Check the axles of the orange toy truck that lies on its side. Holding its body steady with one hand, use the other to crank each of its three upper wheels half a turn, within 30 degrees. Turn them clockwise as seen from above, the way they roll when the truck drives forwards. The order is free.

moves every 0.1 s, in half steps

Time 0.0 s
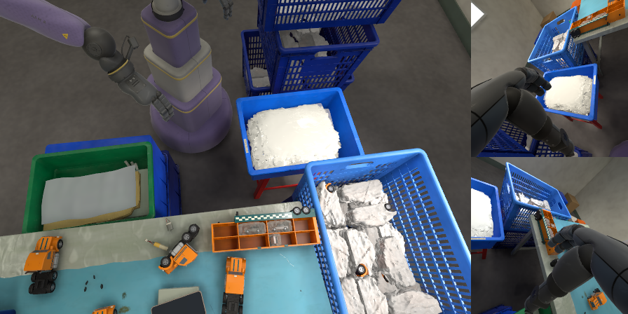C569 R447663355500600501578500438083t517489604i526592607m507592607e365581385 L487664453500600501422499562083t517511604i526408607m507408607e504621536

R500496504 L500498502
R502492494498502500500 L502492490498500498500
R504486480498508502500 L504484470494502498500
R506478464496512502500 L506476446492502496500
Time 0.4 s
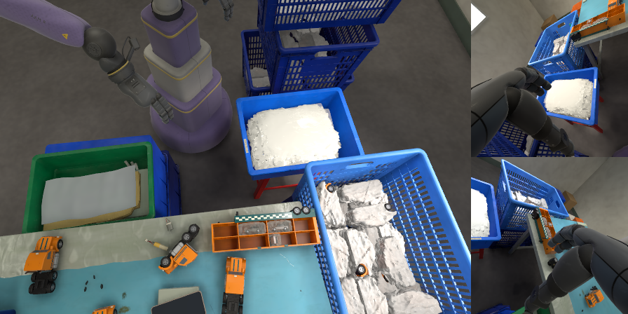C569 R447661352500600500576500435083t517489604i526592607m507592607e366581385 L488662448501600499422502563083t517511604i526408607m507408607e504621534

R510472450496516504500 L510470428490502494500
R512468442496520504500 L512464418488502494500
R514468442494520504500 L512462414486504494500
R512468444494520504500 L512462416486504492500e504472432
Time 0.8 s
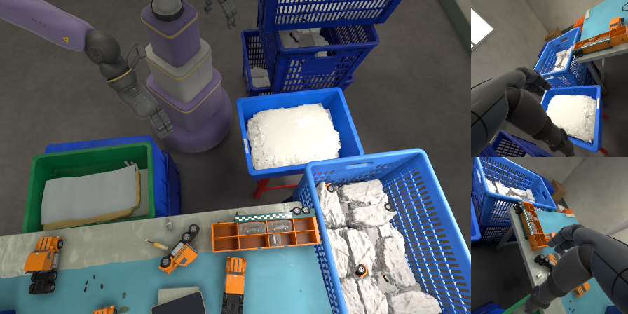C569 R450655339496600497566500425083t517489604i526592607m507592607e370582383 L491655429506599490424511564083t517511604i526408607m507408607e502618521

R512466444494520504500 L514462418484504492500e524458426
R512466442494518504500 L516462420482504492500e536446426
R512466442494518504500 L522460420480506490500e538438430
R512468442494520504500 L528460424476506488500e532440438
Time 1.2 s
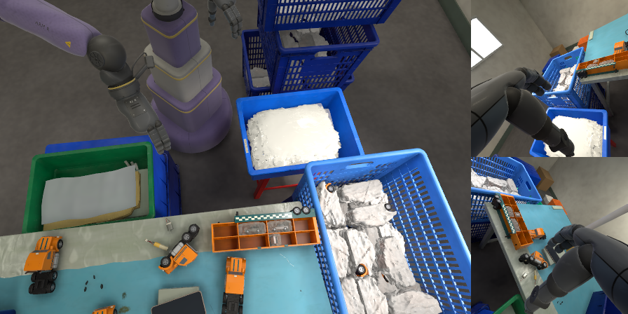C569 R453649325492600494554499416083t517489604i526592607m507592607e377583381 L496647410513596476428526564083t517511604i526408607m507408607e509607506

R512468442494520504500 L532460428474506486500e518454452
R510466444494520504500 L532460434472506484500e504470466
R510466444494520504500 L536460440470508484500e498478476
R512468444494518504500 L536462444470508484500e498480480
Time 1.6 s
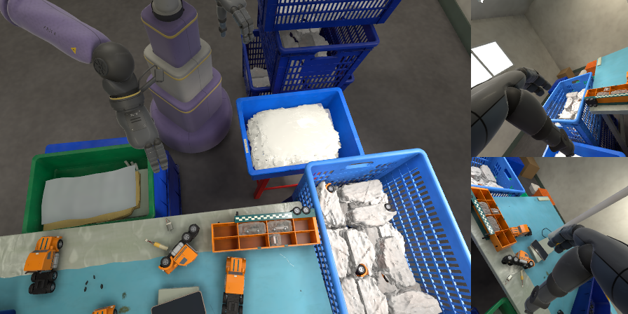C569 R455643312488599492541497409083t517489604i526592607m507592607e387584379 L504638395522587456435547560083t517511604i526408607m507408607e511599498

R512466442492518504500 L538464448470508484500e496480478
R510470448494518504500 L534468454474506486500
R508474458496514504500 L528474464478504490500
R506482472496510502500 L520480474484504492500
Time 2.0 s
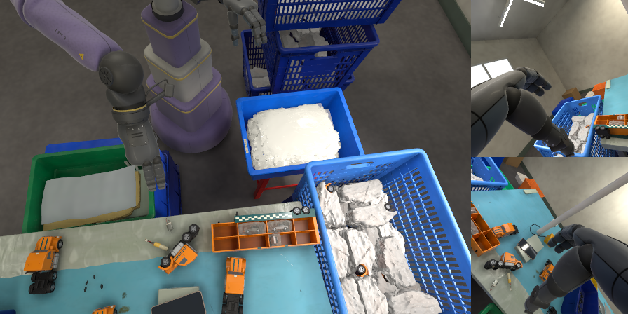C569 R458637300484598490531495405083t517489604i526592607m507592607e400583377 L511632384527575440443563552083t517511604i526408607m507408607e509596494

R504484482496508502500 L514484484488504492500
R502488492 L506490492492502496500
L502494500
hold
hold
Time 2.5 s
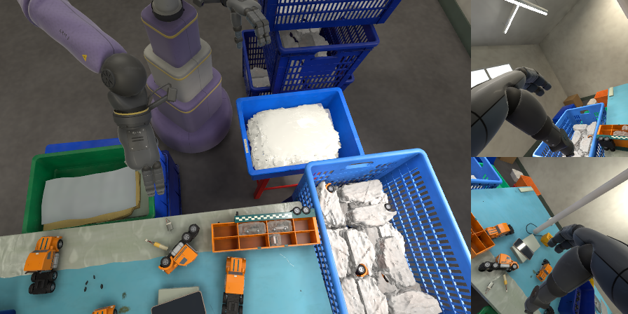C569 R458636298483598489528494404083t517489604i526592607m507592607e404582377 L512631382528572436445567550083t517511604i526408607m507408607e508595492

hold
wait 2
R498492506 L500494506
L500494508
hold
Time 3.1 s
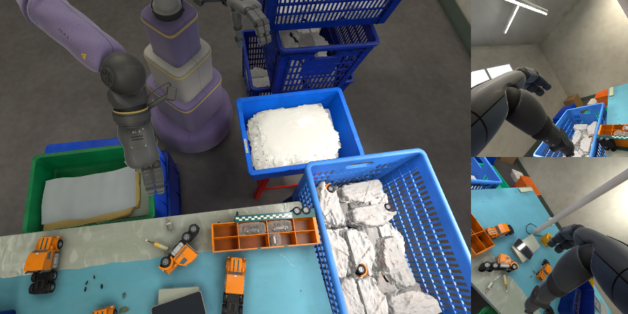C569 R458636298483598489528494404083t517489604i526592607m507592607e403582377 L513631382529572436445567550083t517511604i526408607m507408607e509595492

hold
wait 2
R500502504e508508502 L498502504e498502496
R500510504e508522502 L500512504e498512496
R500522506e508534504 L500522504e498524496
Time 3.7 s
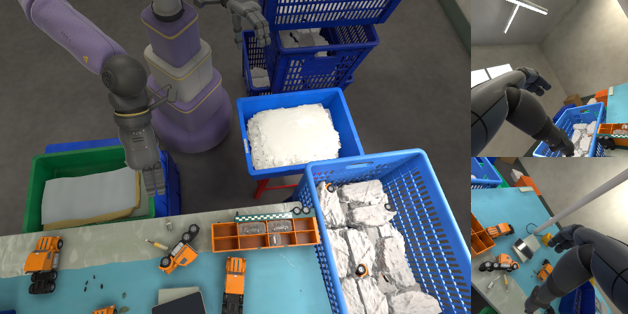C569 R458638298483598489528494404083t517489604i526592607m507592607e404584377 L513633382529572436445567550083t517511604i526408607m507408607e509596492

R500530506e508542504 L500528504e498532496
R500536504e510546504 L500536504e496536496
R498542504e512548504 L500544504e494540496
R498544504e510548504 L498544504e492540496
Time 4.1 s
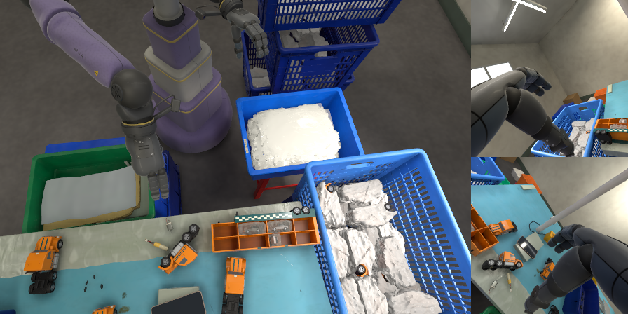C569 R458648298483598489528494404083t517489604i526592607m507592607e405594378 L513642382529572436445567550083t517511604i526408607m507408607e509604492

R500538504e508544502 L498538504e496538496
R500536504e508544502 L500538504e496538496
R500534504e508544502 L500536504e498538496
R500536504e506542502 L500536504e498538496
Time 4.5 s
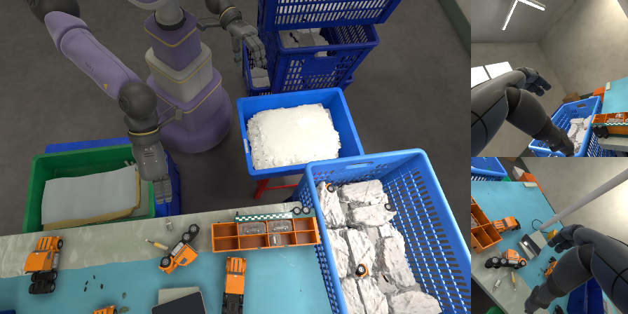C569 R458656298483598489528494404083t517489604i526592607m507592607e405604379 L512651382528572436445567550083t517511604i526408607m507408607e509613492

R500536504e506542500 L500538504e498540496
R498536504e506544500 L500538504e500540498
R498536504e506544502 L498538504e498540496
R500536504e506542502 L500536504e498538496
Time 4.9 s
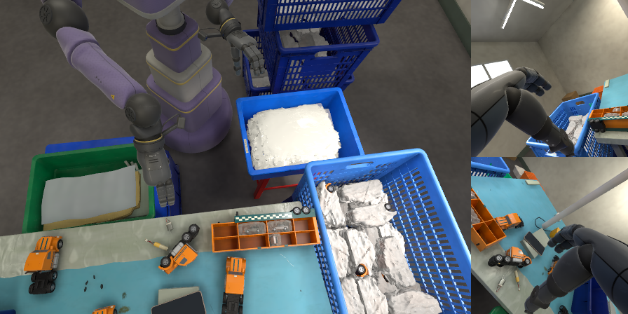C569 R458666298483598489528494404083t517489604i526592607m507592607e405613379 L512661382529572436445567550083t517511604i526408607m507408607e509622492

R500534504e506542500 L500534504e500538498
R500534504e506542500 L500534504e502540498
R498538504e506544500 L500538504e500542496
R498536504e506544500 L500536504e500540496
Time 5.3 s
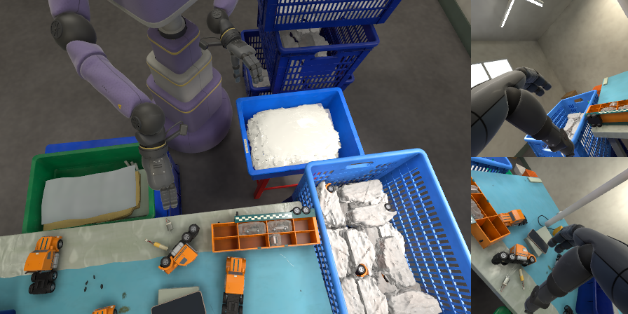C569 R458674298483598489528494404083t517489604i526592607m507592607e406623379 L513669382529572436445567550083t517511604i526408607m507408607e509631492

R500534504e506542500 L500534504e500540496
R500532504e506540500 L500534502e502538496
R500536504e506544500 L500538504e500540496
R500534504e504544500 L500534504e502540496
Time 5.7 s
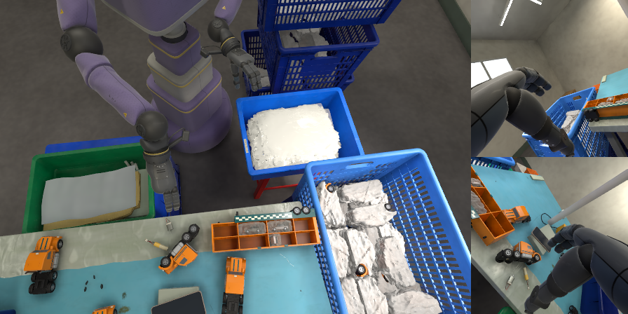C569 R458683298483598489528494404083t517489604i526592607m507592607e406632380 L513678382529572436445567550083t517511604i526408607m507408607e510640492

R500534504e504544498 L500534504e502540496
R498536504e504544498 L500534502e502540496
R498538504e504546500 L500538504e502542496
R500536504e506544500 L500538504e502542496
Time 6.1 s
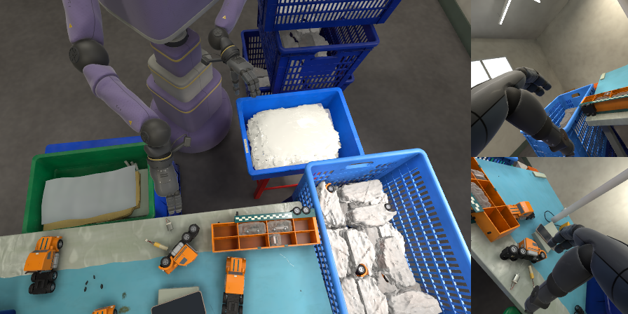C569 R458692298483598489528494404083t517489604i526592607m507592607e405642380 L513686382529572436445567550083t517511604i526408607m507408607e511649492

R500534504e506544500 L500536504e502540496
R500534504e506544500 L500534504e502540496
R500532504e504542498 L500532504e504540496
R500532504e504544498 L500532504e506540496
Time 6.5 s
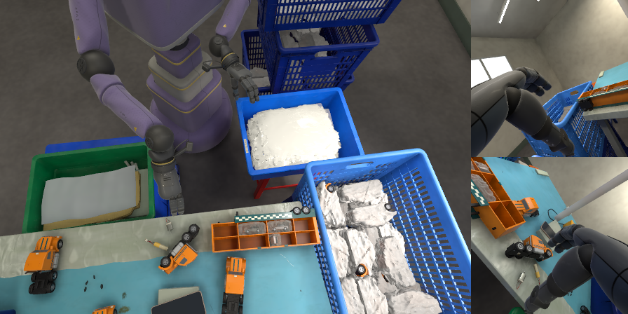C569 R458700298483598489528494404083t517489604i526592607m507592607e405652380 L513695382528572436445567550083t517511604i526408607m507408607e512658492

R498526504e504544498 L500528502e508540496
R500520504e504540498 L498520502e508534496
R500508502e506526500 L500510504e506520496
hold
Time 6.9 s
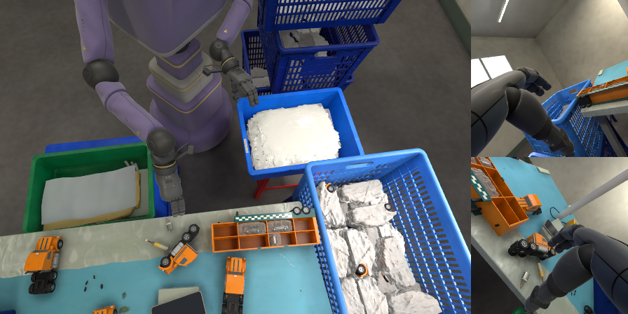C569 R458704298483598489528494404083t517489604i526592607m507592607e405661379 L513699382529572436445567550083t517511604i526408607m507408607e514666491

R498496504 L498498504
hold
hold
hold
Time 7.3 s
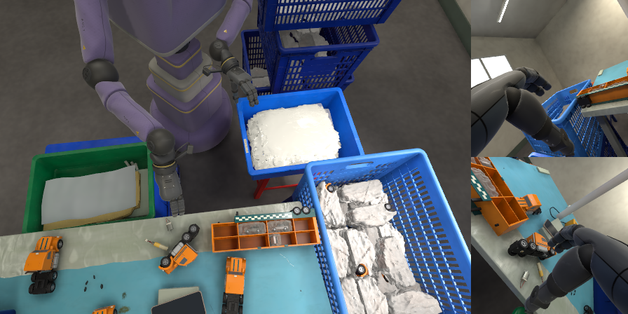C569 R458704298483598489528494404083t517489604i526592607m507592607e405661380 L512699382529572436445567550083t517511604i526408607m507408607e514665491

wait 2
R500496504 L500496504
Re504506498 Le502506498
hold
Re502510496 Le506510496
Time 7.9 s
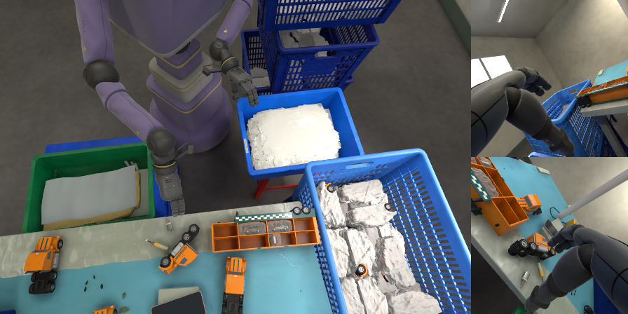C569 R458704299483598489528494404083t517489604i526592607m507592607e405662379 L512699382528572436445567550083t517511604i526408607m507408607e515666492

Re500512496 L500494502e508510496
Re500514494 Le508514498
Re500514494 Le508514498
Re500516494 Le510516496
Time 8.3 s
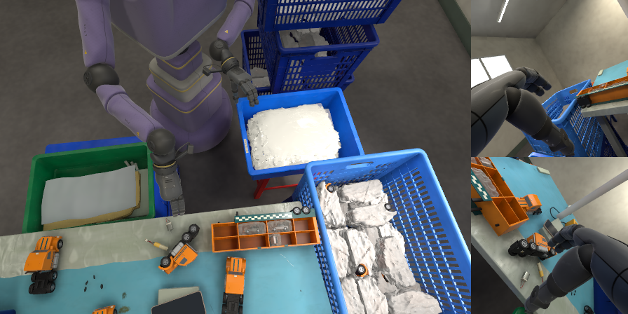C569 R458704298483598489528494404083t517489604i526592607m507592607e404665379 L513699382528572436445567550083t517511604i526408607m507408607e517669491

Re500518494 Le510518496
R500494502e500518492 Le510520496
R500494504e500520492 Le512520496
Re500522492 Le514522494
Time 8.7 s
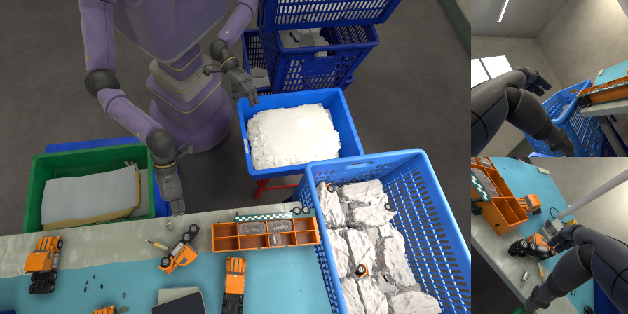C569 R458704298483598489528494404083t517489604i526592607m507592607e403669377 L513699382528572436445567550083t517511604i526408607m507408607e520674491

Re500524490 L500496504e514524494
Re500526490 Le514526494
Re502526490 L498494504498500498500e514528492
Re502526488 Le514528492
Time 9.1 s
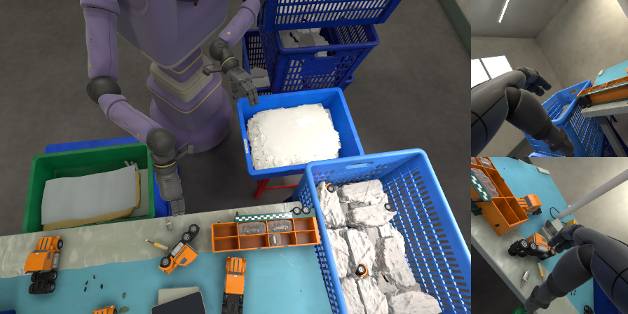C569 R458704298483598489528494404083t517489604i526592607m507592607e402674375 L513698382529571436445567550083t517511604i526408607m507408607e523680490

Re502528488 Le514530490
Re502528486 Le516530490
Re504530486 Le516532488
Re504530486 Le516532488
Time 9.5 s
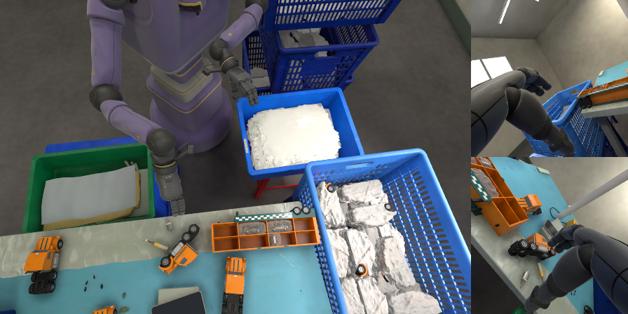C569 R458704298483598489528494404083t517489604i526592607m507592607e402681372 L512698382529571436445567550083t517511604i526408607m507408607e526686488

R500494504e506530486 Le514532486
Re506528486 Le514530486
Re506528486 Le512532486
Re508528486 Le512532484
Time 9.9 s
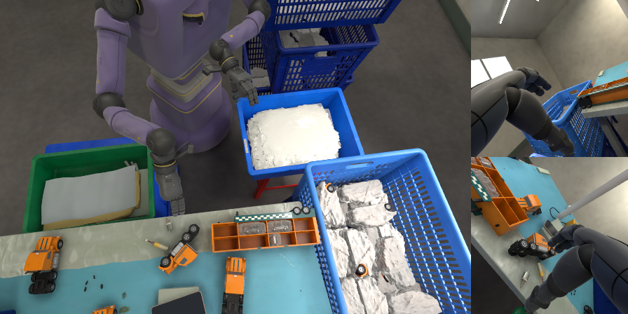C569 R458703298483598489528494404083t517489604i526592607m507592607e402687369 L512698382529571436445567550083t517511604i526408607m507408607e530694485

Re508528484 Le512530484
Re508528484 Le512530482
Re510528484 L498496504e512532482
Re510528484 Le510532482
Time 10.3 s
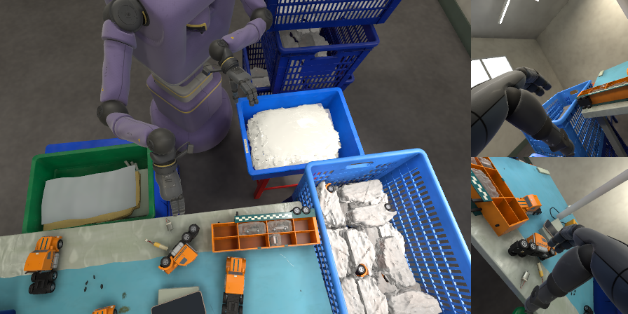C569 R458703298483598489528494404083t517489604i526592607m507592607e403693366 L512698382529571436445567550083t517511604i526408607m507408607e532701482

Re510528484 Le510530480
R498496504e512528484 Le510530480
Re512528484 Le510528480
Re514526484 Le510528478
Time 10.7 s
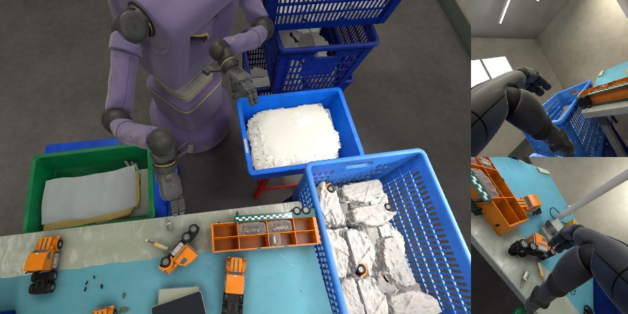C569 R458704299483598489528494404083t517489604i526592607m507592607e405699363 L512698382529571436445567550083t517511604i526408607m507408607e535707477

Re514526482 L500496504e508528478
Re514526482 Le508528478
Re516526482 Le508528476
Re516526482 Le508528476
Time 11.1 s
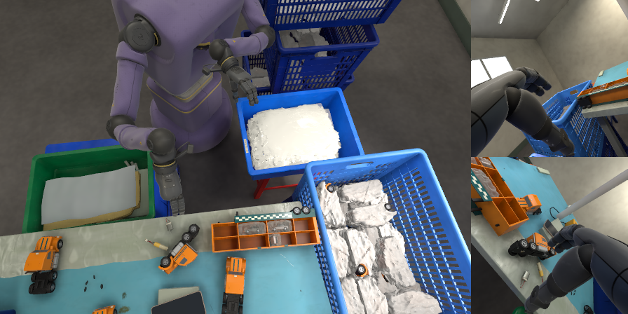C569 R458703298483598489528494404083t517489604i526592607m507592607e407705359 L512698382529571436445567550083t517511604i526408607m507408607e536713472

Re518526482 Le506528476
Re518524482 Le506526476
Re518524482 L498498504e506526474
R500498504e518524482 Le506526474
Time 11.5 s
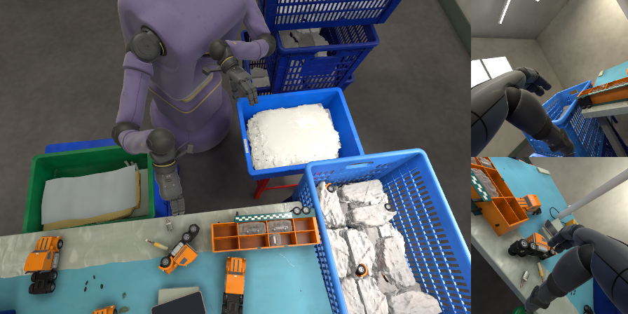C569 R458703298483598489528494404083t517489604i526592607m507592607e410710355 L512698382529571436445567550083t517511604i526408607m507408607e538719467

Re520524482 Le504524474
Re520522482 Le504522474
Re518520482 Le504522474
Re512516482 Le504522474
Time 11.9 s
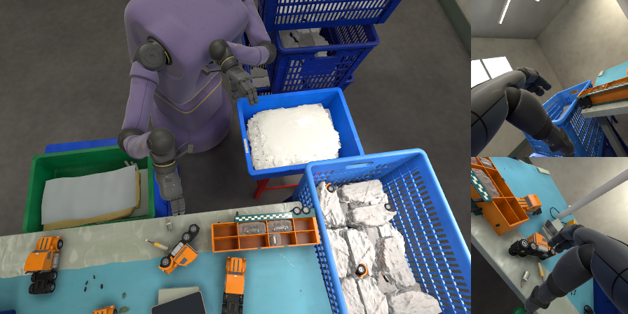C569 R458704298483598489528494404083t517489604i526592607m507592607e413715351 L512698382529571436445567550083t517511604i526408607m507408607e538724461

Re506510484 Le504522474
Re498504486 L500498504e504520478
R498498504e492500490 Le502518480
Re492498492 Le502516484
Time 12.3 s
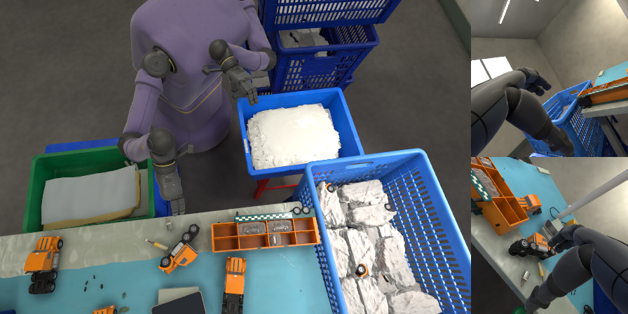C569 R458704299483598489528494404083t517489604i526592607m507592607e413716348 L512698382529571436445567550083t517511604i526408607m507408607e539728455

Re496500492 L500498502e502514484
R500498502e498500494 L500500502e504512486
Re498500494 Le506508488
R500498502500502498500e500500496 Le510502492
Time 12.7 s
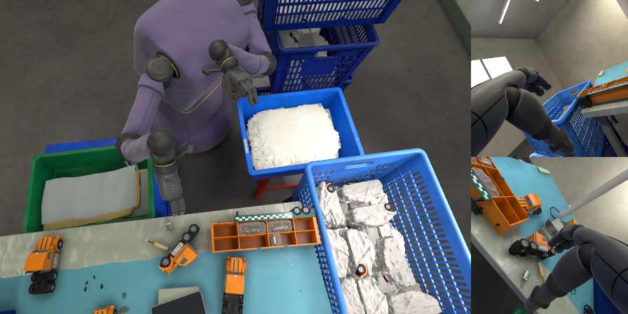C569 R458704298483598489528494404083t517489604i526592607m507592607e411715347 L512699382529571436445567550083t517511604i526408607m507408607e539729452

Re500502496 Le512498494
R500498504500500500500e502502496 Le512498494
L502500502
R500498502e502502498 Le510500498
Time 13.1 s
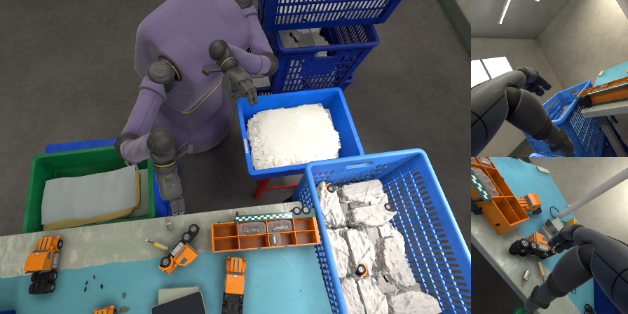C569 R458704298483598489527494404083t517489604i526592607m507592607e411715346 L513699382529571436445567550083t517511604i526408607m507408607e541728450

hold
R500500502
hold
hold
hold
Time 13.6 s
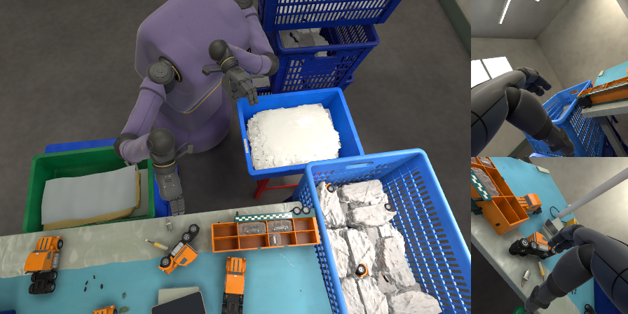C569 R458704298483598489528494404083t517489604i526592607m507592607e410715346 L512699382529571436445567550083t517511604i526408607m507408607e541728450

E527500
hold
hold
hold
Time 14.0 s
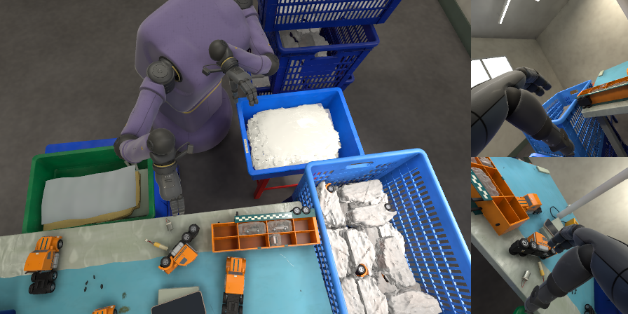C569 R458704298483598489528494404083t517489604i526592607m507592607e410715346 L513699382529571436445567550083t517511604i526408607m507408607e541728450

hold
hold
R503500490498506502500
R504504478496514504500
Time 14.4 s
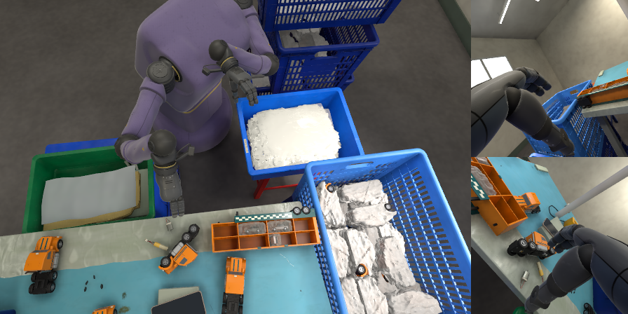C569 R458704297482598489524493403083t517489604i526592607m507592607e411715346 L513699382529571436445567550083t517511604i526408607m507408607e541728450

R507510465493522505500
R508512457491528505500
R511514453491530507500
R511514451491530507500
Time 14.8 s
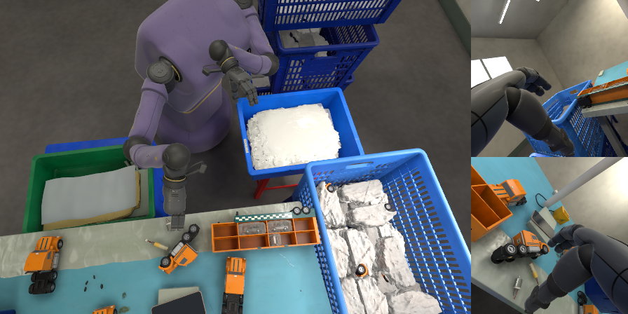C569 R460708287475596488504489401083t517489604i526592607m507592607e418716345 L513699382529571436445567550083t517511604i526408607m507408607e541728450

R511514451491530507500
R509516451491530507500
R509522451491530507500
R509526451491528505500
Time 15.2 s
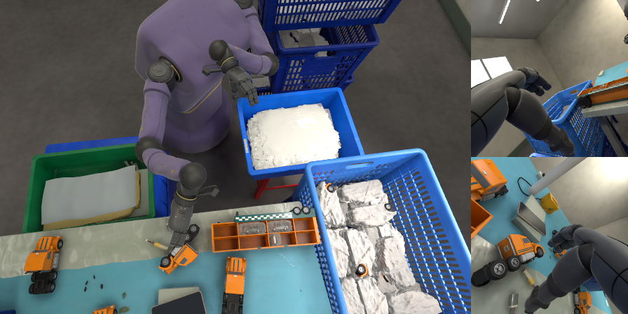C569 R462713275468594489483483403083t517489604i526592607m507592607e429715343 L513699382529571436445567550083t517511604i526408607m507408607e541728450

R508530455491524505500
R507530465493520505500
R506526475496514504500
R504518482496508502500
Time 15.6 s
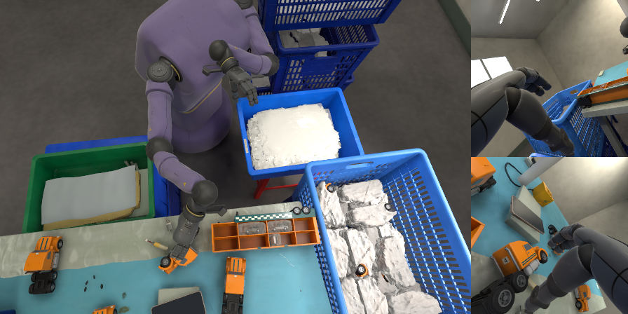C569 R464719267463593490470478407083t517489604i526592607m507592607e438715344 L513699382529571436445567550083t517511604i526408607m507408607e541728450

R501508492
hold
hold
R507508493498500502500t500504501i500496500m500496500
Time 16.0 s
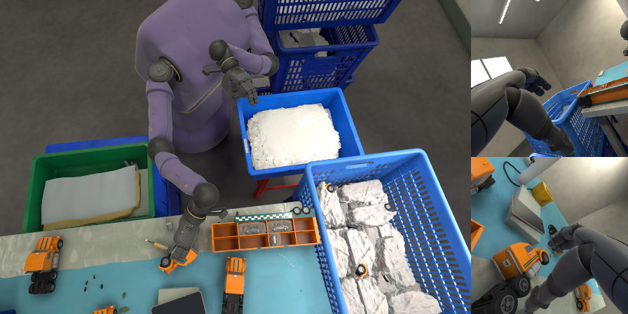C569 R464721266463592489470477407083t517489604i526592607m507592607e439715344 L513699382529571436445567550083t517511604i526408607m507408607e541728450

R514520481498502504500t500509502i500493501
R518526476498500504500t500503501i500496500
R519526474496500504500
R515530473495500506500
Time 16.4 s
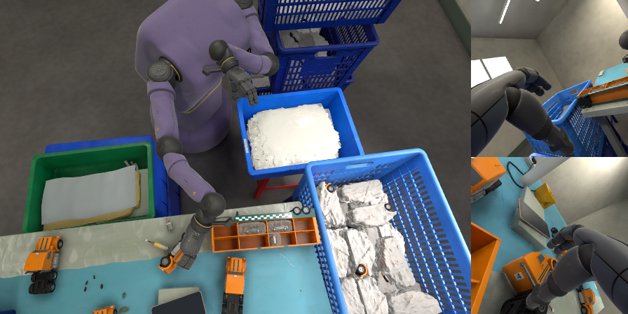C569 R468727259460591488470474408079t516493605i526587607m507587607e446715345 L513699382529571436445567550083t517511604i526408607m507408607e541728450

R508536477495500506500
R497534486
R488528495
R488520499
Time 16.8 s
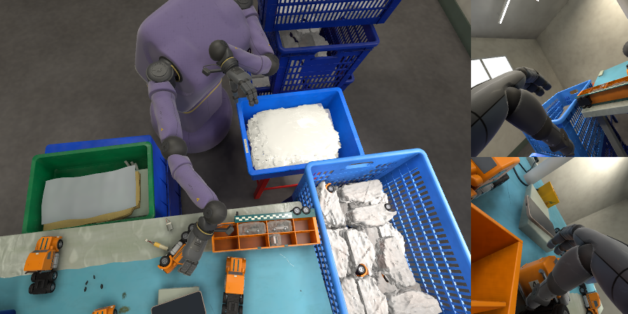C569 R467735256458590487470473408079t516493605i526587607m507587607e450716345 L513699382529571436445567550083t517511604i526408607m507408607e541728450

R492514501
R494506503
hold
hold
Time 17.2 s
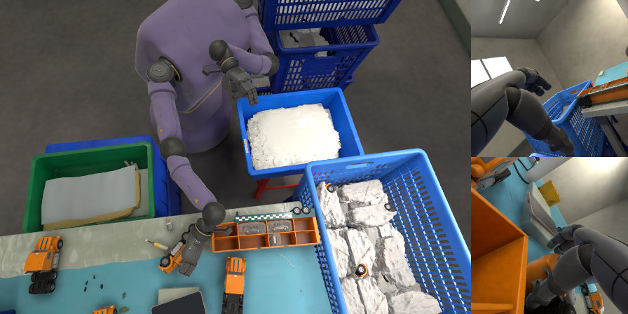C569 R467737255459590486471473408079t517493605i526587607m507587607e449717345 L513699382529571436445567550083t517511604i526408607m507408607e541728450

R499496506t500505500i500495500m500495500
hold
Ri500495500m500495500
Rt500504500i500495500m500495500
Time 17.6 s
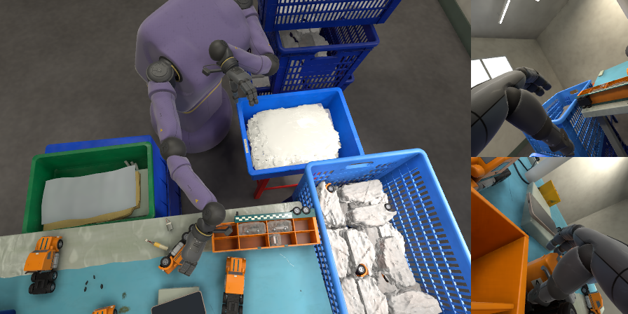C569 R467737255458590486471473408069t517498606i526583607m507583607e449717345 L513699382529571436445567550083t517511604i526408607m507408607e541728450

Rt500505500i500495500m500495500
Rt500505500i500495500m500495500
Rt500505500i500495500m500495500
Rt500505500i500495500m500495500
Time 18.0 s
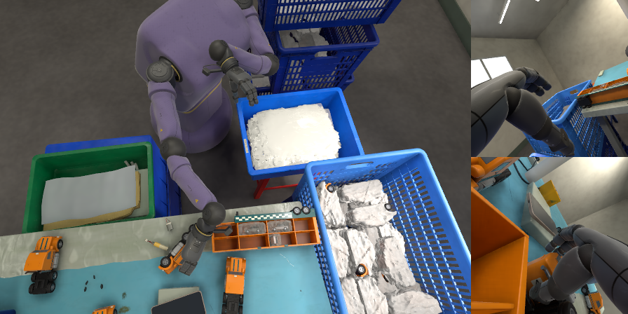C569 R467737255458590487471473408059t517502606i526577607m507577607e449717345 L513699382529571436445567550083t517511604i526408607m507408607e541728450

Rt500499500i500495500m500499500
Rt500499500i500495500m500501500
hold
Ri500495500
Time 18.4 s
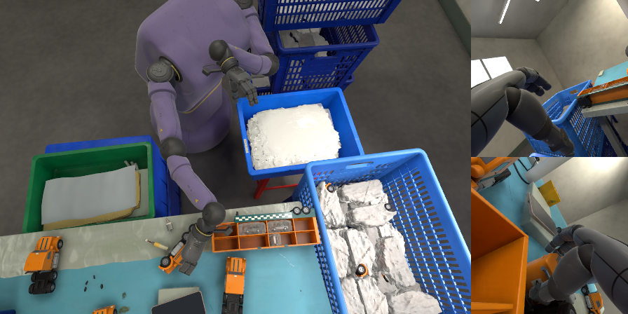C569 R467736255458590486471473408059t517501605i526576607m507576607e449717345 L513699382529571436445567550083t517511604i526408607m507408607e541728450

hold
hold
Rt500507501m500498500
Rt501523499i500485498m500492499
Rt502537494i500476494m500487498
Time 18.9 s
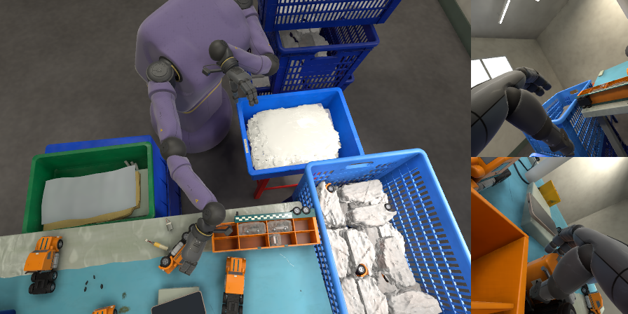C569 R467736255458590487471473408055t517504606i526574607m507574607e449717345 L513699382529571436445567550083t517511604i526408607m507408607e541728450

Rt503540492i500473493m500485498
Rt503540491i500472492m500484497
hold
hold
hold
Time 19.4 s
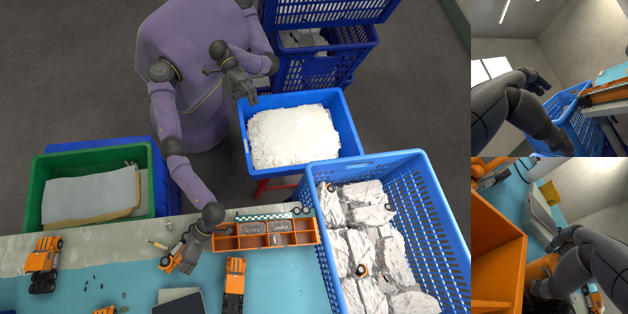C569 R467736255459590487471474408053t517505606i526574607m507574607e449717345 L513699382529571436445567550083t517511604i526408607m507408607e541728450

R499484506 L500498500500502500500e510498501
R499468510 L498498498502504500500e514492501
R506442525 L501498494502506500500e516492504
R514420544496500498500t497539491e486480499 L499496494500508500500e515494508
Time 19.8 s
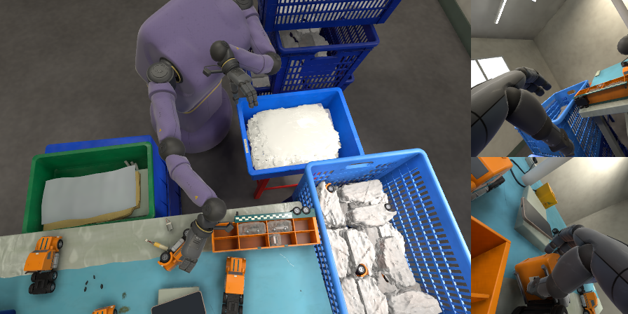C569 R468728258459590486471473408052t523506606i526573606m507573606e448716345 L513699381526572436447566553083t517511604i526408607m507408607e543726450

R530422563495500493500 L499498494500508500500e515494508
R545442573493500491500 L499498492502508500500e515494508
R557456578491500491500t495539491 L501500490502508500500e517494508
R557460576493502491500 L501500490502508500500e517494508
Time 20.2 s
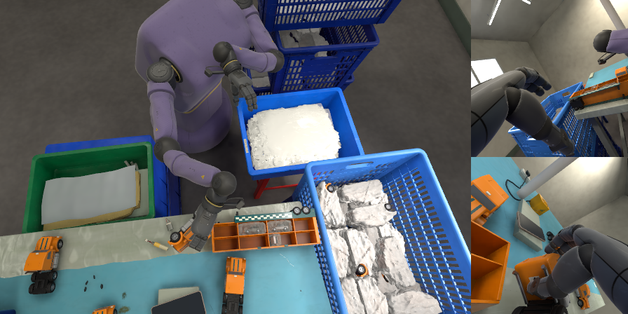C569 R478717273465592481469469410052t522506606i526573606m507573606e444715344 L512700378523573435450566556083t517511604i526408607m507408607e546724451

R545468559495502491500t494539490 L501498494e510496505
R530476541497500494500 L498498498500504500500e506498503
R521482530498500496500e510494501 L498498500e506500505
R523484528498500498500e498468502 L500498500500502500500e506500503
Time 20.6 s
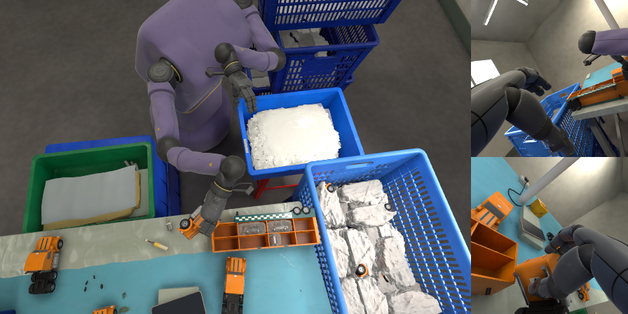C569 R485713281469592478467468411052t521506606i526573606m507573606e446715344 L512700377521573435451565558083t517511604i526408607m507408607e548723452

R523482530496500498500e486448501 L500496500500502500500e506500505
R521482534496500496500t494539490m501485498e483440504 L500496498500504500500e508500505
R530486543498500496500e493436509 L500498496502504500500e510498505
R536488548498500496500e503438512 L500500496502504500500e510496505
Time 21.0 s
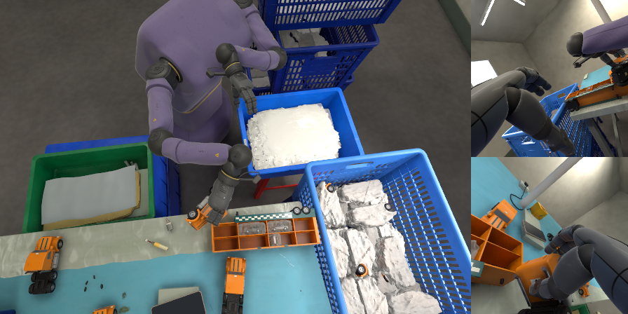C569 R491710289471593476467467412052t518505606i526573606m507573606e442702345 L513700376519574436453565560083t517511604i526408607m507408607e549722452

R541486554498500496500m501485498e512440517 L500498496500506502500e510496505
R550488567498500496500m501486498e524438522 L499498494500506502500e512496505
R561492578496500496500m501486498e538438528 L501498492502508500500e513492507
R564494583496500496500m501486498e547444533 L501498490502508500500e513492507
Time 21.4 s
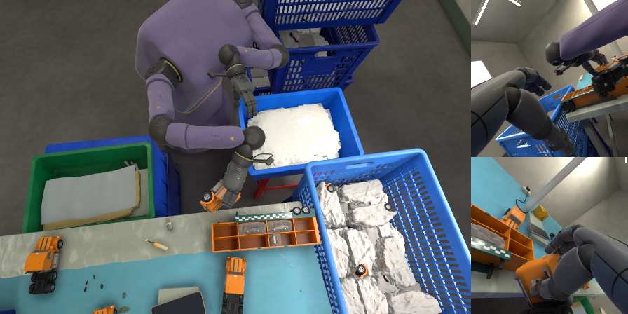C569 R503709304474593473465465413052t517505606i526573606m507573606e446688350 L513700374515575435455564563083t517511604i526408607m507408607e551720453

R564492585498500496500m501486498e555450537 L501498490502508500500e511492507
R564494585498500496500m501486498e560456540 L501500490502508500500e511492507
R564492583496500496500m501486498e564462542 L501500490502508500500e513490507
R564492583496500496500m501486498e566470545 L501500490502508500500e513490507
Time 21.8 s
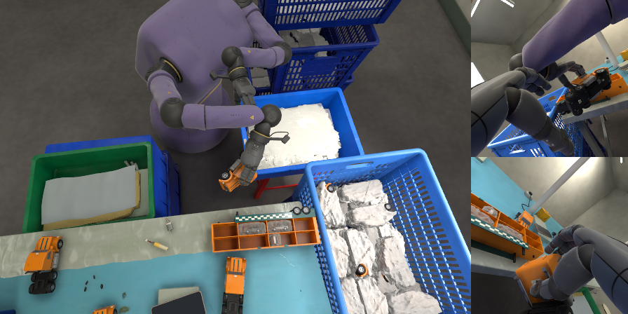C569 R517708321477593471464464414052t517505606i526573606m507573606e457677358 L513701371511576436459562567083t517511604i526408607m507408607e553717454

R564494583498500496500m501486498e568476549 L503500490500508500500e511492507
R564492585498500496500m501486498e569480553 L503498490500508500500e511492509
R564492583496500496500m501486498e569486557 L503500490502508500500e511492509
R564494583496500496500m501486498e570492561 L505500488502506500500e509492507
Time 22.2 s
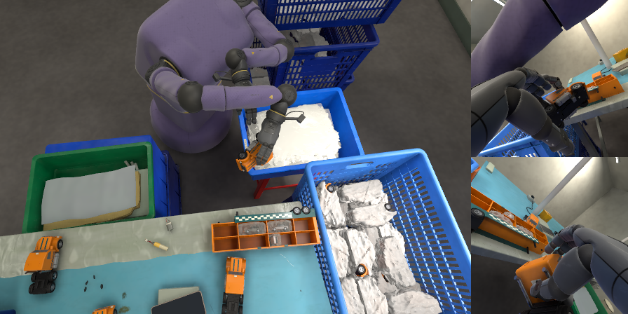C569 R531708339480593469463464415052t517505606i526573606m507573606e470672370 L513702368508577436463562570083t517511604i526408607m507408607e555714456

R561494578m501486498e568498561 L509502487502506502500e511494507
R552494567498500498500m501486498e557502556 L513502487502506502500e513492509
R541494554496500498500m501486498e546506547 L515500489500506500500e515492511
R530494541498500498500m501486498e535508533 L515500491e513492509
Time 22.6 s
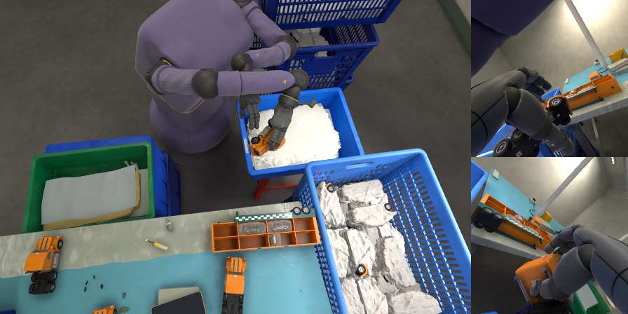C569 R542707352481593467462463415053t517505606i526573606m507573606e481671381 L516703364504577437465561572083t517511604i526408607m507408607e557712458

R519494530m501486498e526508525 L511500495500502500500e509490509
R508496517m501486498 L508498497500502500500e507490507
Rm501486498 L506496501e507492507
Rm501486498 L504500502e506496505
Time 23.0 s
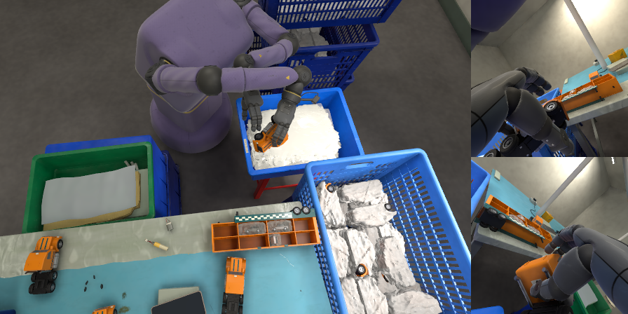C569 R544707355482593468462463415053t517505606i526573606m507573606e484671385 L518703363504577437466560572083t517511604i526408607m507408607e559709459

Rm501486498 Le504500502
Rm501486498
Rm501486498
R498496500m501486498 L498498500500498500500
R491496491m501486498 L491504489496492502500e487494491
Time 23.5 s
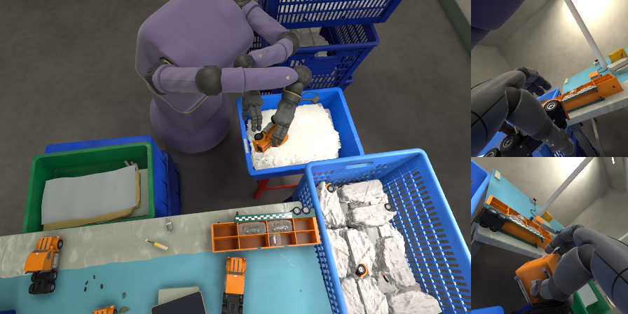C569 R544707354482593468462463415053t517505606i526573606m507573606e484671384 L518703363504577437466560572083t517511604i526408607m507408607e559708459

R482496482m501486498 L482512478492486501500e475486484
R478496480m501486498 L478514476490482501500e468480481
R483496484m501486498 L482512480492484501500e469482483
R491494493m501486498 L491504489e483492490
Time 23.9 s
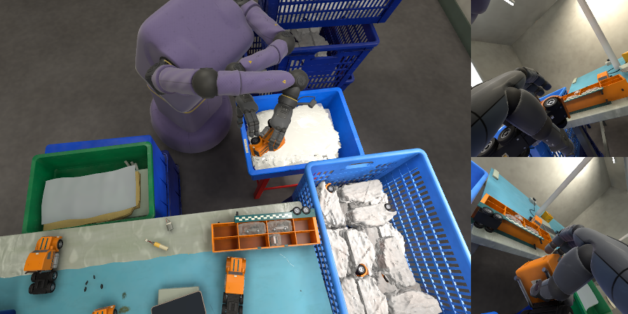C569 R540707350482593468462463415053t517505606i526573606m507573606e480670381 L514706358511573433457564564083t517511604i526408607m507408607e553704456

R496496500m501486498 L498500498498498500500e498504498
Rm501486498 Le502504500
Rm501486498
Rm501486498
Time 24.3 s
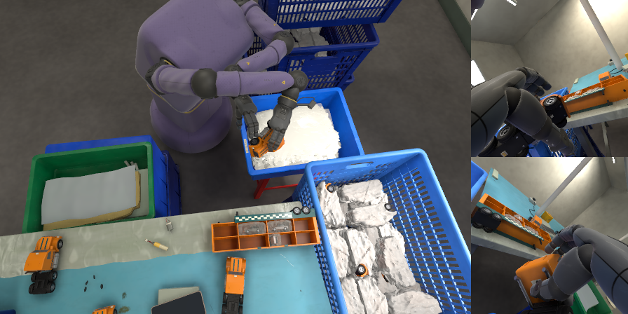C569 R540707350482593468462463415053t517505606i526573606m507573606e480670381 L514707357512573432457565563083t517511604i526408607m507408607e552704455

Rm501486498
Rm501486498
R498496502m501486498 L498498502
Rm501486498
Rm501486498
Rm501486498 L500496502
Rm501486498
Rm501486498 L492502497e494498497
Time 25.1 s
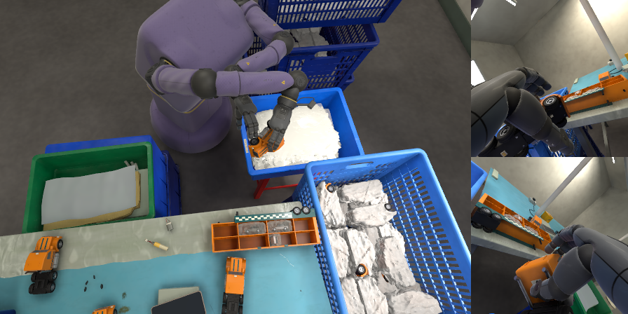C569 R540707350482593468462463415053t517505606i526573606m507573606e480670381 L514707357512573432457565563083t517511604i526408607m507408607e552704455

Rm501486498 L483512488500498500500e483490492
Rm501486498 L481516484e479488490
Rm501486498 L487518487e485492492
Rm501486498 L495516493500500502500e494496497
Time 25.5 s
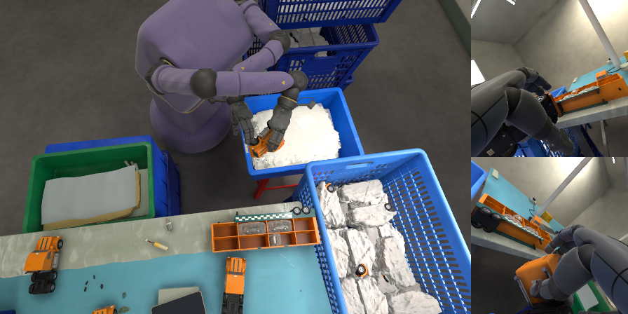C569 R540708350482593468462463415053t517505606i526573606m507573606e480670381 L511711354512573433456565562083t517511604i526408607m507408607e548701454

Rm501486498 L500512498e500498500
Rm501486498 L502508502e504500502
Rt497539490m501486498 L499504508
Rm501486498 L497502514
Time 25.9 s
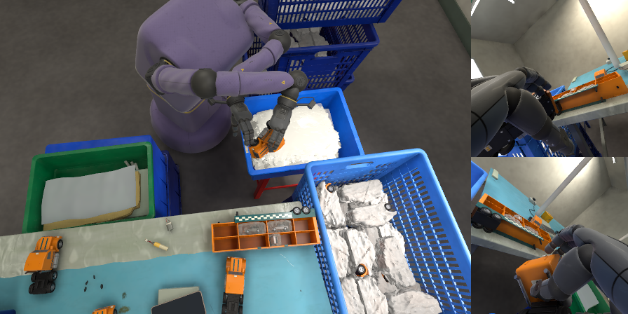C569 R540707350482593468462463415052t517505606i526573606m507573606e480670381 L511713354511573432456565562083t517511604i526408606m507408606e548700454

Rm501486498 L497502514
Rm501486499 L501500514
Rm501486498 L503498514
Rt498539491m501486498 L505498513
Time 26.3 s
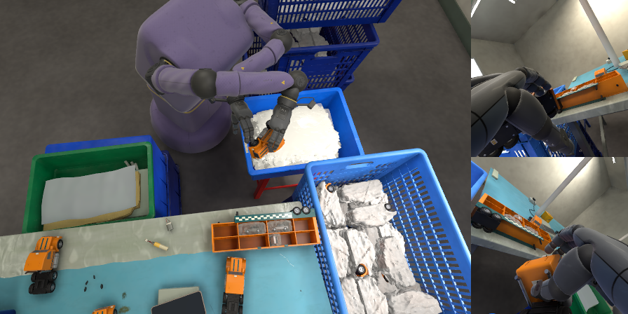C569 R540707350482593468462463415052t516505606i526573606m507573606e480670381 L511714357512573432456565562083t517511604i526408606m507408606e550700455

Rm501486498 L507496511
Rm501486498 L509496509
Rm501486498 L509496507
Rm501486498 L510494503
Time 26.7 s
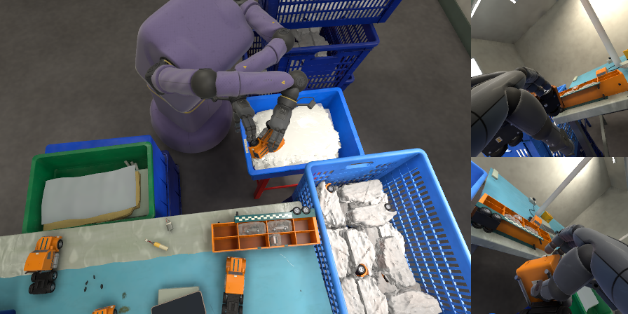C569 R540707350482593468462463415052t516505606i526573606m507573606e480670381 L513714358511573432456565562083t517511604i526408606m507408606e552700456

Rm501486498 L510494501
Rm501486498 L510494499
Rm501486498 L508492497
Rm501486498 L504490496
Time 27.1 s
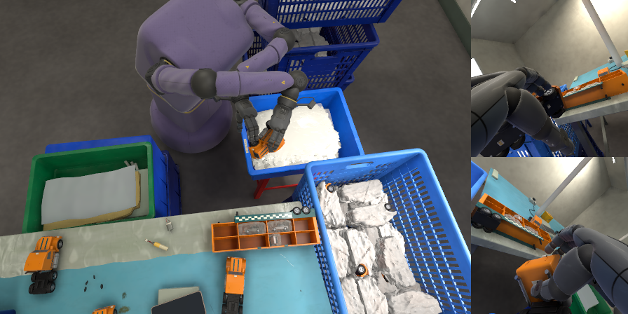C569 R540707350482593468462463415052t516505606i526573606m507573606e480670381 L515713357511573433456565562083t517511604i526408606m507408606e553700456

Rm501486498 L500486502m500501500
Rm501486498 L497482508500498500500e500486504
Rt499539491m501486498 L497478512498496500500e497476506
Rm501486498 L506480519496488504500e497474506
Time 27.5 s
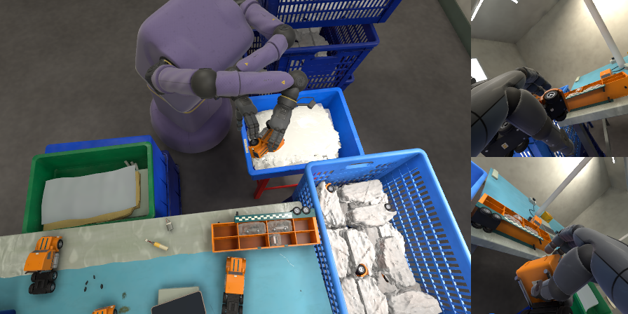C569 R540707350482593468462463415052t516505606i526573606m507573606e480670381 L515709358513572432454565561083t517511604i526408606m507408606e552697457

Rm501486498 L519488530493476505500m500499500e499480506
Rm501486498 L529496535491468507500m500499500e500492502
Rm501486498 L529496537491466507500m500499500e500500500
L531498537491464509500m500501500e498504498
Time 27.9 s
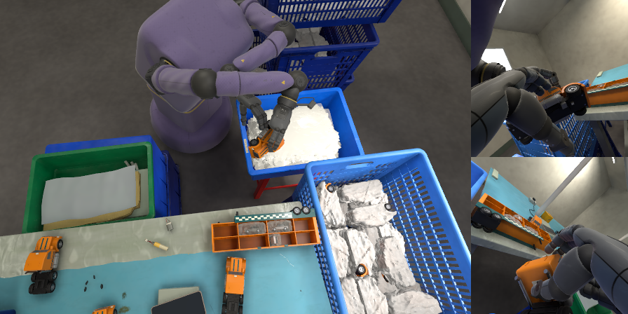C569 R540707350482593468462463415052t516505606i526573606m507573606e480670381 L522708365525569432438565544083t517511604i526408606m507408606e552694458

L529496537491464509500m500501500
L525498531493470507500
L520498524495478506500
L513498515496486502500
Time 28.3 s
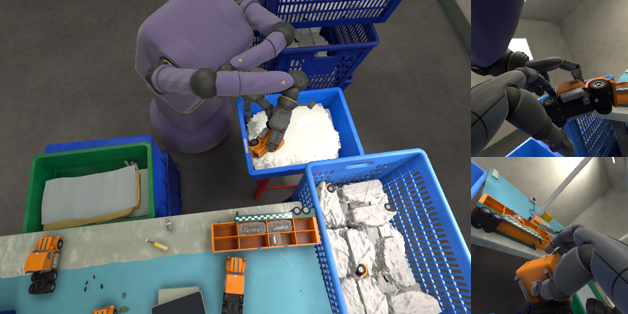C569 R540707350482593468462463415052t516505606i526573606m507573606e480670381 L527708371535567435428563527083t517511604i526408606m507408606e551694457

L503496508498494500500
hold
L500496502
hold
L500498502
L498498500
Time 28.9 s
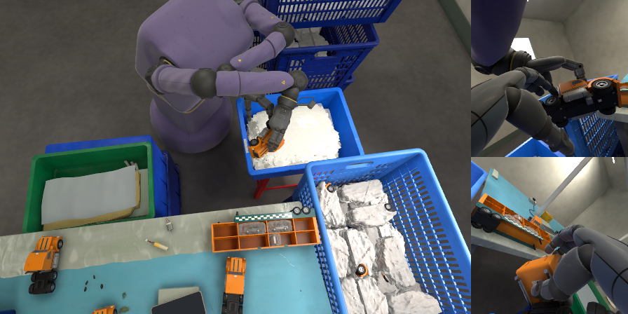C569 R540707350482593468462463415052t516505606i526573606m507573606e480670381 L528708372536567435427564526083t517511604i526408606m507408606e551694457

L489504493498498498500
L481508486496496496500
L477510484496496496500
L479510484496496496500
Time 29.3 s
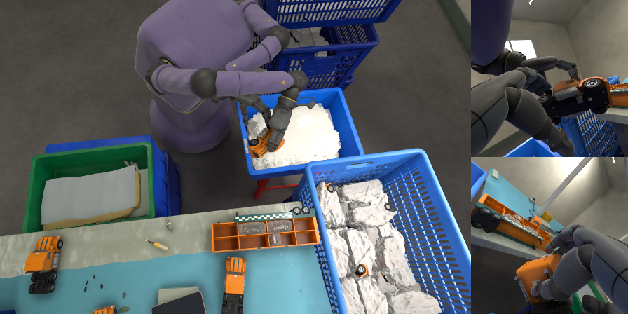C569 R540707350482593468462463415052t516505606i526573606m507573606e480670381 L524711368539565435428566522083t517511604i526408606m507408606e546696454

L485510489
L493510493
R500496504 L500510496e498504498
Rt500539491m501486499 L502510498
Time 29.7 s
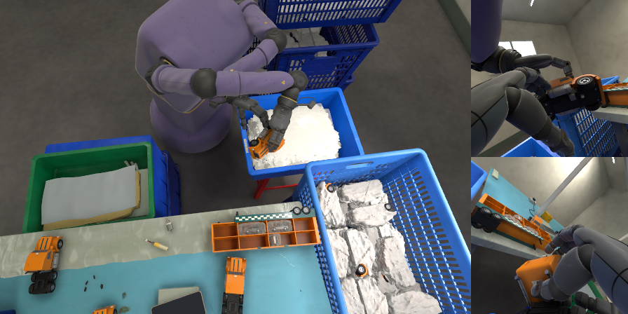C569 R540707350482593468462463415052t516505606i526573606m507573606e480670381 L523713366540564434429567521083t517511604i526408606m507408606e543697452

L499508506
L495504512
L497502514
L499500514
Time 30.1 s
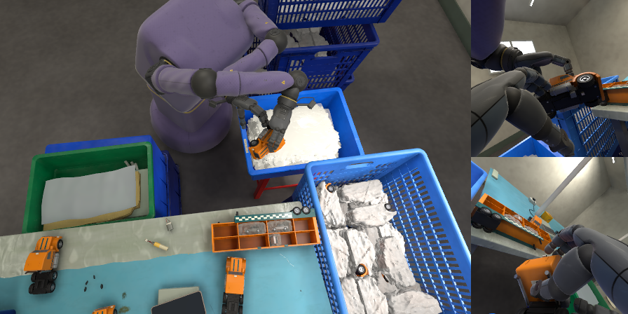C569 R540707350482593468462463415052t517505606i526572606m507572606e480670381 L522715368540564434429567522083t517511604i526408606m507408606e544698452

L503500514
L505498515
L509496513
L509496509
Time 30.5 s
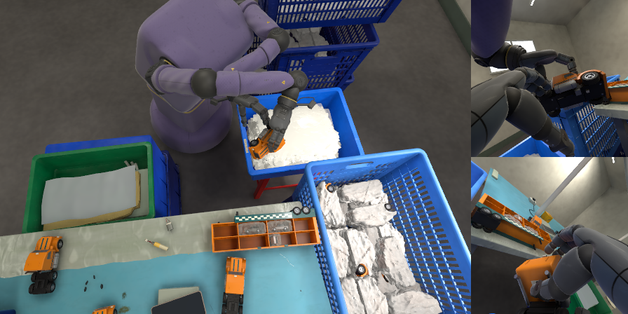C569 R540707350482593468462463415052t517505606i526572606m507572606e480670381 L524715370540564434429567521083t517511604i526408606m507408606e546698453

L509496507
L510494503
L512492501
L512492499
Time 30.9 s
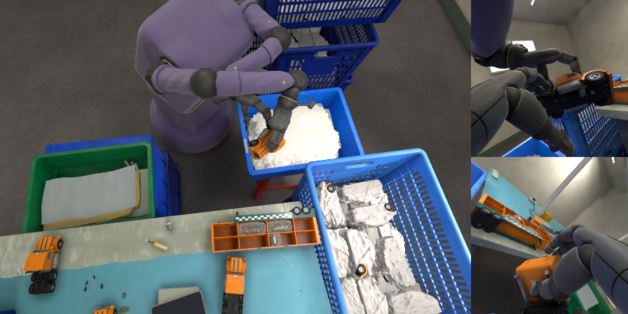C569 R540707350482593468462463415052t517505606i526572606m507572606e480670381 L526714370540564434429567522083t517511604i526408606m507408606e548698455

L509492495
L507492495
L500488498
L498484504
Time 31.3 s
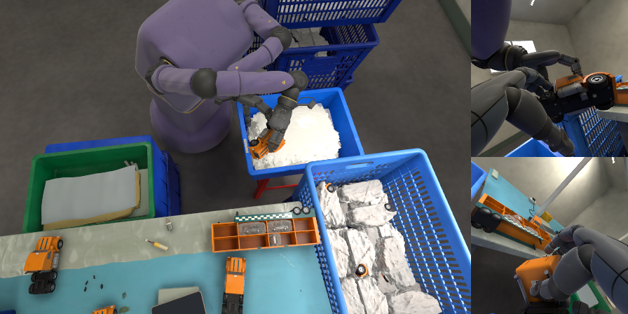C569 R540707350482593468462463415052t517505606i526572606m507572606e480670381 L527713369540564435429567522083t517511604i526408606m507408606e548697455

L493482507
L497482512498496500500
L508484519496488502500e500492502
L520488526493482505500e506496505
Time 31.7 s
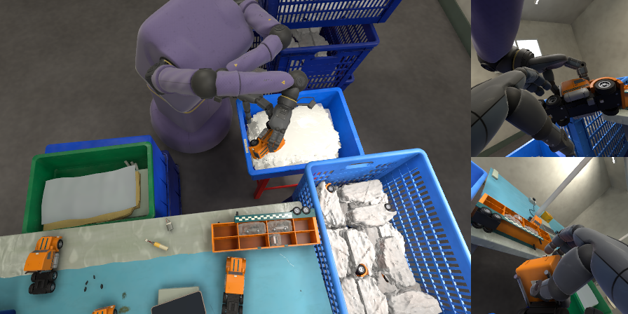C569 R540707350482593468462463415052t517505606i526572606m507572606e480670381 L528710372543563436427567516083t517511604i526408606m507408606e548695455

L520492524493484505500
L514496517496488504500
L507498511
hold
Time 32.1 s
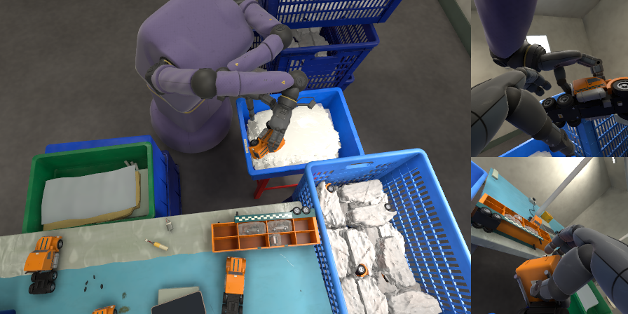C569 R540707350482593468462463415052t517505606i526572606m507572606e480670381 L531709375547562437425565509083t517511604i526408606m507408606e549696456

hold
L498498500
L489508493497500494500
L479518486491500489500
L481520486491500491500
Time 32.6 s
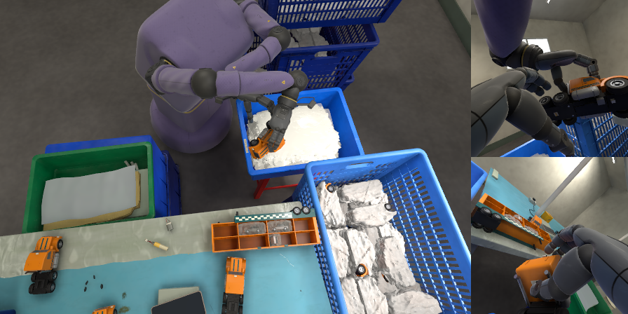C569 R540707350482593468462463415052t517505606i526572606m507572606e480670381 L529712373549559436427568507083t517511604i526408606m507408606e546697454

L491518489494500495500
L499516494
L502512498
L500508504
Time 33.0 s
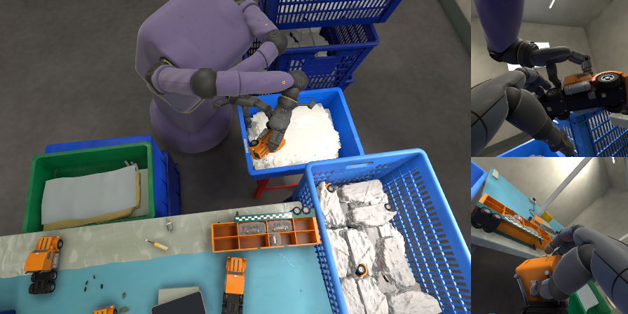C569 R540707350482593468462463415052t517505606i526572606m507572606e480670381 L528715371550556434429570505083t517511604i526408606m507408606e545700452

L497504508
L497502512
L499502514
L501500514e508496505
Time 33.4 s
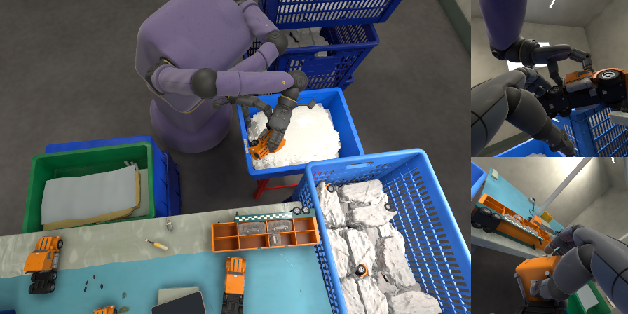C569 R540707350482593468462463415051t518505606i526572607m507572607e480670381 L528717373550556434429570505083t517511604i526408606m507408606e545700452

L505498513
L507498513
L507498511
L509494507
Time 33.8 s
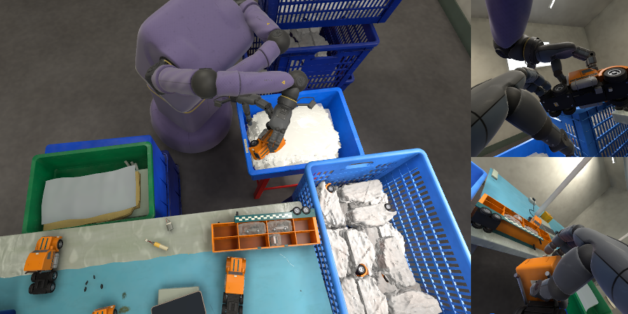C569 R540707350482593468462463415051t518505606i526572607m507572607e480670381 L529717375550556434429570505083t517511604i526408606m507408606e547699454

L510492505
L510492503
Rt497539490m501487498 L510492501
Rm501487498 L510492499
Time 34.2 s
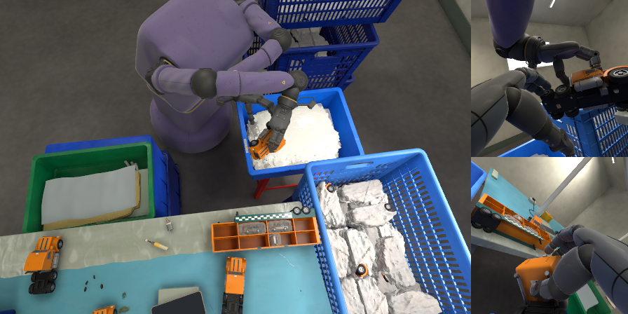C569 R540707350482593468462463415051t518505606i526572606m507572607e480670381 L531716375550556434429570505083t517511604i526408606m507408606e549699455

Rm501487498 L508492497
Rm501487499 L505492492
Rm501487499 L503492492
Rm501487499 L498490498
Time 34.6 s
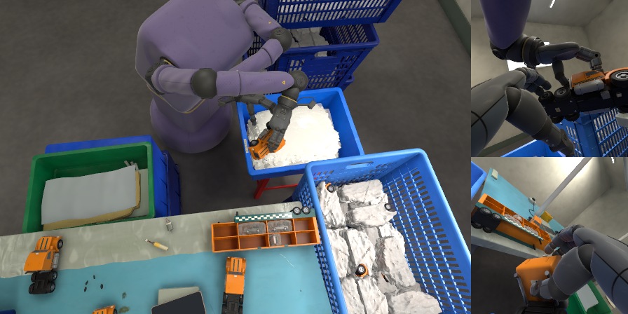C569 R540707350482593468462463415051t518505606i526572607m507572607e480670381 L533715374550556434429570505083t517511604i526408606m507408606e549699455

Rm501487498 L496486504
Rm501487498 L491480509m500500501
Rm501487498 L485478513m500500501
Rt498539491m501487498 L472480515m500499500
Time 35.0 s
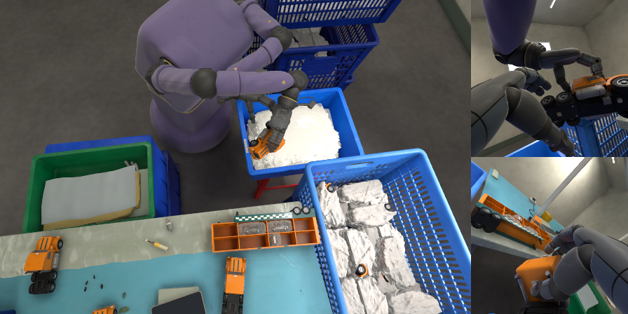C569 R540707350482593468462463415051t516505606i526572607m507572607e480670381 L531712375550556434429570505083t517511604i526408607m507408607e548697455

Rm501487498 L464486517m500500499e481490492
Rm501487498 L475492512m500500499e488496495
Rm501487498 L491496505500500498500e496500498
Rm501487498
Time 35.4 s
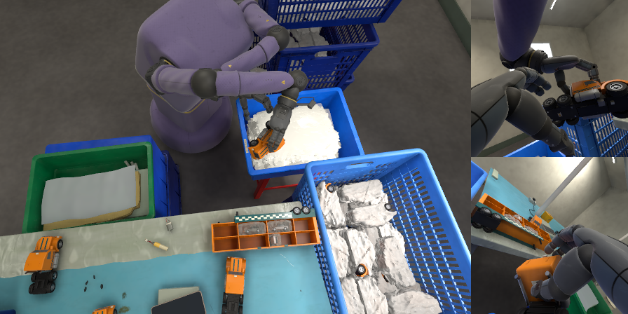C569 R540707350482593468462463415051t516505606i526572607m507572607e480670381 L526710377550556434429570505083t517511604i526408606m507408606e546695454

Rm501487498
R496496500m501487498
R485496487m501487498
R471498469502498502500m501487498
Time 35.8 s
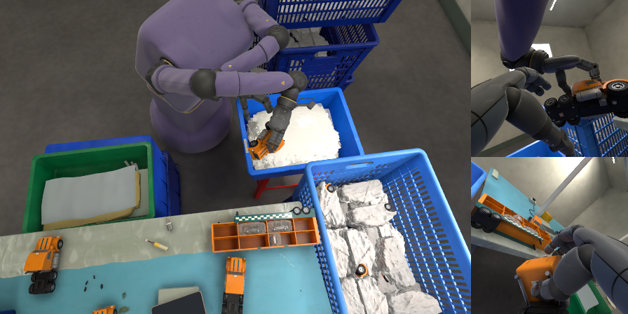C569 R539707348482593468462463415051t516505606i526572607m507572607e479670380 L526710377551556434429571506083t517511604i526408606m507408606e546695454

R455498447504496504500 L498496502
R442500432503496506500e454498459
R437500428505498509500e451500461
R437498428505498509500e452504461
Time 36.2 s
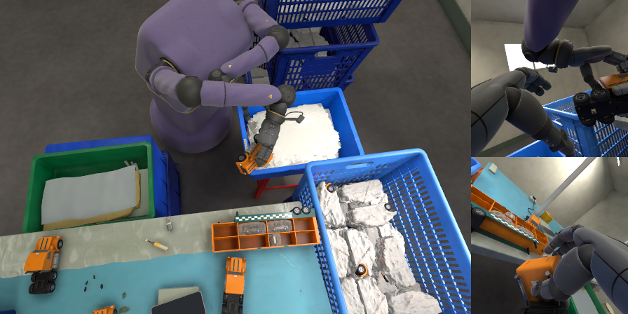C569 R528708334478593470466464413051t516505606i526572607m507572607e468669371 L526710377551556434429571506083t517511604i526408606m507408606e546695454

R437498426505496507500e451506463
R437498426505496507500e450516459
R437500428503496508500e452526457
R437500428503498508500e454534457
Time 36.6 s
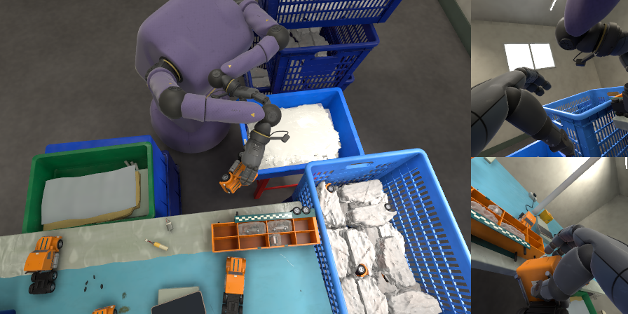C569 R514709318474593473470466411051t516505606i526572607m507572607e455671362 L526710377551556434429571506083t517511604i526408606m507408606e545695454

R439500428505498507500e458538460
R437498428505498507500e459538464
R437498428503496508500e463534470
R439500426503496508500e464536474
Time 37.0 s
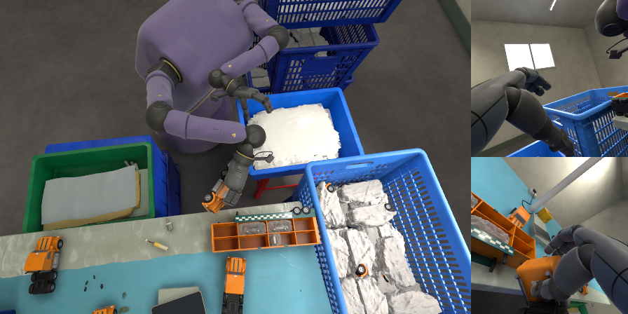C569 R500709301470592476474467409051t516505606i526572607m507572607e445678355 L526710377551556434429571506083t517511604i526408606m507408606e546695454

R439504428505496509500e474534477
R439512428507496511500e480536480
R440520430509494513500e486538481
R442526432511492515500
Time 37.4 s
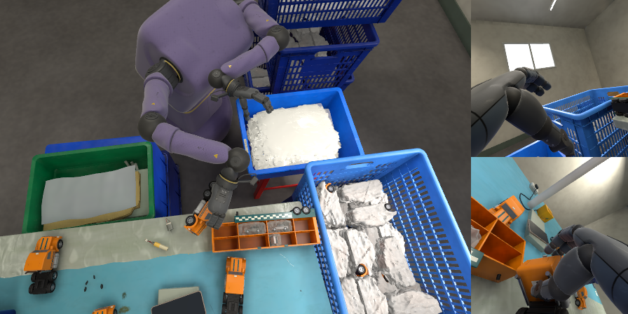C569 R487713284463591480479471407051t516505606i526572607m507572607e438685350 L526710377551556434429571506083t517511604i526408606m507408606e546695454

R442530432512492517500
R444534432512492519500
R446538433510492517500
R450540439511492515500
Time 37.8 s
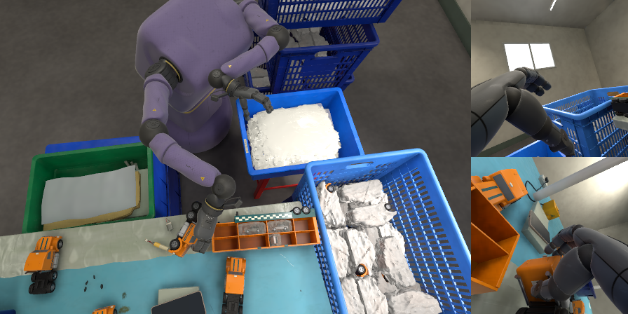C569 R475721269452587486488478403051t516505606i526572607m507572607e438692347 L526710377551556434429571506083t517511604i526408606m507408606e546695454

R466542455507494513500
R483542470503496508500
R494536481
R499528490
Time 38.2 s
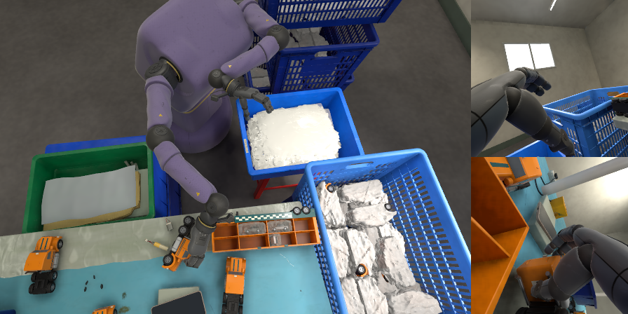C569 R469731260447584488493481402051t516505606i526572607m507572607e442698346 L526710377551556434429571506083t517511604i526408606m507408606e546695454

R500514500
R500500504
hold
Rt500539490m501487498
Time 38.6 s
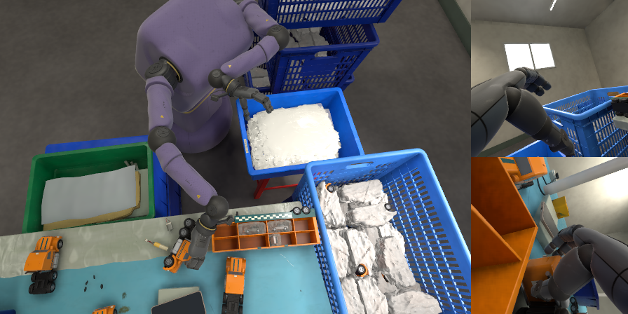C569 R470733259448584487493481402051t516505606i526572607m507572607e443699346 L526710377551556434429571506083t517511604i526408606m507408606e546695454

hold
hold
R499504508
R499512510
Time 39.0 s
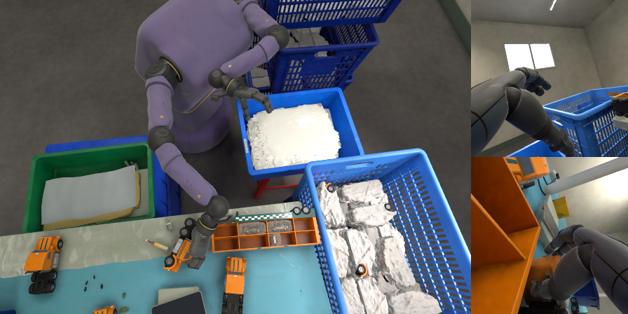C569 R470735260448584487493481402051t517506606i526572607m507572607e443699346 L526710377551556434429571506083t517511604i526408606m507408606e546695454

R497514508502500500500
R497510506t498530495i500480495m501490499
Rt499510500i500493499m500497500
R497500506t500499500i500501500m500501500
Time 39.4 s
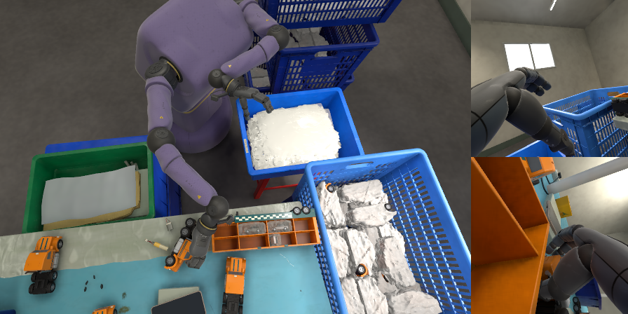C569 R470737260448584488493482402053t517505606i526573607m507573607e442700346 L526710377551556434429571506083t517511604i526408606m507408606e546695454

Rt500497500i500503500m500503500
R498500504t500495499i500505500m500505500
Rt500485499i500513500m500516500
Ri500510500m500514500
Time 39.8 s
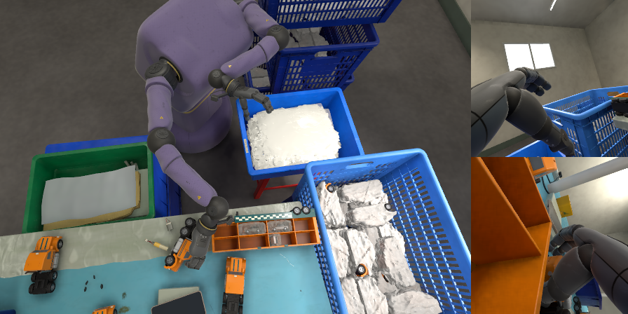C569 R470737260448584488493482402071t517496605i526582607m507582607e442701345 L526710377551556434429571506083t517511604i526408606m507408606e546695454

Rt500493500m500508500
Rt500501501m500501500
Rt500504501m500499500
R500494504
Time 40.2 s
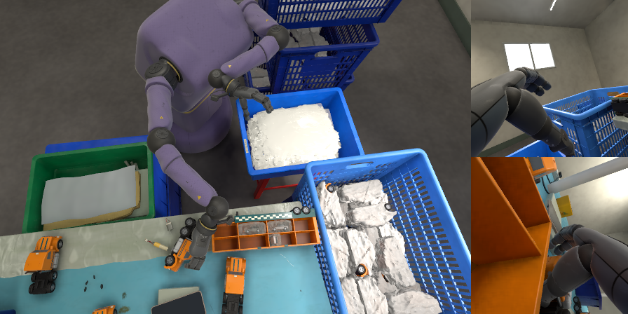C569 R470737260448584488493482402077t517493605i526586607m507586607e442701345 L526710377551556434429571506083t517511604i526408606m507408606e546695454

R503486506
R509476509t500501500
R513460513
R514446519t500495499i500506500m500506500
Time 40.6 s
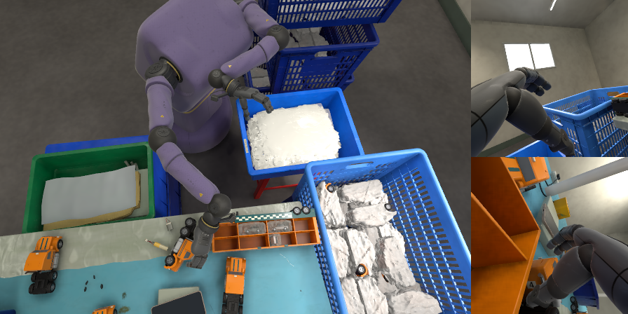C569 R472731261448584488493482402076t517494605i526586607m507586607e443699346 L526710377551556434429571506083t517511604i526408606m507408606e546695454

R501444528
R491448533t500495499
R485454533
R487460531
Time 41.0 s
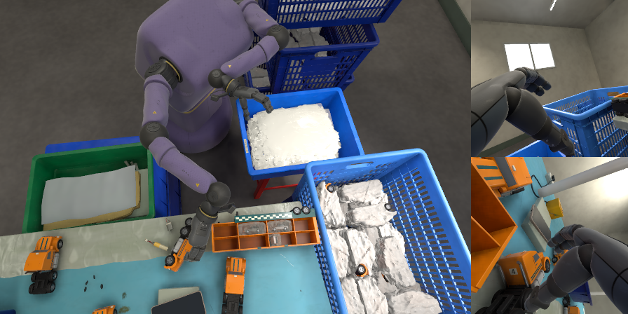C569 R471721267448584488493481402083t517489604i526592607m507592607e438694347 L526710377551556434429571506083t517511604i526408606m507408606e546695454

R490470525
R492478519
R497486512
R497492506
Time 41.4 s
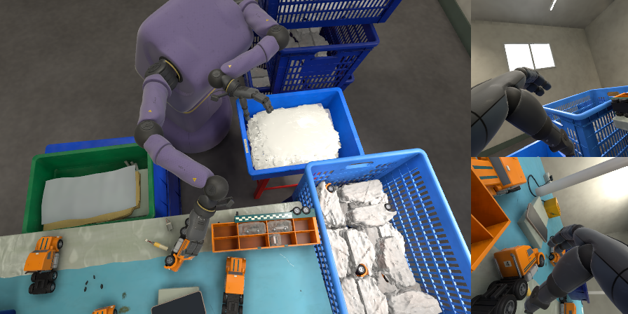C569 R469718270447584488493482402083t517489604i526592607m507592607e434692347 L526710377551556434429571506083t517511604i526408606m507408606e546695454

hold
hold
hold
hold
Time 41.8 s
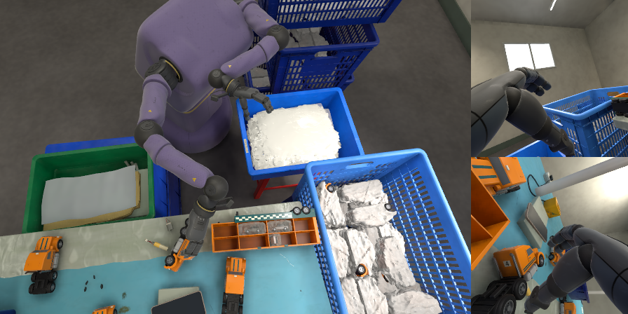C569 R469718270447584488493482402083t517489604i526592607m507592607e434692347 L526710377551556434429571506083t517511604i526408606m507408606e546695454

hold
hold
hold
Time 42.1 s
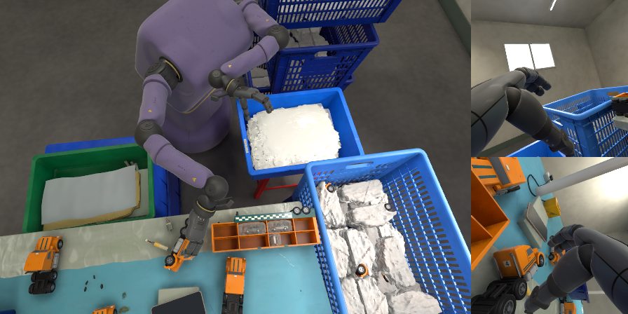C569 R469718270447584488493482402083t517489604i526592607m507592607e434692347 L526710377551556434429571506083t517511604i526408606m507408606e546695454

hold
hold
hold
hold
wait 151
done
